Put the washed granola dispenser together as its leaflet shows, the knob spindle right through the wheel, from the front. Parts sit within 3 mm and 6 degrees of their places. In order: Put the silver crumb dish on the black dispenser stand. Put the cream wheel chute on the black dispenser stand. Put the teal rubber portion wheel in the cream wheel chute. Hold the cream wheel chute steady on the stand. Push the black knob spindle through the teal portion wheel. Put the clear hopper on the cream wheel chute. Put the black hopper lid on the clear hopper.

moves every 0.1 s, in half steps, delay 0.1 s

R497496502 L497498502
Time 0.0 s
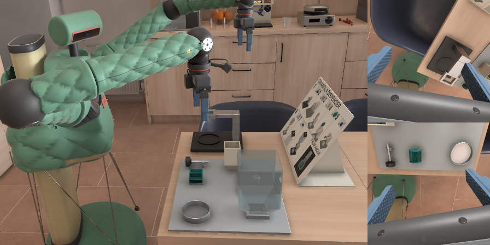C524 R511607505500600500516500401110e403567441 L565588637500600500516500401110e483552733

B497503500
B490510500
B480519500
B471529500
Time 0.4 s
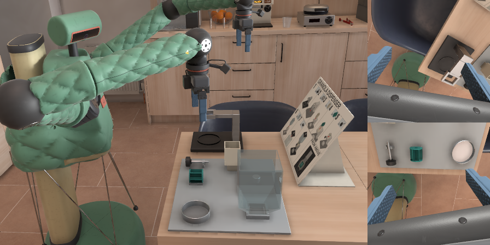C524 R508608507499600500516501401110e401567442 L562589639499600501516501401110e481552734

B464535501
B460539501
B457542501
B458542500
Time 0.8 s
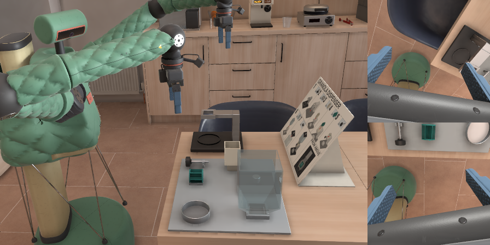C524 R485606523500600500516500401110e378567458 L539588656500600500516500401110e457552751

B462538501
B466533501
L500498500 B474525500
B483517500
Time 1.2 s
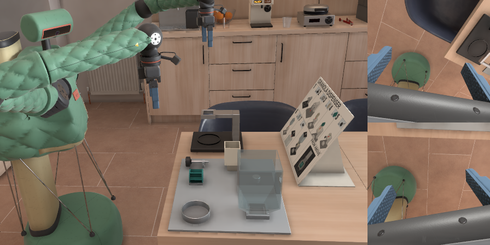C524 R471607534500600500516500401110e365568468 L524588667500600500516500401110e444553760

R501500497
hold
hold
hold
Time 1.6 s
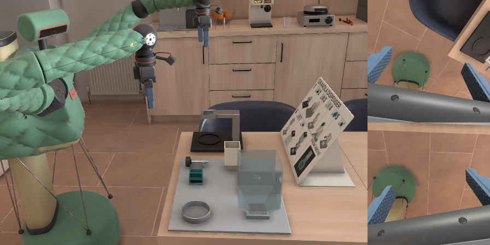C524 R468608536499600500516500401110e361568471 L522589668500600501516501401110e440553763

hold
hold
hold
hold
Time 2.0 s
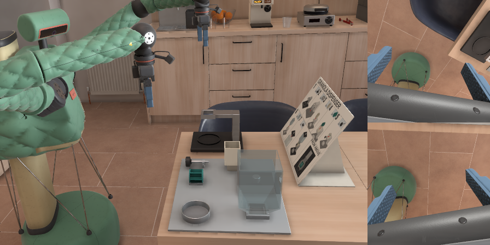C524 R467606536500600500516500401110e360567471 L521588669500600500516500401110e439552764

R501504493503508501500 L498498501
R502508487506516503500
R504514479509524504500
R508520473510530506500
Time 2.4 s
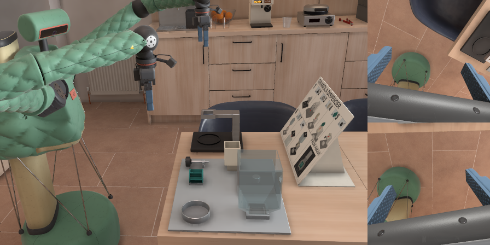C524 R469609534498600504508504400110e360569471 L521588669500600500516500401110e439552764

R508522470513532507500
R511524471513534507500
R511522471513534507500
R511520471511532508500
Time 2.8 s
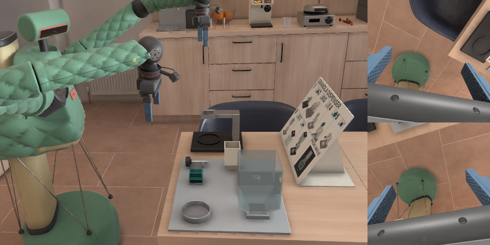C524 R472615526495599516479515403110e357572470 L521588669500600500516500401110e439552764

R511522471510532506500
R511522471512534505500
R510522469513534507500
R510522469513534507500
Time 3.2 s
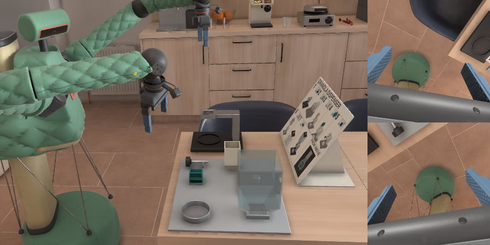C524 R475621519495596526455521414110e355572469 L521588669500600500516500401110e439552764

R511522471512532505500
R513522470512532505500
R513522470513532507500
R513522470513534507500
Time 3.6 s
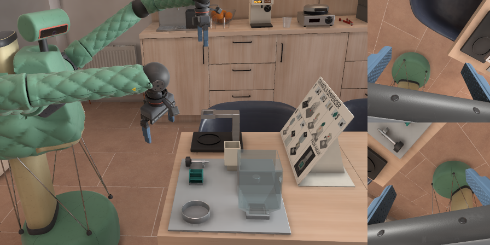C524 R477626513499594535436526428110e354572469 L521588669500600500516500401110e439552764

R512522473511534508500
R513520470510532506500e511504499
R513520470512532505500e511504499
R515520469513534507500
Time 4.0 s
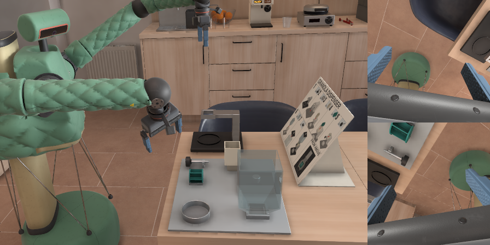C524 R481631506504590544419528449110e353572469 L521588669500600500516500401110e439552764

R515522469513534507500
R513522470512532505500
R513522470512534505500
R515520469513534507500
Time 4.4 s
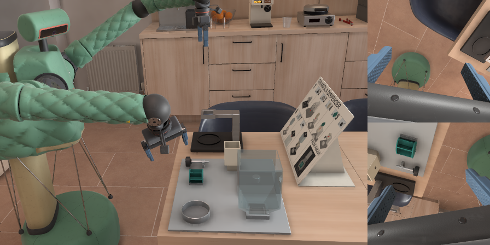C524 R484637499512585551407528474110e352573469 L521588669500600500516500401110e439552764

R515520469513534507500
R515522469513534507500
R515522466510532506500
R515522466512532505500
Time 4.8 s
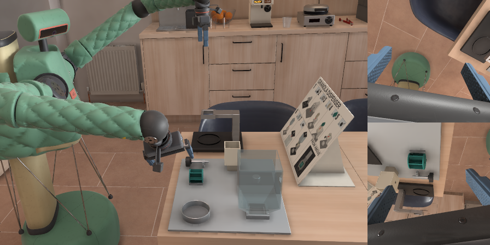C524 R488643491521581555403524502110e352573469 L521588669500600500516500401110e439552764

R514520467513534507500e511526491
R514520467513534507500e509538488
R516522468513534507500e509538488
R515522466512534505500e509538488
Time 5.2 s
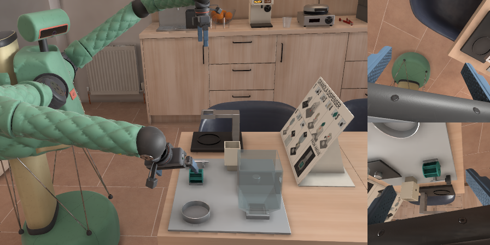C524 R492648484531577556406518528110e351577468 L521588669500600500516500401110e439552764

R515522466510534506500e509540488
R515522466511534508500e513534490
R515524466513532507500e511532491
R516526468512532505500e515538489
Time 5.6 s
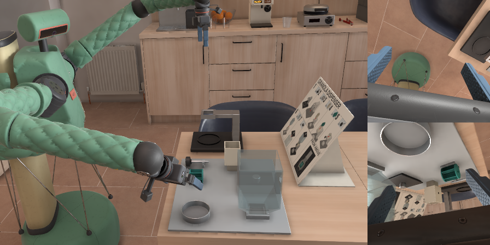C524 R496655475543573554417508555110e351584466 L521588669500600500516500401110e439552764

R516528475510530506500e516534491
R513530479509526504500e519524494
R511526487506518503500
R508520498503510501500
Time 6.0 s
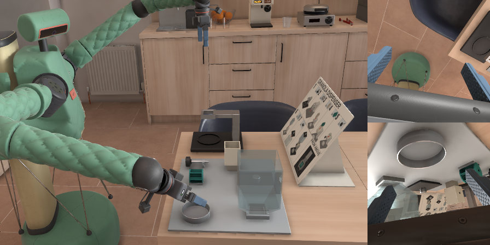C524 R499661470549571550428501569110e351587465 L521588669500600500516500401110e439552764

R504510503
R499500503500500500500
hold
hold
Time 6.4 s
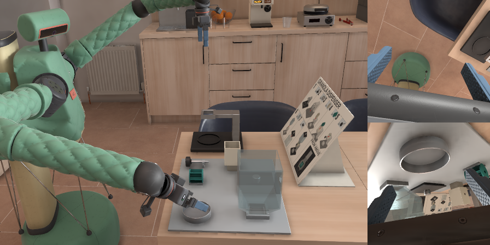C524 R500664470550571550430500571110e352588464 L521588669500600500516500401110e439552764

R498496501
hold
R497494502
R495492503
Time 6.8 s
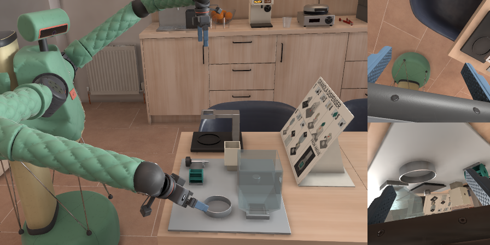C524 R501664470550571550430500571110e353588464 L521588669500600500516500401110e439552764

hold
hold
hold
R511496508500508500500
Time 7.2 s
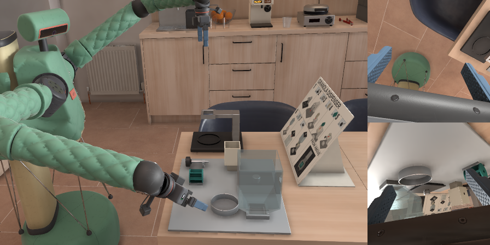C524 R500663470550571550430500571110e352588464 L521588669500600500516500401110e439552764

R523496512500516500500
R532496516499522498500
R537496516499526498500
R539496520500528500500
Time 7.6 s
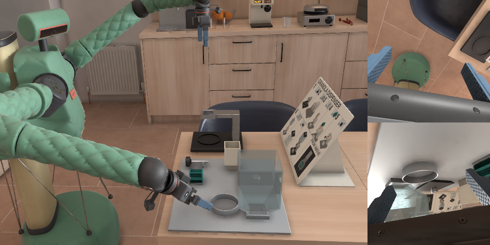C524 R507663473557571541442500581110e355586465 L521588669500600500516500401110e439552764

R538496518500528500500
R538496518500528500500
R537496516499528498500
R538496518499526498500
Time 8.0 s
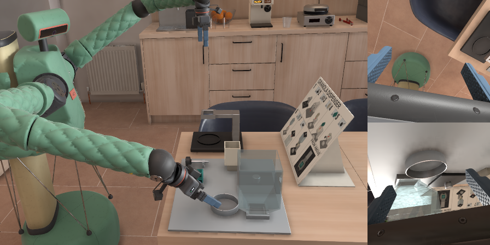C524 R516663476565571528460500592110e361581467 L521588669500600500516500401110e439552764

R538500518500524500500
R534512515500520500500e553492509
R527524512499514498500e551508506
R524538510
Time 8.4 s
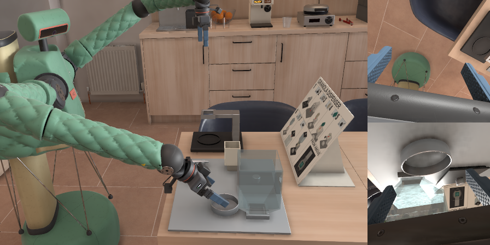C524 R524667480568571518474500597110e370576469 L521588669500600500516500401110e439552764

R520544507
R512536505
R506524503
R502508503
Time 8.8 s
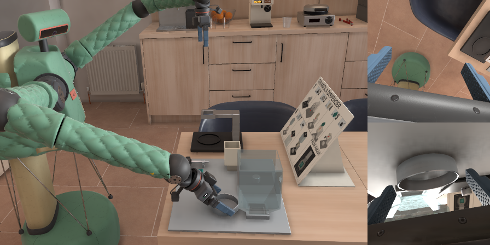C524 R528675481569571518475500597110e374581468 L521588668500600500516500401110e439552764

hold
hold
hold
R498496501500500500460
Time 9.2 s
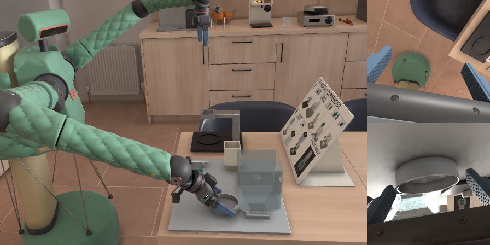C524 R528676481569571518475500597110e375582468 L521588669500600500516500401110e439552764

R498496501500500500460
R497496502500500500460
R497496502500500500460
R497494502500500500490
R497482502500500500490
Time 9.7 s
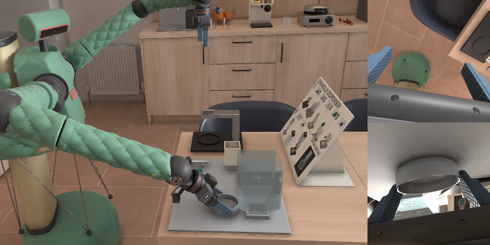C524 R528676481568571518475500597088e375582468 L521588669500600500516500401110e439552764

R492468502500500500490
R469466506
R444470511
R424468520500498500500 L497496502
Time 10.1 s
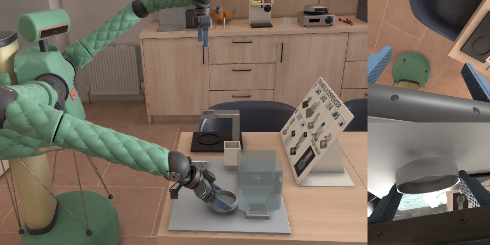C524 R525672481568571518475500597088e372577469 L521588669500600500516500401110e439552764

R411464529500496500500
R409460542500494500500
R417456553500492500500
R427454566500490500500
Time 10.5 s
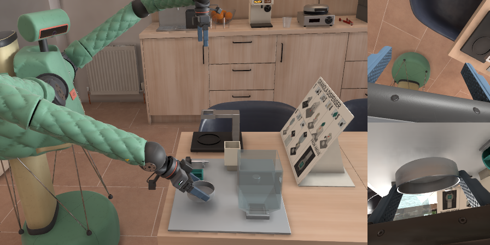C524 R508665488568570519473500596088e358565472 L521588669500600500516500401110e439552764

R439452575500488500500
R449450586501486502500
R460450589501486502500
R469450593500484500500
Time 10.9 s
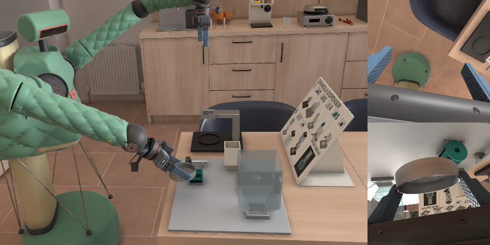C524 R493654506566571525464500593088e345554478 L521588669500600500516500401110e439553764

R473448595500484500500
R472448598500484500500
R474450597500484500500
R475450594502484499500
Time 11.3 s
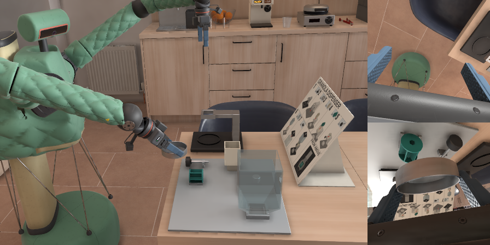C524 R488645524563571532455500589088e343549481 L521588669500600500516500401110e439553764

R473450595502484499500
R474450593500486500500
R475450594500486500500
R475452599502484499500
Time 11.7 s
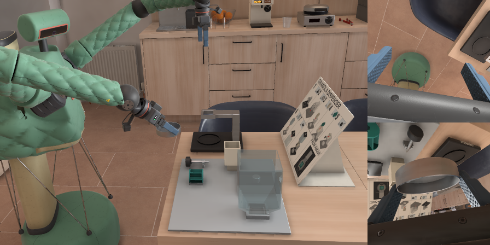C524 R482634547558571539444501583088e341542486 L521588669500600500516500401110e439552763

R480460596502484499500
R498484595500484500500
R519514588500486500500
R537542571502488499500
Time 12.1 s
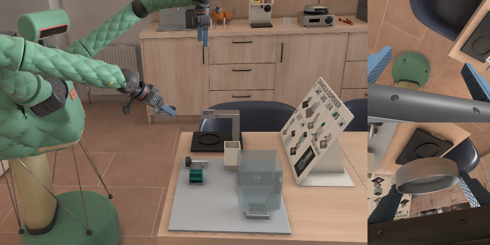C524 R480628566554571545436501577088e347539488 L521588669500600500516500401110e439552763

R545556548502492499500
R548562533502496499500
R551568526502498499500
R555572520
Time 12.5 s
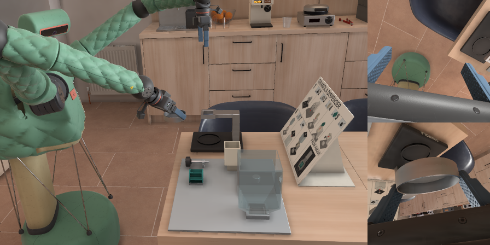C524 R490640578551571549431500572088e370537490 L521588668500600500516500401110e439552763

R556574514499498498500
R557574512
R551568508
R539554504e582530516
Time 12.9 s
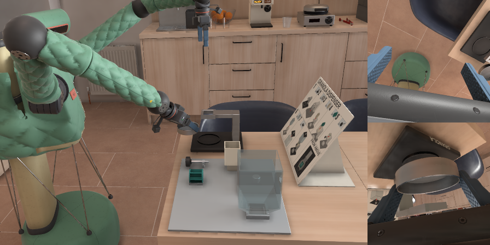C524 R504658582550571549430500571088e397541496 L521588669500600500516500401110e439552763

R528536501e560526510
R513516499e539520504
R504504500e525516500
Re517516497
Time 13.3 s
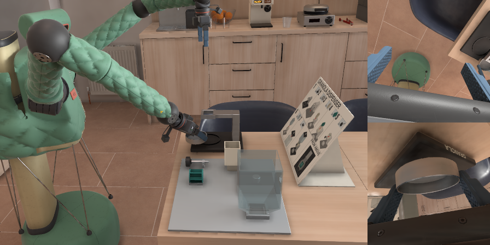C524 R509666582551571549430500571088e404543498 L521588669500600500516500401110e439552764

R498496501500500500500
hold
hold
R512500518
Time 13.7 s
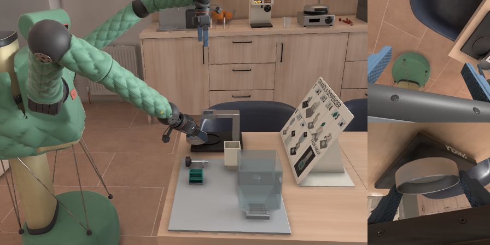C524 R509666582550571549430500571088e404543498 L521588669500600500516500401110e439552764

R528504535
R540506542500500500500
R541506544
R537506541
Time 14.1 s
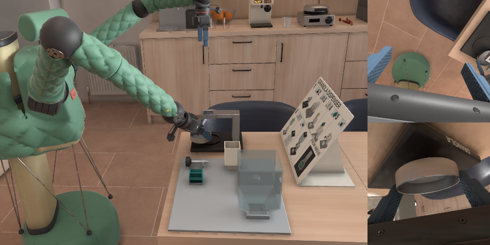C524 R515667587550571549430500571088e413542504 L521588669500600500516500401110e439552764

R530506534
R517510522
R509514511
R503512505
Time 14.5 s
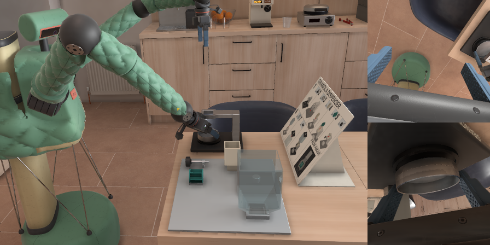C524 R523670595550571549430500571088e424542512 L521588669500600500516500401110e439552763

R499510503
R497504502
hold
hold
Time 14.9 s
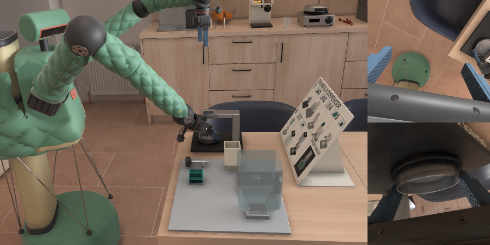C524 R523673595551571550430500571088e425543512 L521588669500600500516500401110e439552764

hold
hold
R498498501500500500517
hold
hold
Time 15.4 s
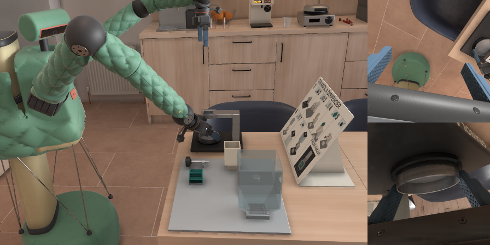C524 R523673595550571550430500571092e425543512 L521588669500600500516500401110e439552764

R497496502
hold
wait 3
R488482491
R475466480
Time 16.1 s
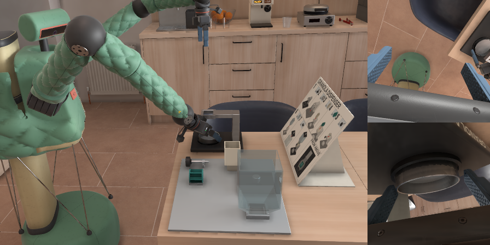C524 R523673595550571550430500571105e425543512 L521588669500600500516500401110e439552764

R469454474
R468452472
R473454469496492497500e449528441
R480458465492482498500e448552428
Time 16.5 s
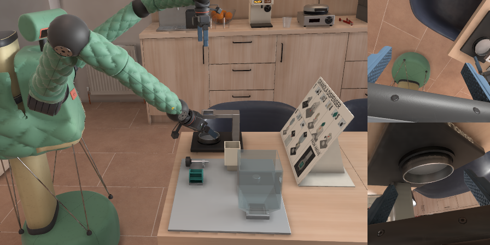C524 R517665590551571550430500572105e414541505 L521588669500600500516500401110e439552764

R492466465489474497500
R501474472488470495500
R506480474485468494500
R510482476485466494500
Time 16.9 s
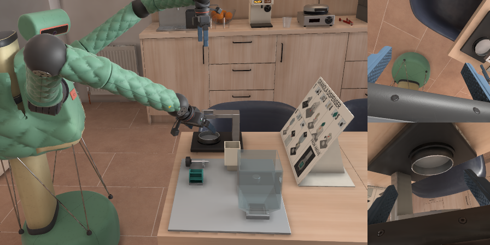C524 R515658581542573553417508555105e401558486 L521588669500600500516500401110e439552764

R510484481485466494500
R510488481485466494500
R511488478485466494500
R512486477485468494500
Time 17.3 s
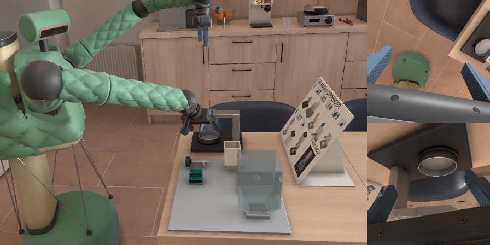C524 R518655576531578554406517530105e401570480 L521588669500600500516500401110e439552764

R511486478485468494500
R511488478485466494500
R511488478485466494500
R511488478485468494500
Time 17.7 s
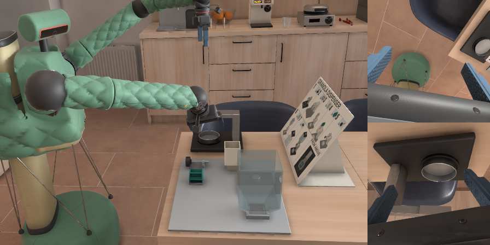C524 R521653572522582552403522507105e403573480 L521588669500600500516500401110e439552764

R512486477485466494500
R511486475484466495500
R512486477484468495500
R512488477485468494500
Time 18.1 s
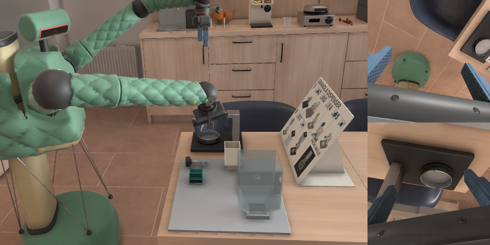C524 R524651566512587547405525479105e408573482 L521588669500600500516500401110e439552764

R511488475485466494500
R511488475485466494500
R512486477485468494500
R511486475485468494500
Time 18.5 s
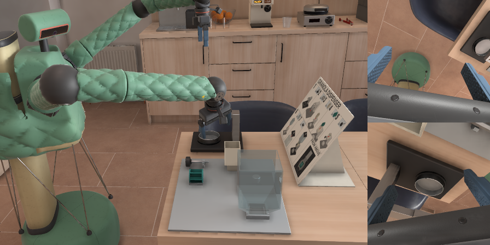C524 R527649560505592540415525453105e412571485 L521588669500600500516500401110e439552764

R513486474484466495500
R513486474484466495500
R513486474485466494500
R514486472485466494500
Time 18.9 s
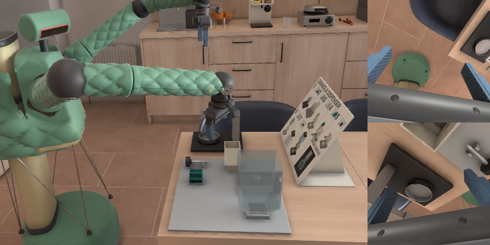C524 R530647555499596530431521431105e416568489 L521588669500600500516500401110e439552764

R513486474485468494500
R516486475484468493500
R514486476485466494500
R515486473484466495500
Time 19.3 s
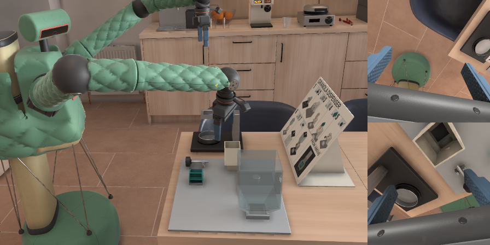C524 R534645549498598519452515414105e419566492 L521588669500600500516500401110e439552764

R515488473484466495500
R514490476485468494500
R512496477487472493500
R510504481488476495500
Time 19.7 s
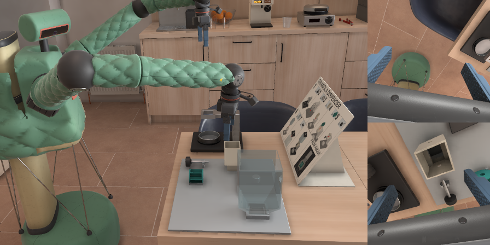C524 R538643542498600506479505402105e422564495 L521588669500600500516500401110e439552764

R507510487492482498500
R503514494495490498500
R499508498
R498500501
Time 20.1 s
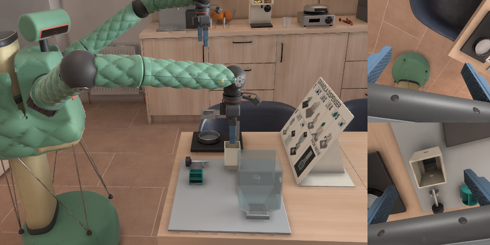C524 R540647539500600500490500400105e423564496 L521588669500600500516500401110e439552764

hold
hold
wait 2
R497518502500500500475
R497540502
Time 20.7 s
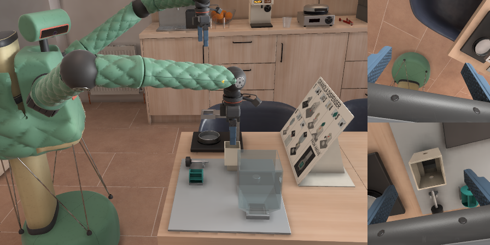C524 R540647539500600500490500400105e423564496 L521588669500600500516500401110e439552764

R498550501
R498550501
R497542502
R497526502
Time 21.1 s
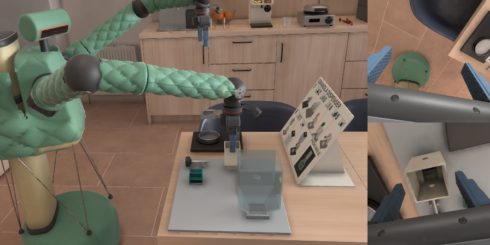C524 R540658539499600500490500400080e425567495 L521588669500600500516500401110e439552764

R497510502
hold
hold
hold
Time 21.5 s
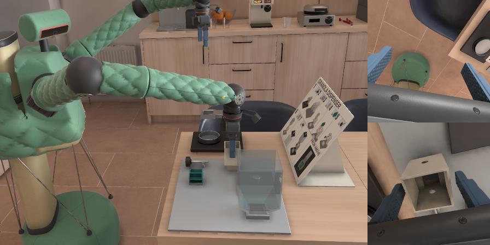C524 R540662540500600500490500400080e426569495 L521588669500600500516500401110e439552764

hold
R498496501499500498460
R498496501499500498460
R496496500500500500460
R496496500500500500460
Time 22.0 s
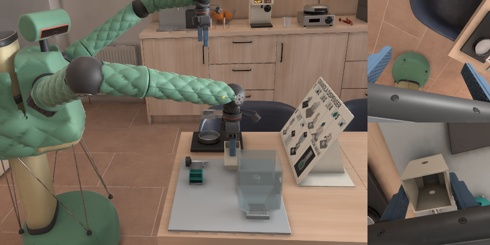C524 R540662539500600500490500400057e426569495 L521588669500600500516500401110e439552764

R498496501500500500490
R498496501500500500490
R498486501500500500490
R498468501
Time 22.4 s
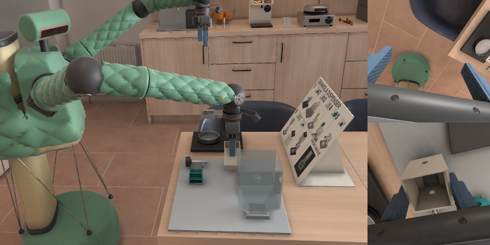C524 R540662539500600500490500400057e426569495 L521588669500600500516500401110e439552764

R496442505
R493418508
R492402518
R488398532
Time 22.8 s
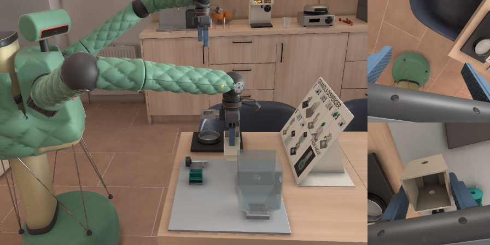C524 R539646541500600500490500400057e423563496 L521588669500600500516500401110e439552764

R482404546
R477416561
R473430575
R467444585
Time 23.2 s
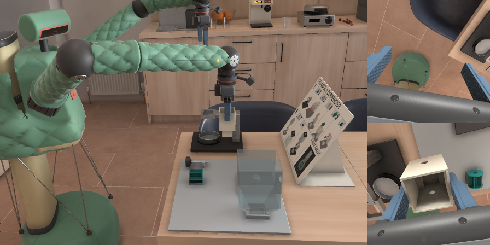C524 R536629552500600500490500400057e421557498 L521588669500600500516500401110e439552764

R465456593
R464468596
R463476598
R463480598
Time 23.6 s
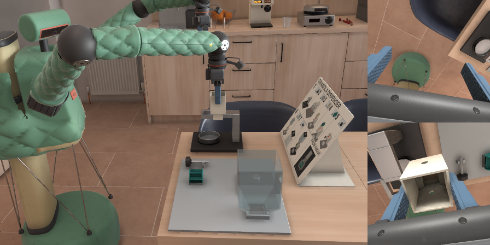C524 R529622572500600500490500400057e421548505 L521588669500600500516500401110e439552764

R465488593
R469498584
R477506561
R485514534
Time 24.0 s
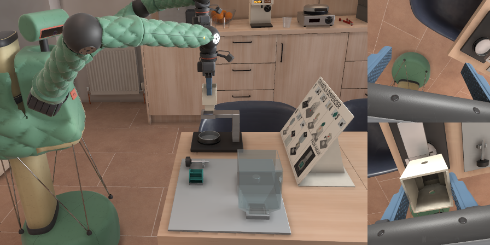C524 R523621591500600500490500400057e424542513 L521588669500600500516500401110e439552763

R492514514
R496506505
hold
hold
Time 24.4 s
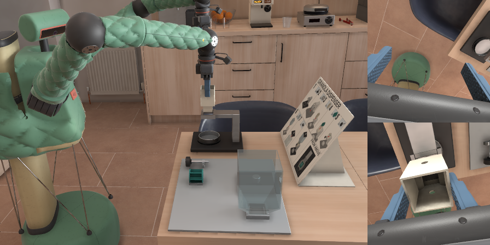C524 R521624594500600500490500400057e425541514 L521588669500600500516500401110e439552763

hold
hold
R499504503
R499514503
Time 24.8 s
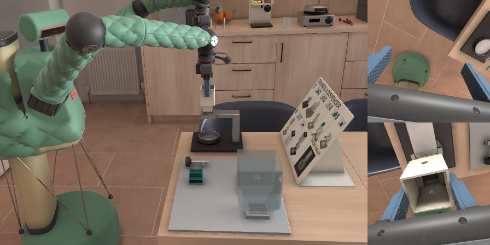C524 R521624594500600500490500400057e426541514 L521588669500600500516500401110e439552763

R498516501
R498512501
R498512501
R497514502
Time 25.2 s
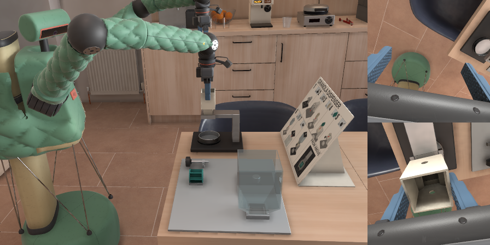C524 R522628594500600500490500400057e427542514 L521588669500600500516500401110e439552763

R497514502
R497516502
R497514502
R498512501
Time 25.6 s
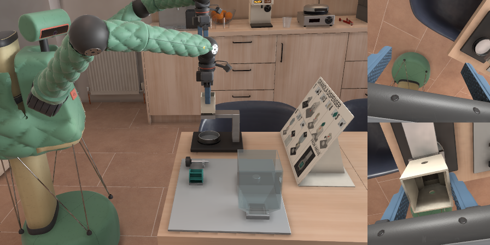C524 R522632594500600500490500400057e427543514 L521588669500600500516500401110e439552763

hold
hold
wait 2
R497498502499500498515
hold
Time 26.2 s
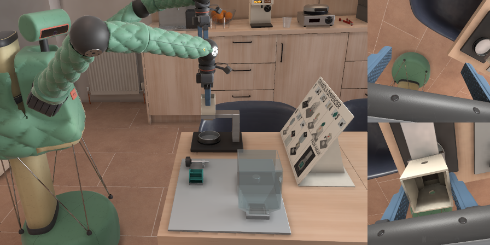C524 R522633594500600500490500400057e428544514 L521588669500600500516500401110e439552763

hold
R498498501
hold
hold
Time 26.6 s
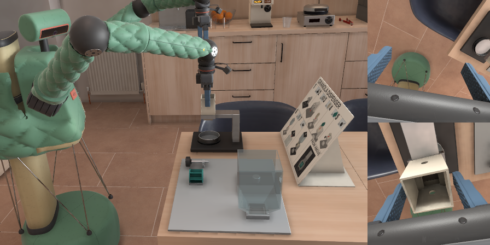C524 R522634594501600500490500400072e428544514 L521588669500600500516500401110e439552763

hold
hold
R497474502
R498450501
R497434499
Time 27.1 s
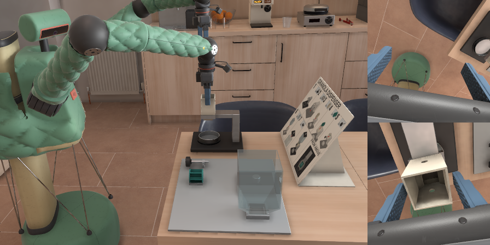C524 R522630594501600500490500400072e427543514 L521588669500600500516500401110e439552763

R493432492
R490440466e488506482
R486456439503500501500
R480488415
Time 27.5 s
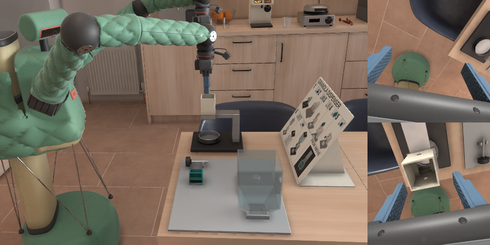C524 R520616587501600501490501400072e420542508 L521588669500600500516500401110e439552763

R476516404
R478534403500500500500
R479540409
R477544410500500500500
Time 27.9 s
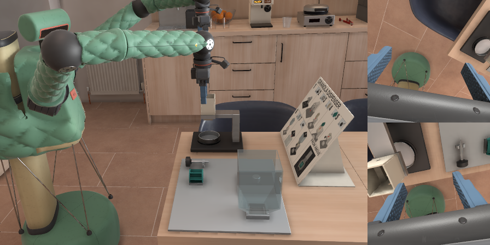C524 R516622568501600502490502400072e412550497 L521588668500600500516500401110e439552763

R478544407
R477546405500500500500
R477546405
R478546407500500500500
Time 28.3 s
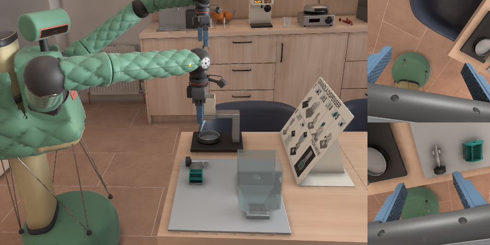C524 R511634545501600503490503401072e400568481 L521588669500600500516500401110e439552764

R478550407e470584455
R480556415500500500500
R480564419
R484566438500500500500
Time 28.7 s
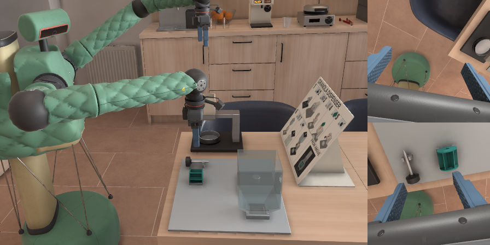C524 R507645527501600504491504401072e393584472 L521588669500600500516500401110e439552764

R488564458
R493548479
R495532491
R496514497
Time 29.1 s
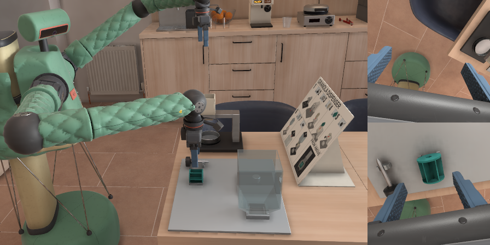C524 R506659519501600504491504401072e388599467 L521588669500600500516500401110e439552764

hold
hold
hold
hold
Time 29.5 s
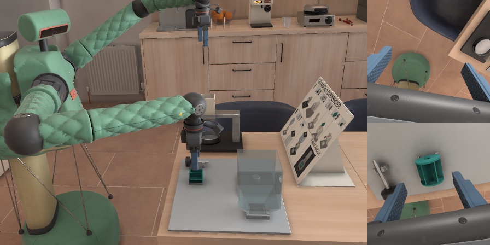C524 R505660519501600504491504401072e388599467 L521588669500600500516500401110e439552764

hold
R494494501
hold
hold
hold
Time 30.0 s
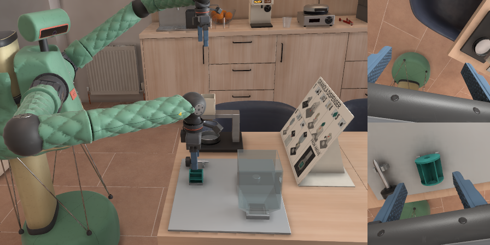C524 R505660519501600504491504401072e388599467 L521588669500600500516500401110e439552764

R496510500500500500468
R496526500
R496534500498500501500
R496534500
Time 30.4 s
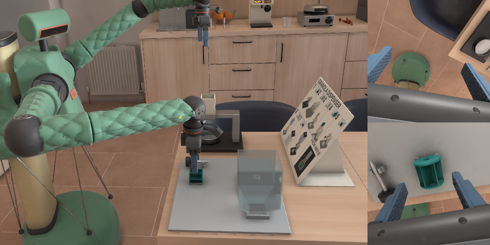C524 R505665519501600503491504401049e388600467 L521588669500600500516500401110e439552764

R496524500
R496514500
R497504502
hold
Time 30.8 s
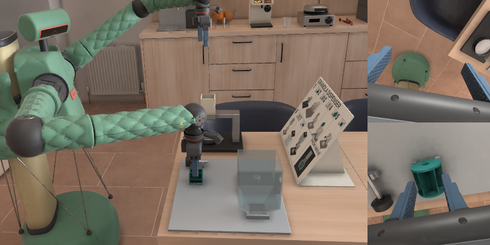C524 R505670519500600503491503400040e389600467 L521588669500600500516500401110e439552764

hold
hold
R497496499500500500460
hold
R496496500
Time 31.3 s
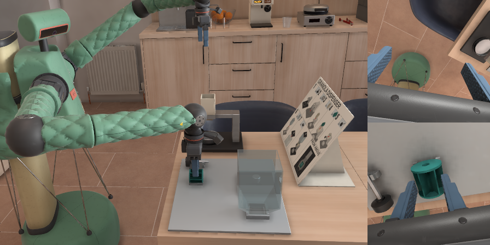C524 R505670519500600503491503400025e389600467 L521588669500600500516500401110e439552764

hold
R496486500
R496470500
R498450508
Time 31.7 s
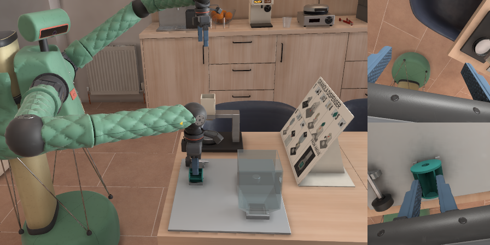C524 R505668519500600503491503400024e389600467 L521588669500600500516500401110e439552764

R500432521
R504422539
R509418561e539414533
R512420576
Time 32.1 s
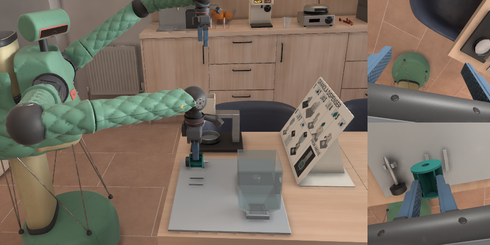C524 R507652527500600503491503400024e392587471 L521588669500600500516500401110e439552764

R513426580
R515426583500500500500
R517430587
R515430588499500498500
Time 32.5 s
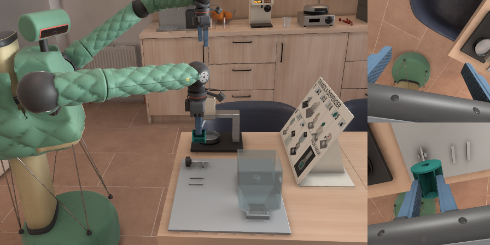C524 R511637545500600502490502400024e401569481 L521588669500600500516500401110e439552764

R515430588
R514430586500500500500
R514432586498500501500
R514434586
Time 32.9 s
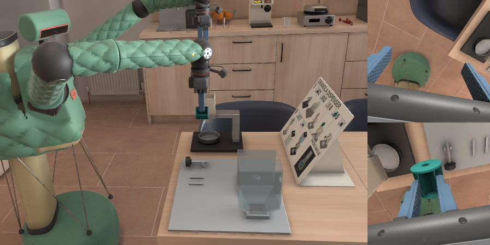C524 R514624562500600501491501400024e407556490 L521588669500600500516500401110e439552764

R516432585
R516434590e550454568
R517442591e551460570
R515466583e551468567
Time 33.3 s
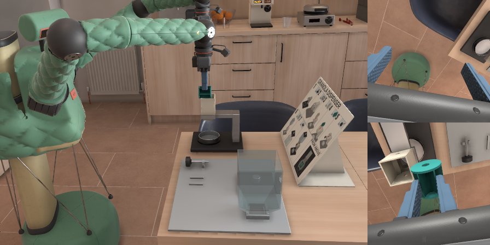C524 R519609583500600501491501400024e417541508 L521588669500600500516500401110e439552764

R510498568e546484554
R505520545499500498500e541498537
R501528522
R499520507500500500500
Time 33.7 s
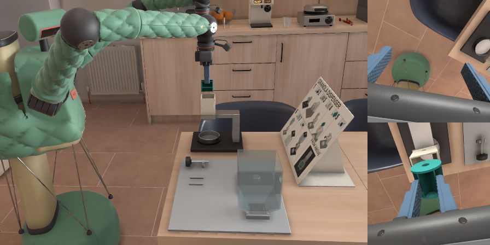C524 R521612594500600500490500400024e423538515 L521588669500600500516500401110e439552763

hold
hold
hold
R497506502
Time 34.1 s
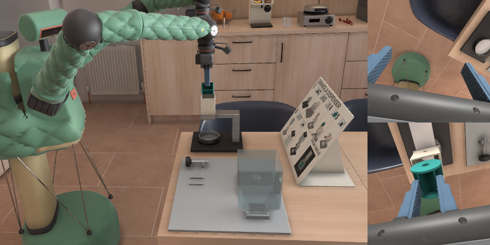C524 R521614594500600500491500400024e423539515 L521588669500600500516500401110e439552764

R498516501
R498520501
R498520501
R497526502
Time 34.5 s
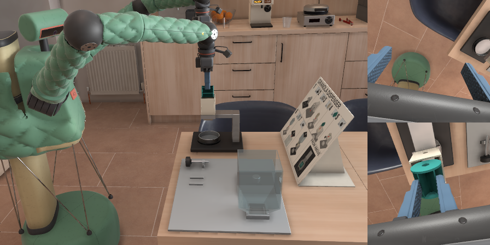C524 R522618594500600500490500400024e424540514 L521588669500600500516500401110e439552763

R497532502
R497534502
R499534503
R498534501
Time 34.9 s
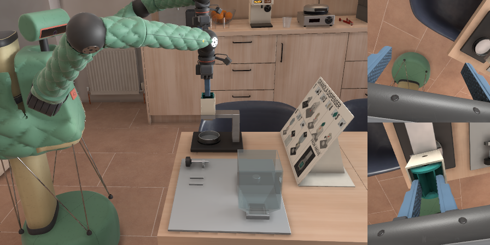C524 R521627594500600500490500400024e427542514 L521588669500600500516500401110e439552764

R497530502
R497524502
R497516502
hold
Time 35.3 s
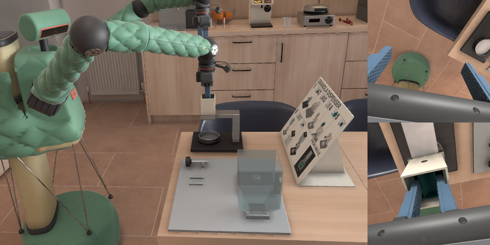C524 R521632594500600500490500400024e428543514 L521588669500600500516500401110e439552764

R498498501
hold
R498498501
R498498501500500500510
R498498501500500500505
hold
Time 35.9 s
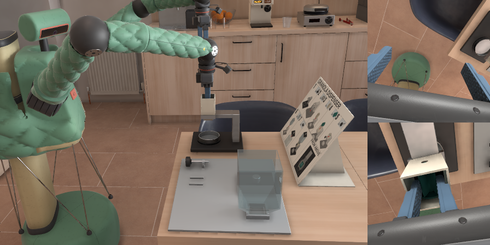C524 R521633594500600500490500400024e428544514 L521588669500600500516500401110e439552763

hold
hold
R497496502
hold
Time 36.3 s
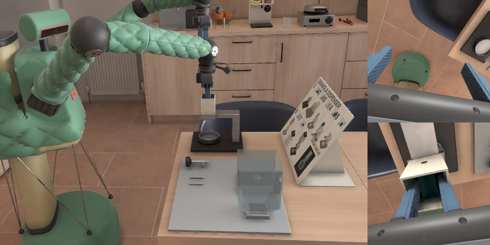C524 R522633594500600500490500400029e428544514 L521588669500600500516500401110e439552763

hold
hold
R498474501
R498452501
R497438502
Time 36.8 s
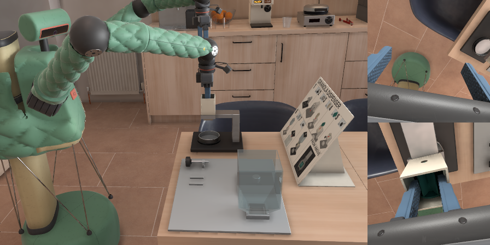C524 R522630594500600500490500400029e427542514 L521588669500600500516500401110e439552764

R495436498499500498500
R485444477500500496500
R473462448500500491500
R461482423498500488500
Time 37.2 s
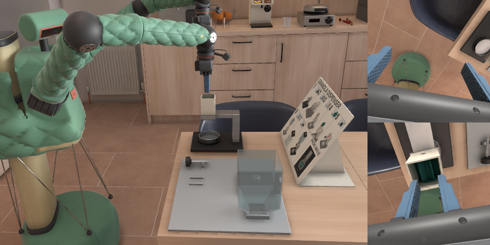C524 R520619592502600500491500400029e422540512 L521588669500600500516500401110e439552763

R454498409498500488500
R453508407499500487500
R453516405498502485500e434572415
R455528408497502486500e438584418
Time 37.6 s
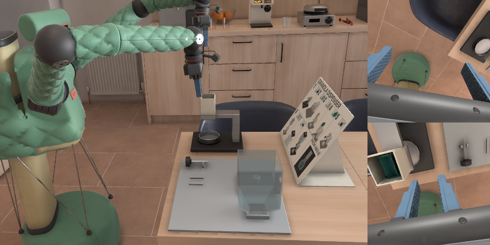C524 R511618573512599500491501400029e406548495 L521588668500600500516500401110e439552763

R458542416498500488500
R463560429498500488500
R469578440497500490500
R475592455497500495500
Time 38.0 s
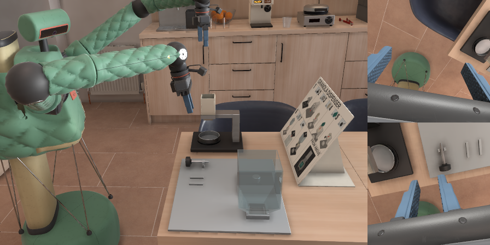C524 R502628554522597498490501400029e391570477 L521588669500600500516500401110e439552764

R481598470498500497500
R488592482498500497500
R492582490e505552488
R494554497e510526497
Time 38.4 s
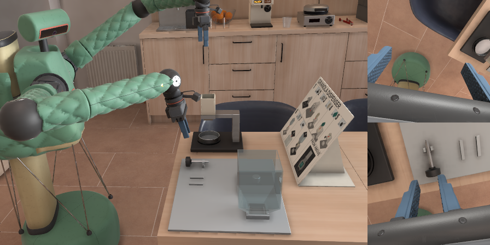C524 R499652546526597497490500400029e386594468 L521588669500600500516500401110e439552764

R495534498e510504501
R497514499e508494502
Re509490504
hold
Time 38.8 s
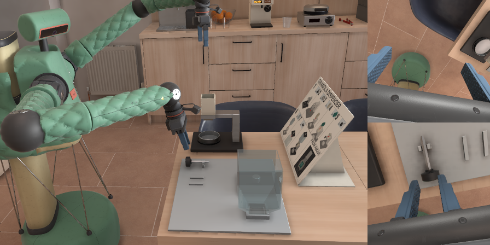C524 R498659546526597497490500400029e387597467 L521588669500600500516500401110e439552764

hold
R497512502500500500531
R497528502
R497538499
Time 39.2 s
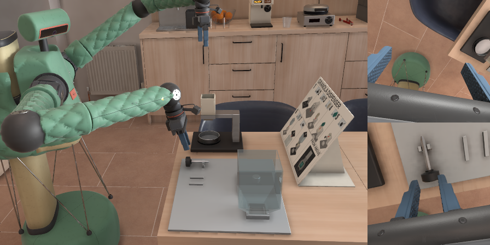C524 R498660546526597497490500400033e387597467 L521588669500600500516500401110e439552764

R497542499
R496546500
R496548500
R496542500
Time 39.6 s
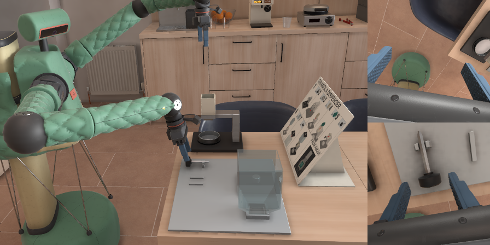C524 R498670546526597497490500400060e388598467 L521588669500600500516500401110e439552764

R497528499
R496512500
hold
hold
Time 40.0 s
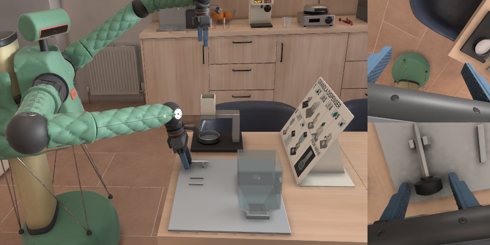C524 R498677546526597497490500400060e389599468 L521588669500600500516500401110e439552764

hold
R498496501500500500460
R498496501500500500460
R497496499500500500460
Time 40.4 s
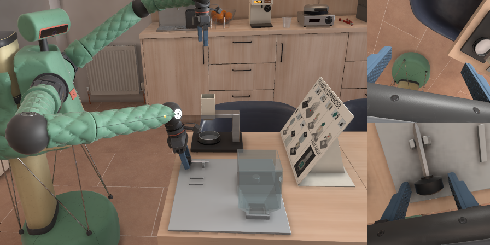C524 R498677546526597497490500400039e389598468 L521588669500600500516500401110e439552764

R496496500500500500461
R496494500
R497478499
R497460502
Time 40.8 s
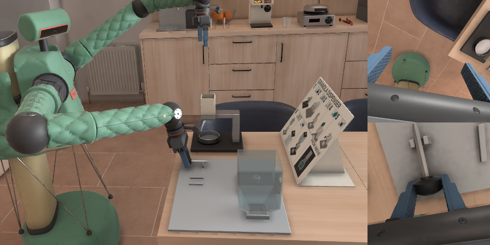C524 R498676546526597497490500400038e389598468 L521588669500600500516500401110e439552764

R493442513
R489430529
R482424554
R477426574
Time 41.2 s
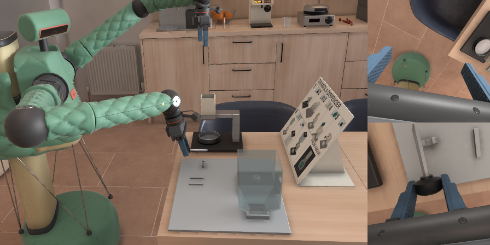C524 R497662553526597497490500400038e390589470 L521588669500600500516500401110e439552764

R476430584
R475434587502500499500
R475440587
R475438590e542418554
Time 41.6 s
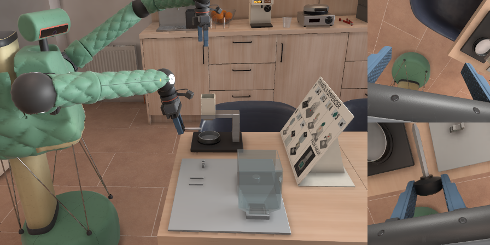C524 R493650569526596497490500401038e395573476 L521588669500600500516500401110e439552764

R477440593e545420560
R480448591e545424564
R491462586e549430567
R502480570e550450561
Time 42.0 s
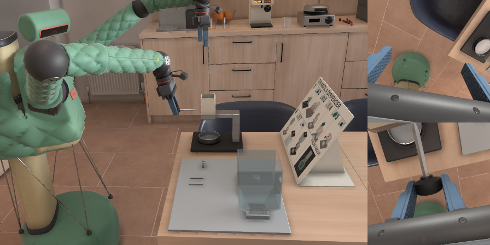C524 R489639589526596497490500401038e403555489 L521588669500600500516500401110e439552764

R513498543e544476542
R517510518
R509510504
hold
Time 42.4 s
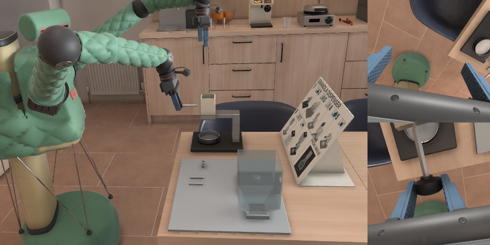C524 R492640597526597498490500400038e410548498 L521588668500600500516500401110e439552763

hold
hold
hold
hold
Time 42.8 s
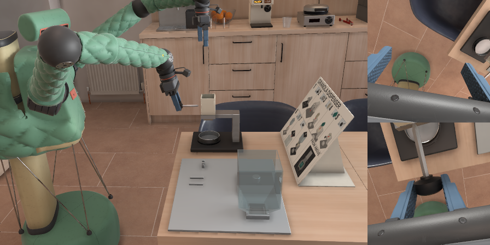C524 R492639597526596498490500400038e410547498 L521588669500600500516500401110e439552764

R500498500
hold
R498498501
hold
hold
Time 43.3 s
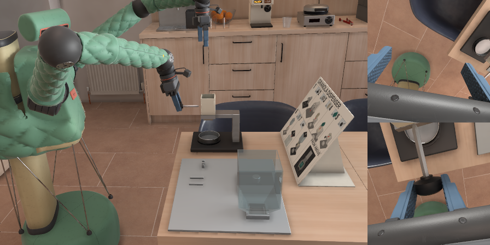C524 R492640597526596498490500400038e411548498 L521588669500600500516500401110e439552763

hold
R504496500
R513496499498498501500
R518496499
R516496500500500500500
R516496500
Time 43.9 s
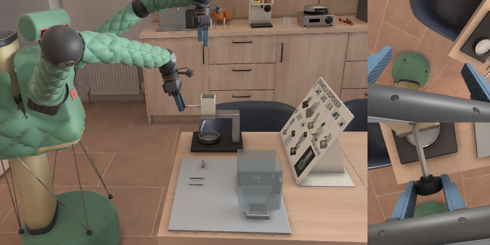C524 R495640596526597497491499400038e412547499 L521588669500600500516500401110e439552763

R518496499
R525498500
R531498499
R536498498
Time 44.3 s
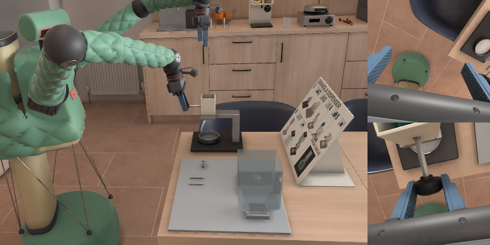C524 R500640596526597498491500400038e414547500 L521588669500600500516500401110e439552763

R534498499
R529498498
R524498498
R521498500
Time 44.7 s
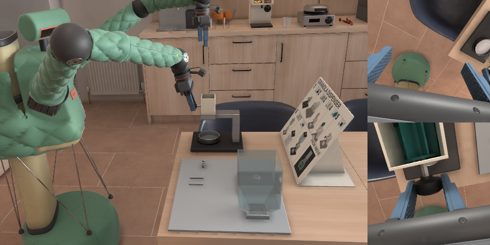C524 R508640595526597497491500400038e418547503 L521588669500600500516500401110e439552763

R516498500
R507498501
hold
hold
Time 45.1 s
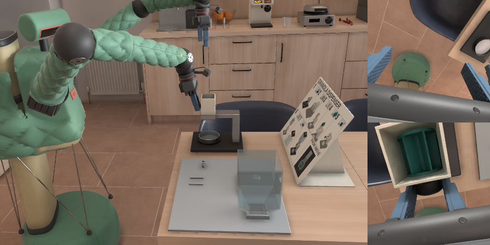C524 R511640595526597497491500400038e419547504 L521588669500600500516500401110e439552763

R498498501500500500514
hold
hold
hold
hold
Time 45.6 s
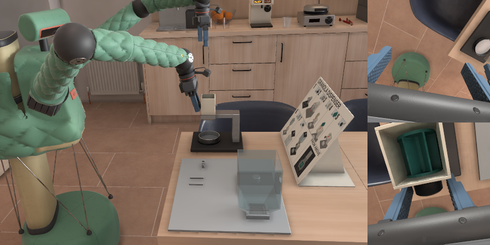C524 R511640595526597497491500400052e419547504 L521588669500600500516500401110e439552763

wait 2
R497496502
R497496502
R497496502
hold
R497496502
hold
R497492502
R492476502
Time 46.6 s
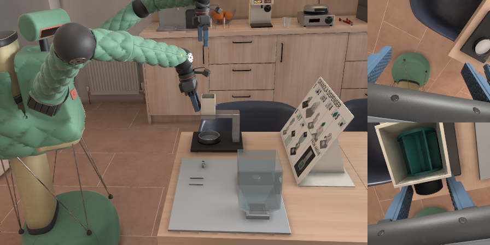C524 R511640595526597497491500400052e419547504 L521588669500600500516500401110e439552764

R488456502
R483442503e492496498
R486436499
R493430479
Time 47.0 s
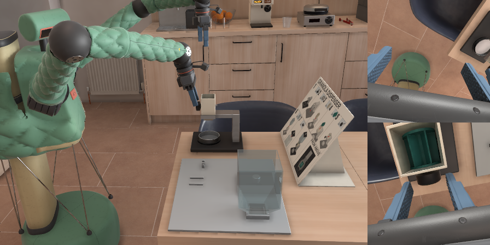C524 R508630595526597498491500400052e414545502 L521588669500600500516500401110e439552764

R502424458499500503500
R512440431500500504500
R522460412500500504500
R528480402501500506500
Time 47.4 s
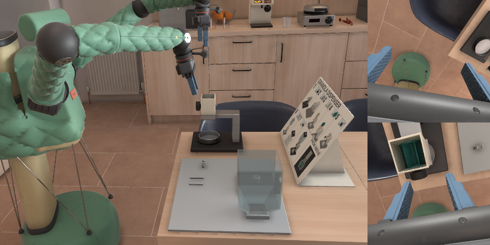C524 R509618586524597498491500400052e408546497 L521588669500600500516500401110e439552763

R529492404498500505500e497542470
R529496404498502505500
R530500403498502505500
R530500403498500505500
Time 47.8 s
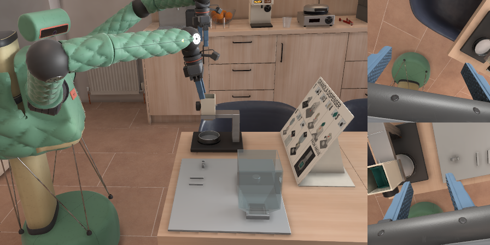C524 R517616561519598499490501400052e403557487 L521588669500600500516500401110e439552764

R528500402498500505500
R529500401500500504500
R531500400500500504500
R530500403498500505500
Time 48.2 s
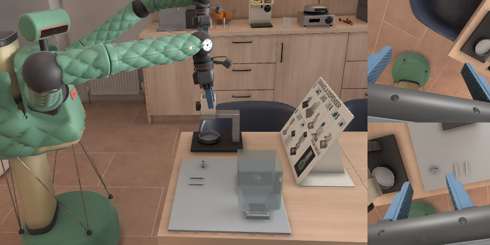C524 R523616542516599499491501400052e401562484 L521588669500600500516500401110e439552764

R529500404
R529500401497502504500e522518502
R528500402498502505500
R529500401500500504500
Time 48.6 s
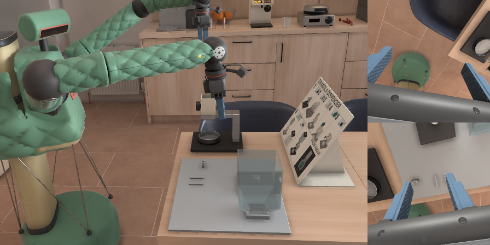C524 R530617520512599499490500400052e402567482 L521588669500600500516500401110e439552764

R530500406500500504500
R530500403498500505500
R530498403498500505500
R529498404
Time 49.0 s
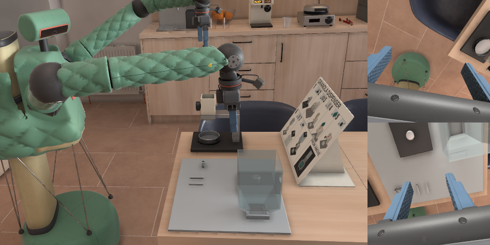C524 R538618495507600500491500400052e408568484 L521588669500600500516500401110e439552764

R530500403497500504500
R529502404498500505500
R530504406500502504500
R527508416499502503500
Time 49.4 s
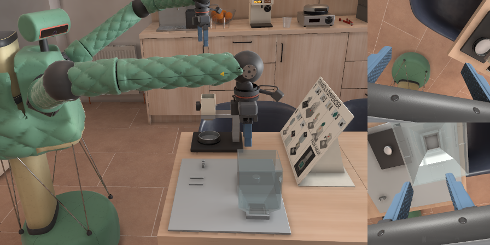C524 R545620472502600500490501400052e418569489 L521588669500600500516500401110e439552764

R521514431497500504500
R512516456
R506514478
R499506494
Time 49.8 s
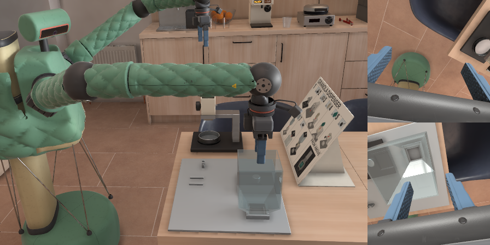C524 R549624459500600500490500401052e426572493 L521588669500600500516500401110e439552764

hold
R497496502
hold
hold
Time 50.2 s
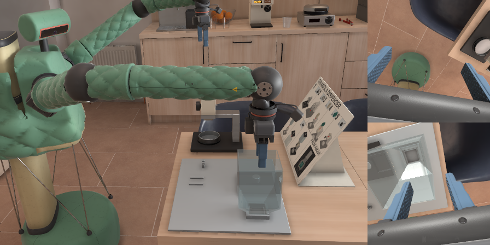C524 R549625458500600500490500401052e426573493 L521588669500600500516500401110e439552764

hold
R497518502500500500478
R497542502
R497556502
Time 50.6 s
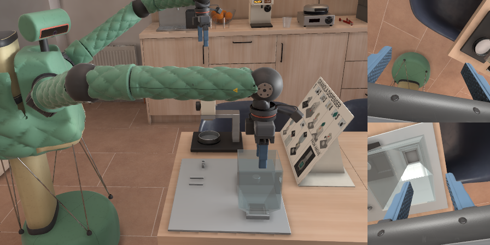C524 R550627459500600500490500400052e426573493 L521588669500600500516500401110e439552764

R497556502
R495544503
R495524503
R495510503
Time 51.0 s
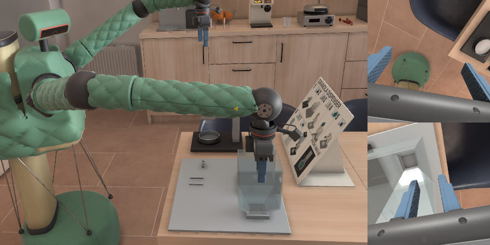C524 R550639458500600500490500401030e425578491 L521588669500600500516500401110e439552764

R497500502
hold
hold
R497496502500500500470
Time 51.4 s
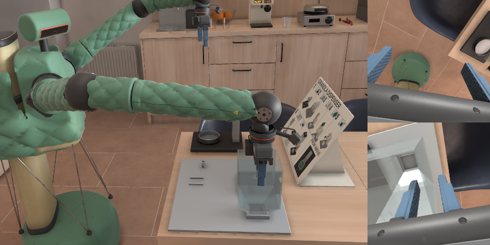C524 R550641458500600500490500401030e425578490 L521588669500600500516500401110e439552764

hold
hold
hold
hold
hold
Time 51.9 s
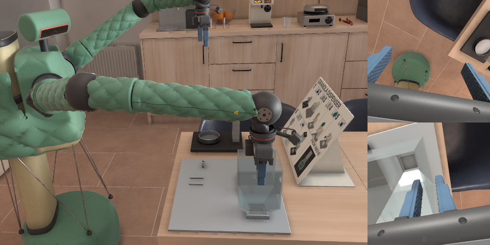C524 R550641458500600500490500401003e426578490 L521588669500600500516500401110e439552764

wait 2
R495492503
R495478503
R497460502
R496442505
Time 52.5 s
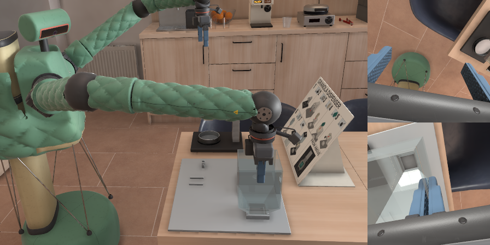C524 R550640458500600499490499401003e425578490 L521588669500600500516500401110e439552764

R495430507
R492414518
R488404532
R484402553
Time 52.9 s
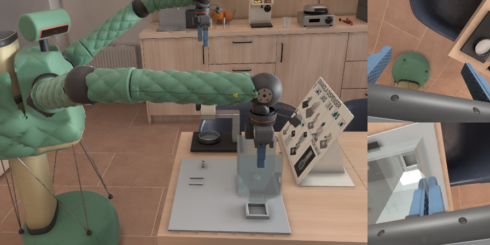C524 R549627460500600499490499400003e425573492 L521588669500600500516500401110e438552764

R479414569
R475430583
R474444593
R472454598
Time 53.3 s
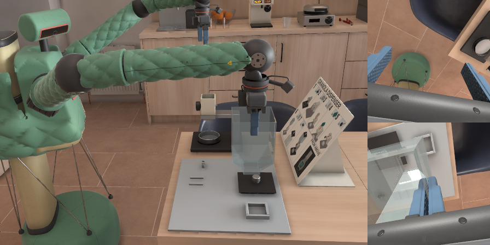C524 R545608476500600499490499401003e417563492 L521588669500600500516500401110e439552764

R472460602
R472466601
R472468601
R473468602
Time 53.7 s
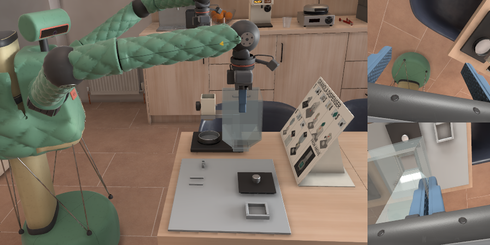C524 R540600498500600499490499401003e412558492 L521588669500600500516500401110e439552764

R472468602
R471466603
R472468601
R472468602
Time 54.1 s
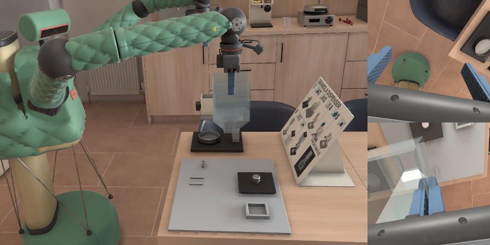C524 R535595517500600499490499401003e410554493 L521588669500600500516500401110e439552764

R472468602
R472468605
R473468602
R472466601
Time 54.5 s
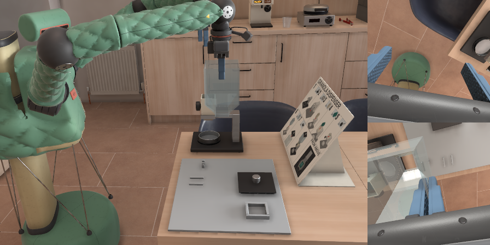C524 R530589540500600499490499401003e410547498 L521588669500600500516500401110e439552764

R473466602
R472470602
R472474602
R475484594
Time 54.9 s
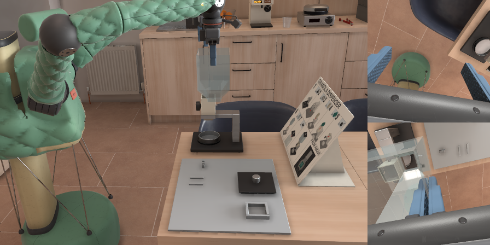C524 R524583564500600499490499401003e411537507 L521588669500600500516500401110e439552764

R478494579
R485506552
R491512525
R494510510
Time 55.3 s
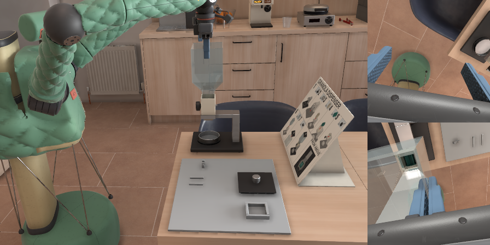C524 R520583578500600499490499401003e412534511 L521588669500600500516500401110e439552763

hold
hold
hold
hold
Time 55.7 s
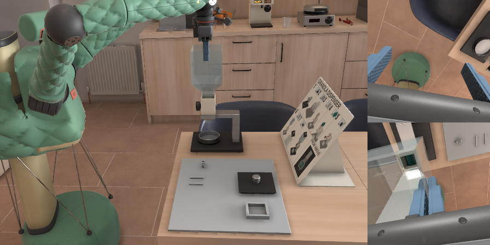C524 R520585579500600499490499401003e413534511 L521588669500600500516500401110e439552764

R498504501
R497514502
R497516502
R497512502
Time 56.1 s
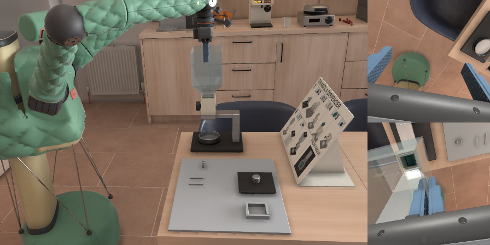C524 R520587580500600499490499401003e413535510 L521588669500600500516500401110e439552764

R497512502
R497512502
R497506502
hold
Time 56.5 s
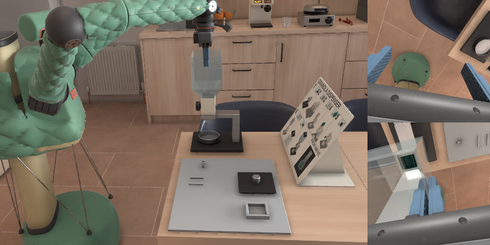C524 R520591579500600499490499401003e413536509 L521588669500600500516500401110e439552764

hold
R497496504500500500540
R497496504500500500540
R497496502500500500540
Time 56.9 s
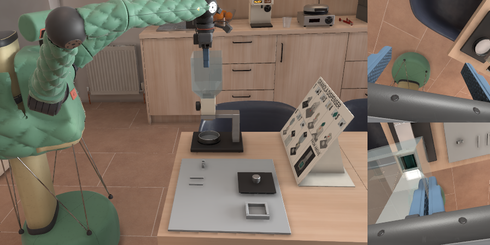C524 R520591580500600499490499401007e414536509 L521588669500600500516500401110e439552764

R497496502500500500540
R498498501500500500522
hold
hold
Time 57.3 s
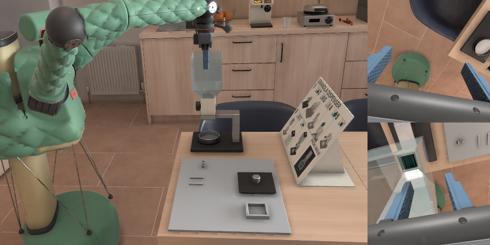C524 R520591580500600499490499401050e414536509 L521588669500600500516500401110e439552764

R497496502
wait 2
R497474502
R497452502
R497440502
R497438499
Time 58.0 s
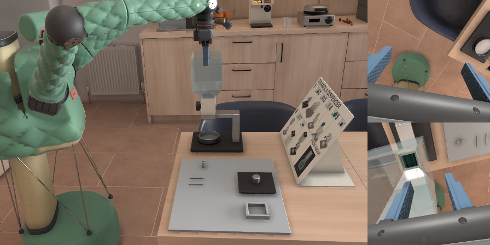C524 R520586580500600500490500401050e413535510 L521588669500600500516500401110e439552764

R505438488
R513442474
R526476449
R538510428
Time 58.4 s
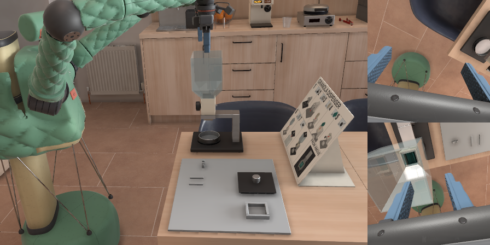C524 R522574576500600500490500401050e412532513 L521588669500600500516500401110e439552763

R542536419
R540548420
R538554424
R540554427
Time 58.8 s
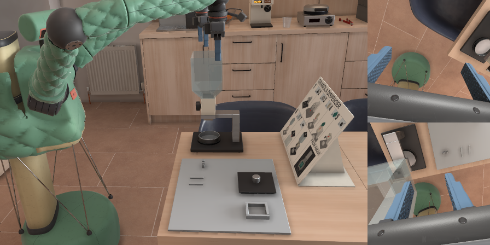C524 R531581559500600500490500401050e414538508 L521588668500600500516500401110e439552763

R538556428
R537556427
R539556426
R539556426
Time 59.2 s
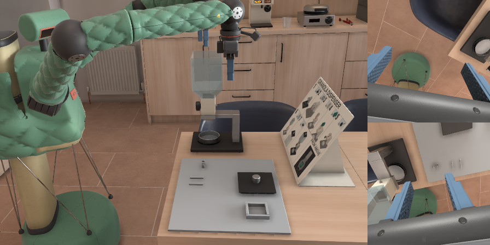C524 R541595541500600500490500401050e419548504 L521588669500600500516500401110e439552764

R536556429
R536558429
R534566433
R528574443
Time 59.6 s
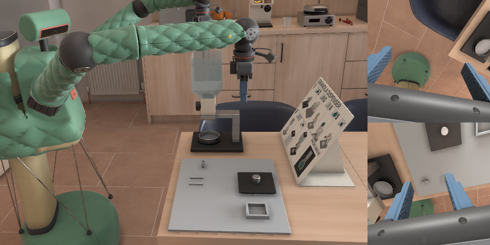C524 R549607526500600500490500401050e423553502 L521588669500600500516500401110e439552764

R523584455
R520588461
R515592469
R510596476
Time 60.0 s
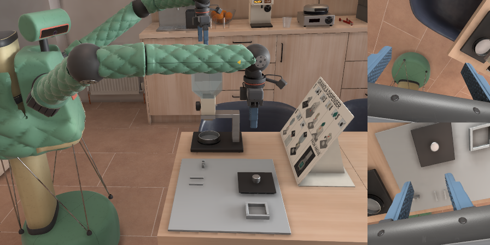C524 R555626515500600500490500401050e428562500 L521588669500600500516500401110e439552764

R505600484
R503598489
R502586495502500499500
R499572498
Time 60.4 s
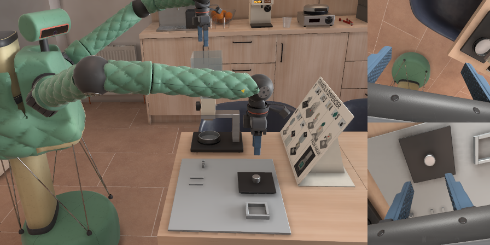C524 R557649511500600499490499401050e431570498 L521588669500600500516500401110e439552764

R497548499
R497530502
R497510502
hold
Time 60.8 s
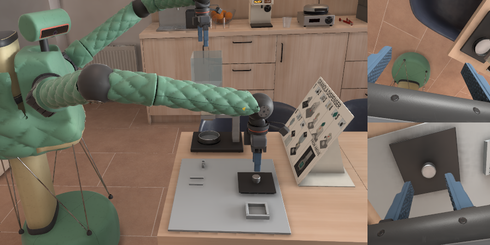C524 R557662510500600500490500401050e433575498 L521588669500600500516500401110e439552764

R498494501
hold
R498500501
R498516501
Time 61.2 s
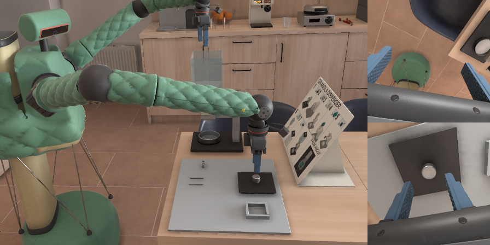C524 R557662510500600500490500401050e433575498 L521588669500600500516500401110e439552764

R497532502
R497544502
R496548500
R498536501499498498500
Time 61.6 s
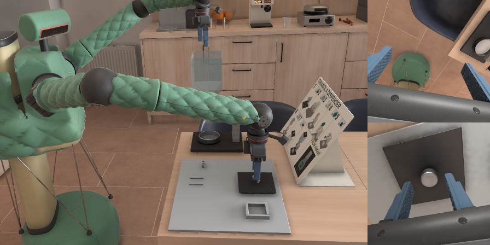C524 R557671510500600500490500401050e435578498 L521588669500600500516500401110e439552764

R497524502
R497508502
hold
hold
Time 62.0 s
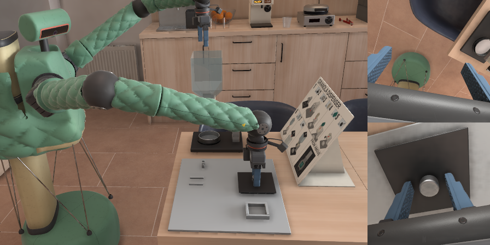C524 R557676510500600500491500400050e436580498 L521588669500600500516500401110e439552764

hold
R498494501500502500460
R498494501500502500460
R498496501500500500460
R497496502500498500473
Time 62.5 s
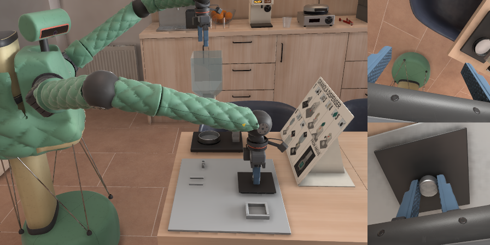C524 R557676510500600500490500400027e436580498 L521588669500600500516500401110e439552764

hold
hold
R497484499
R497466499
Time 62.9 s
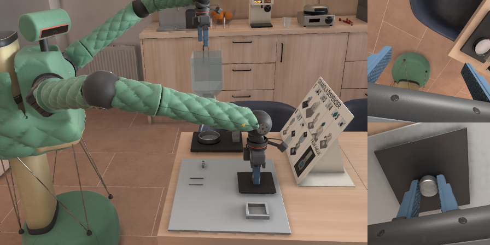C524 R557676510500600500491500400026e436580498 L521588669500600500516500401110e439552764

R498438501
R497410504
R496394505
R496386505
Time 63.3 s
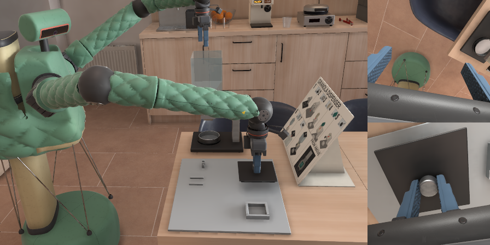C524 R557658510501600500491500400026e432574497 L521588669500600500516500401110e438552764

R496386505
R495384507
R493388508
R492386511
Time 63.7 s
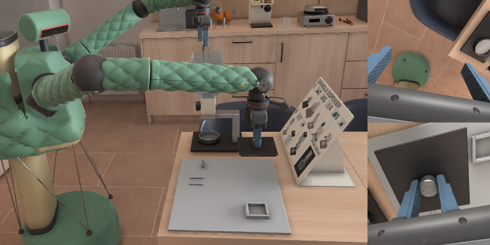C524 R557637511500600500491500400026e430568498 L521588669500600500516500401110e439552764

R491386517
R489386522
R487386526
R484390532
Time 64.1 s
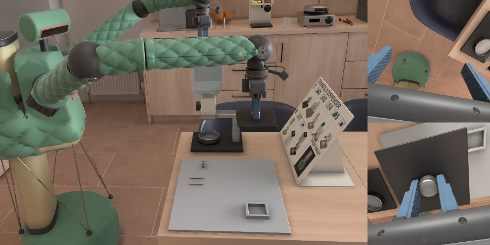C524 R555613515501600500491500400026e428559502 L521588669500600500516500401110e439552764

R480394539
R478400547
R471404560
R466420570
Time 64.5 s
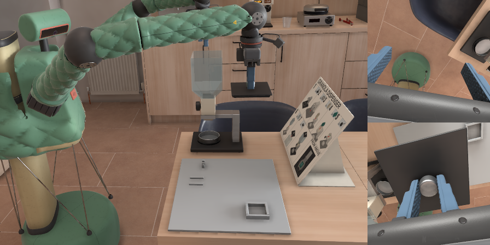C524 R550589526501600500491500400026e424548507 L521588669500600500516500401110e439552764

R463434581
R458448590
R455460596
R456464598
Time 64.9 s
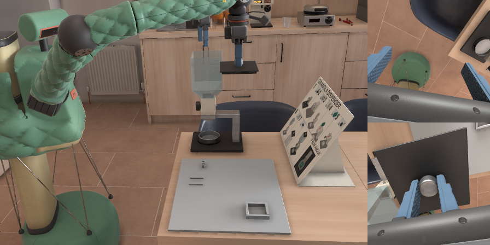C524 R543578542501600500491500400026e421542510 L521588669500600500516500401110e439552764

R456462598
R455464596
R453464600
R456464598
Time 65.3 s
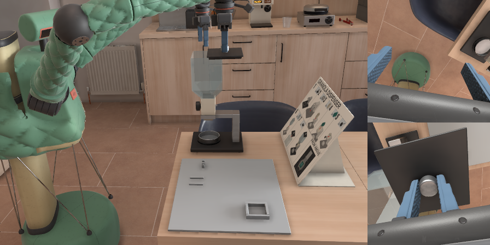C524 R533570566500600500491500400026e417533515 L521588669500600500516500401110e439552764

R455468601
R454476602
R457498591500502500500e527504519
R465524572e534522504
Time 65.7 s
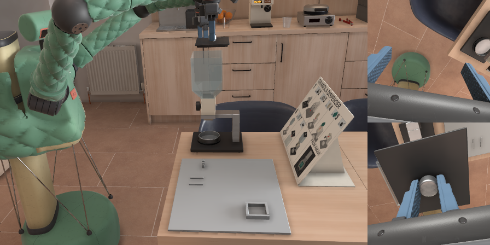C524 R525566585501600499491499400026e416528520 L521588669500600500516500401110e439552764

R478540547e529520502
R489534522
R495522507
hold
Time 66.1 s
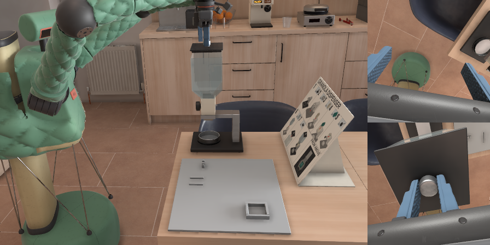C524 R522574594500600500490500401026e419531519 L521588668500600500516500401110e439552763

hold
R497496502
hold
hold
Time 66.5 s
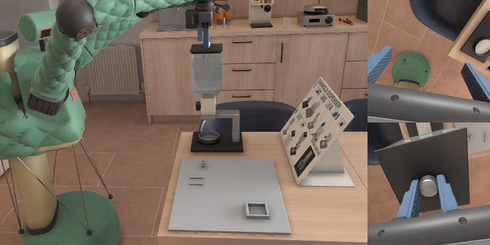C524 R521575594500600500490500401026e419531519 L521588669500600500516500401110e439552764

hold
R498496501
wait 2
R497504502
R497514502
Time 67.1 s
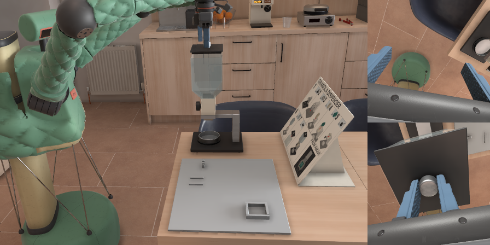C524 R522575594500600500490500401026e419531519 L521588669500600500516500401110e439552763

R497516502501502502500
R497512502
R497510502
R497508502
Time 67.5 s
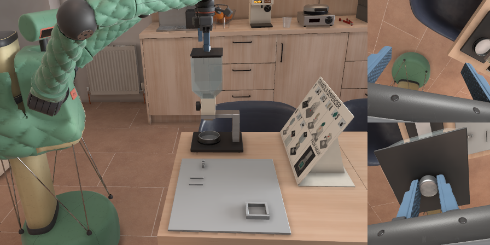C524 R522579594499600500489500401026e419532518 L521588669500600500516500401110e439552763

R497504502
hold
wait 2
R497498502500500500519
hold
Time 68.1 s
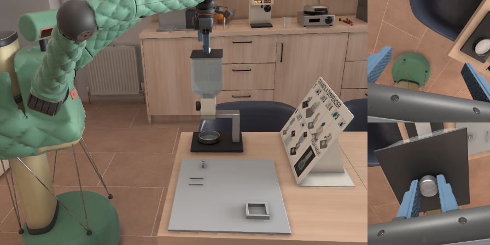C524 R521580594500600500489500401026e420532518 L521588669500600500516500401110e439552763

hold
hold
hold
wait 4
R498472501500500500540
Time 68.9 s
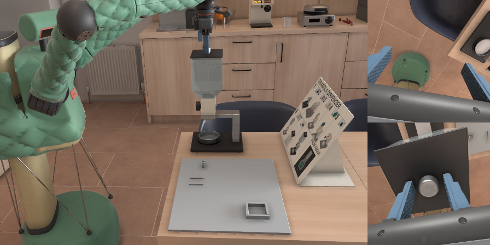C524 R521580594500600500489500401045e419533518 L521588669500600500516500401110e439552763

R496446500500500500540
R489426497499500498540
R479420487499500498540
R455438465500500500539
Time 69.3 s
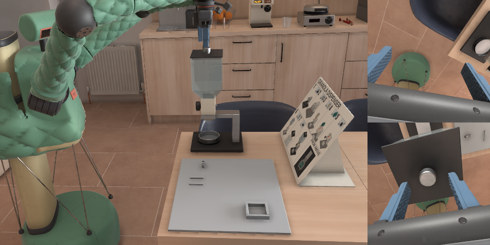C524 R521571593500600500489500401071e418530519 L521588669500600500516500401110e439552764

R437460446
R435480440
R441492448
R455496465e486524467
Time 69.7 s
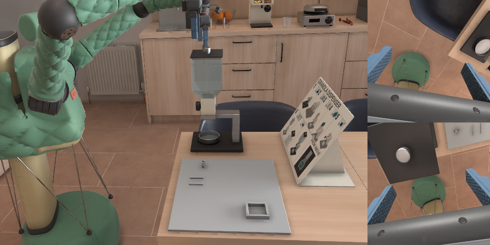C524 R509562583500600501489501401110e407531511 L521588668500600500516500401110e439552763

R471498482
R485498494
R493496499
hold
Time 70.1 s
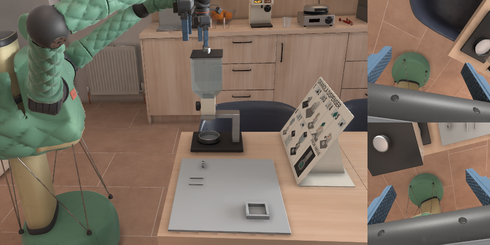C524 R503562577500600500489500401110e403534504 L521588669500600500516500401110e439552764

hold
hold
hold
hold
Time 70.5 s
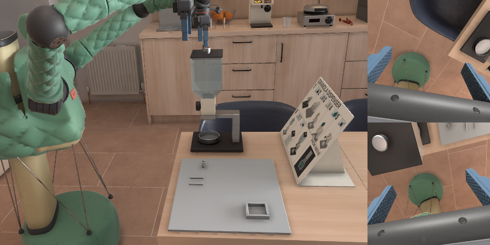C524 R503562577500600500489500401110e402534504 L521588669500600500516500401110e439552763

hold
hold
hold
hold
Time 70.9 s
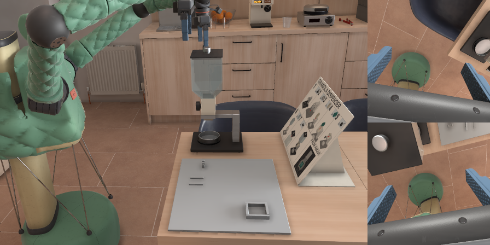C524 R503562577500600500489500401110e403534504 L521588669500600500516500401110e439552764

hold
hold
hold
hold
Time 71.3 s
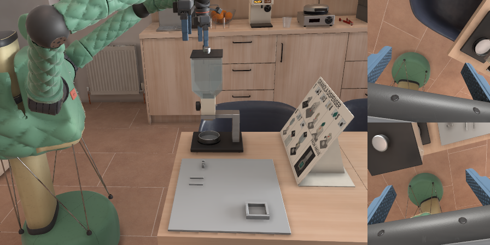C524 R503562577500600500489500401110e403534504 L521588669500600500516500401110e439552764

done
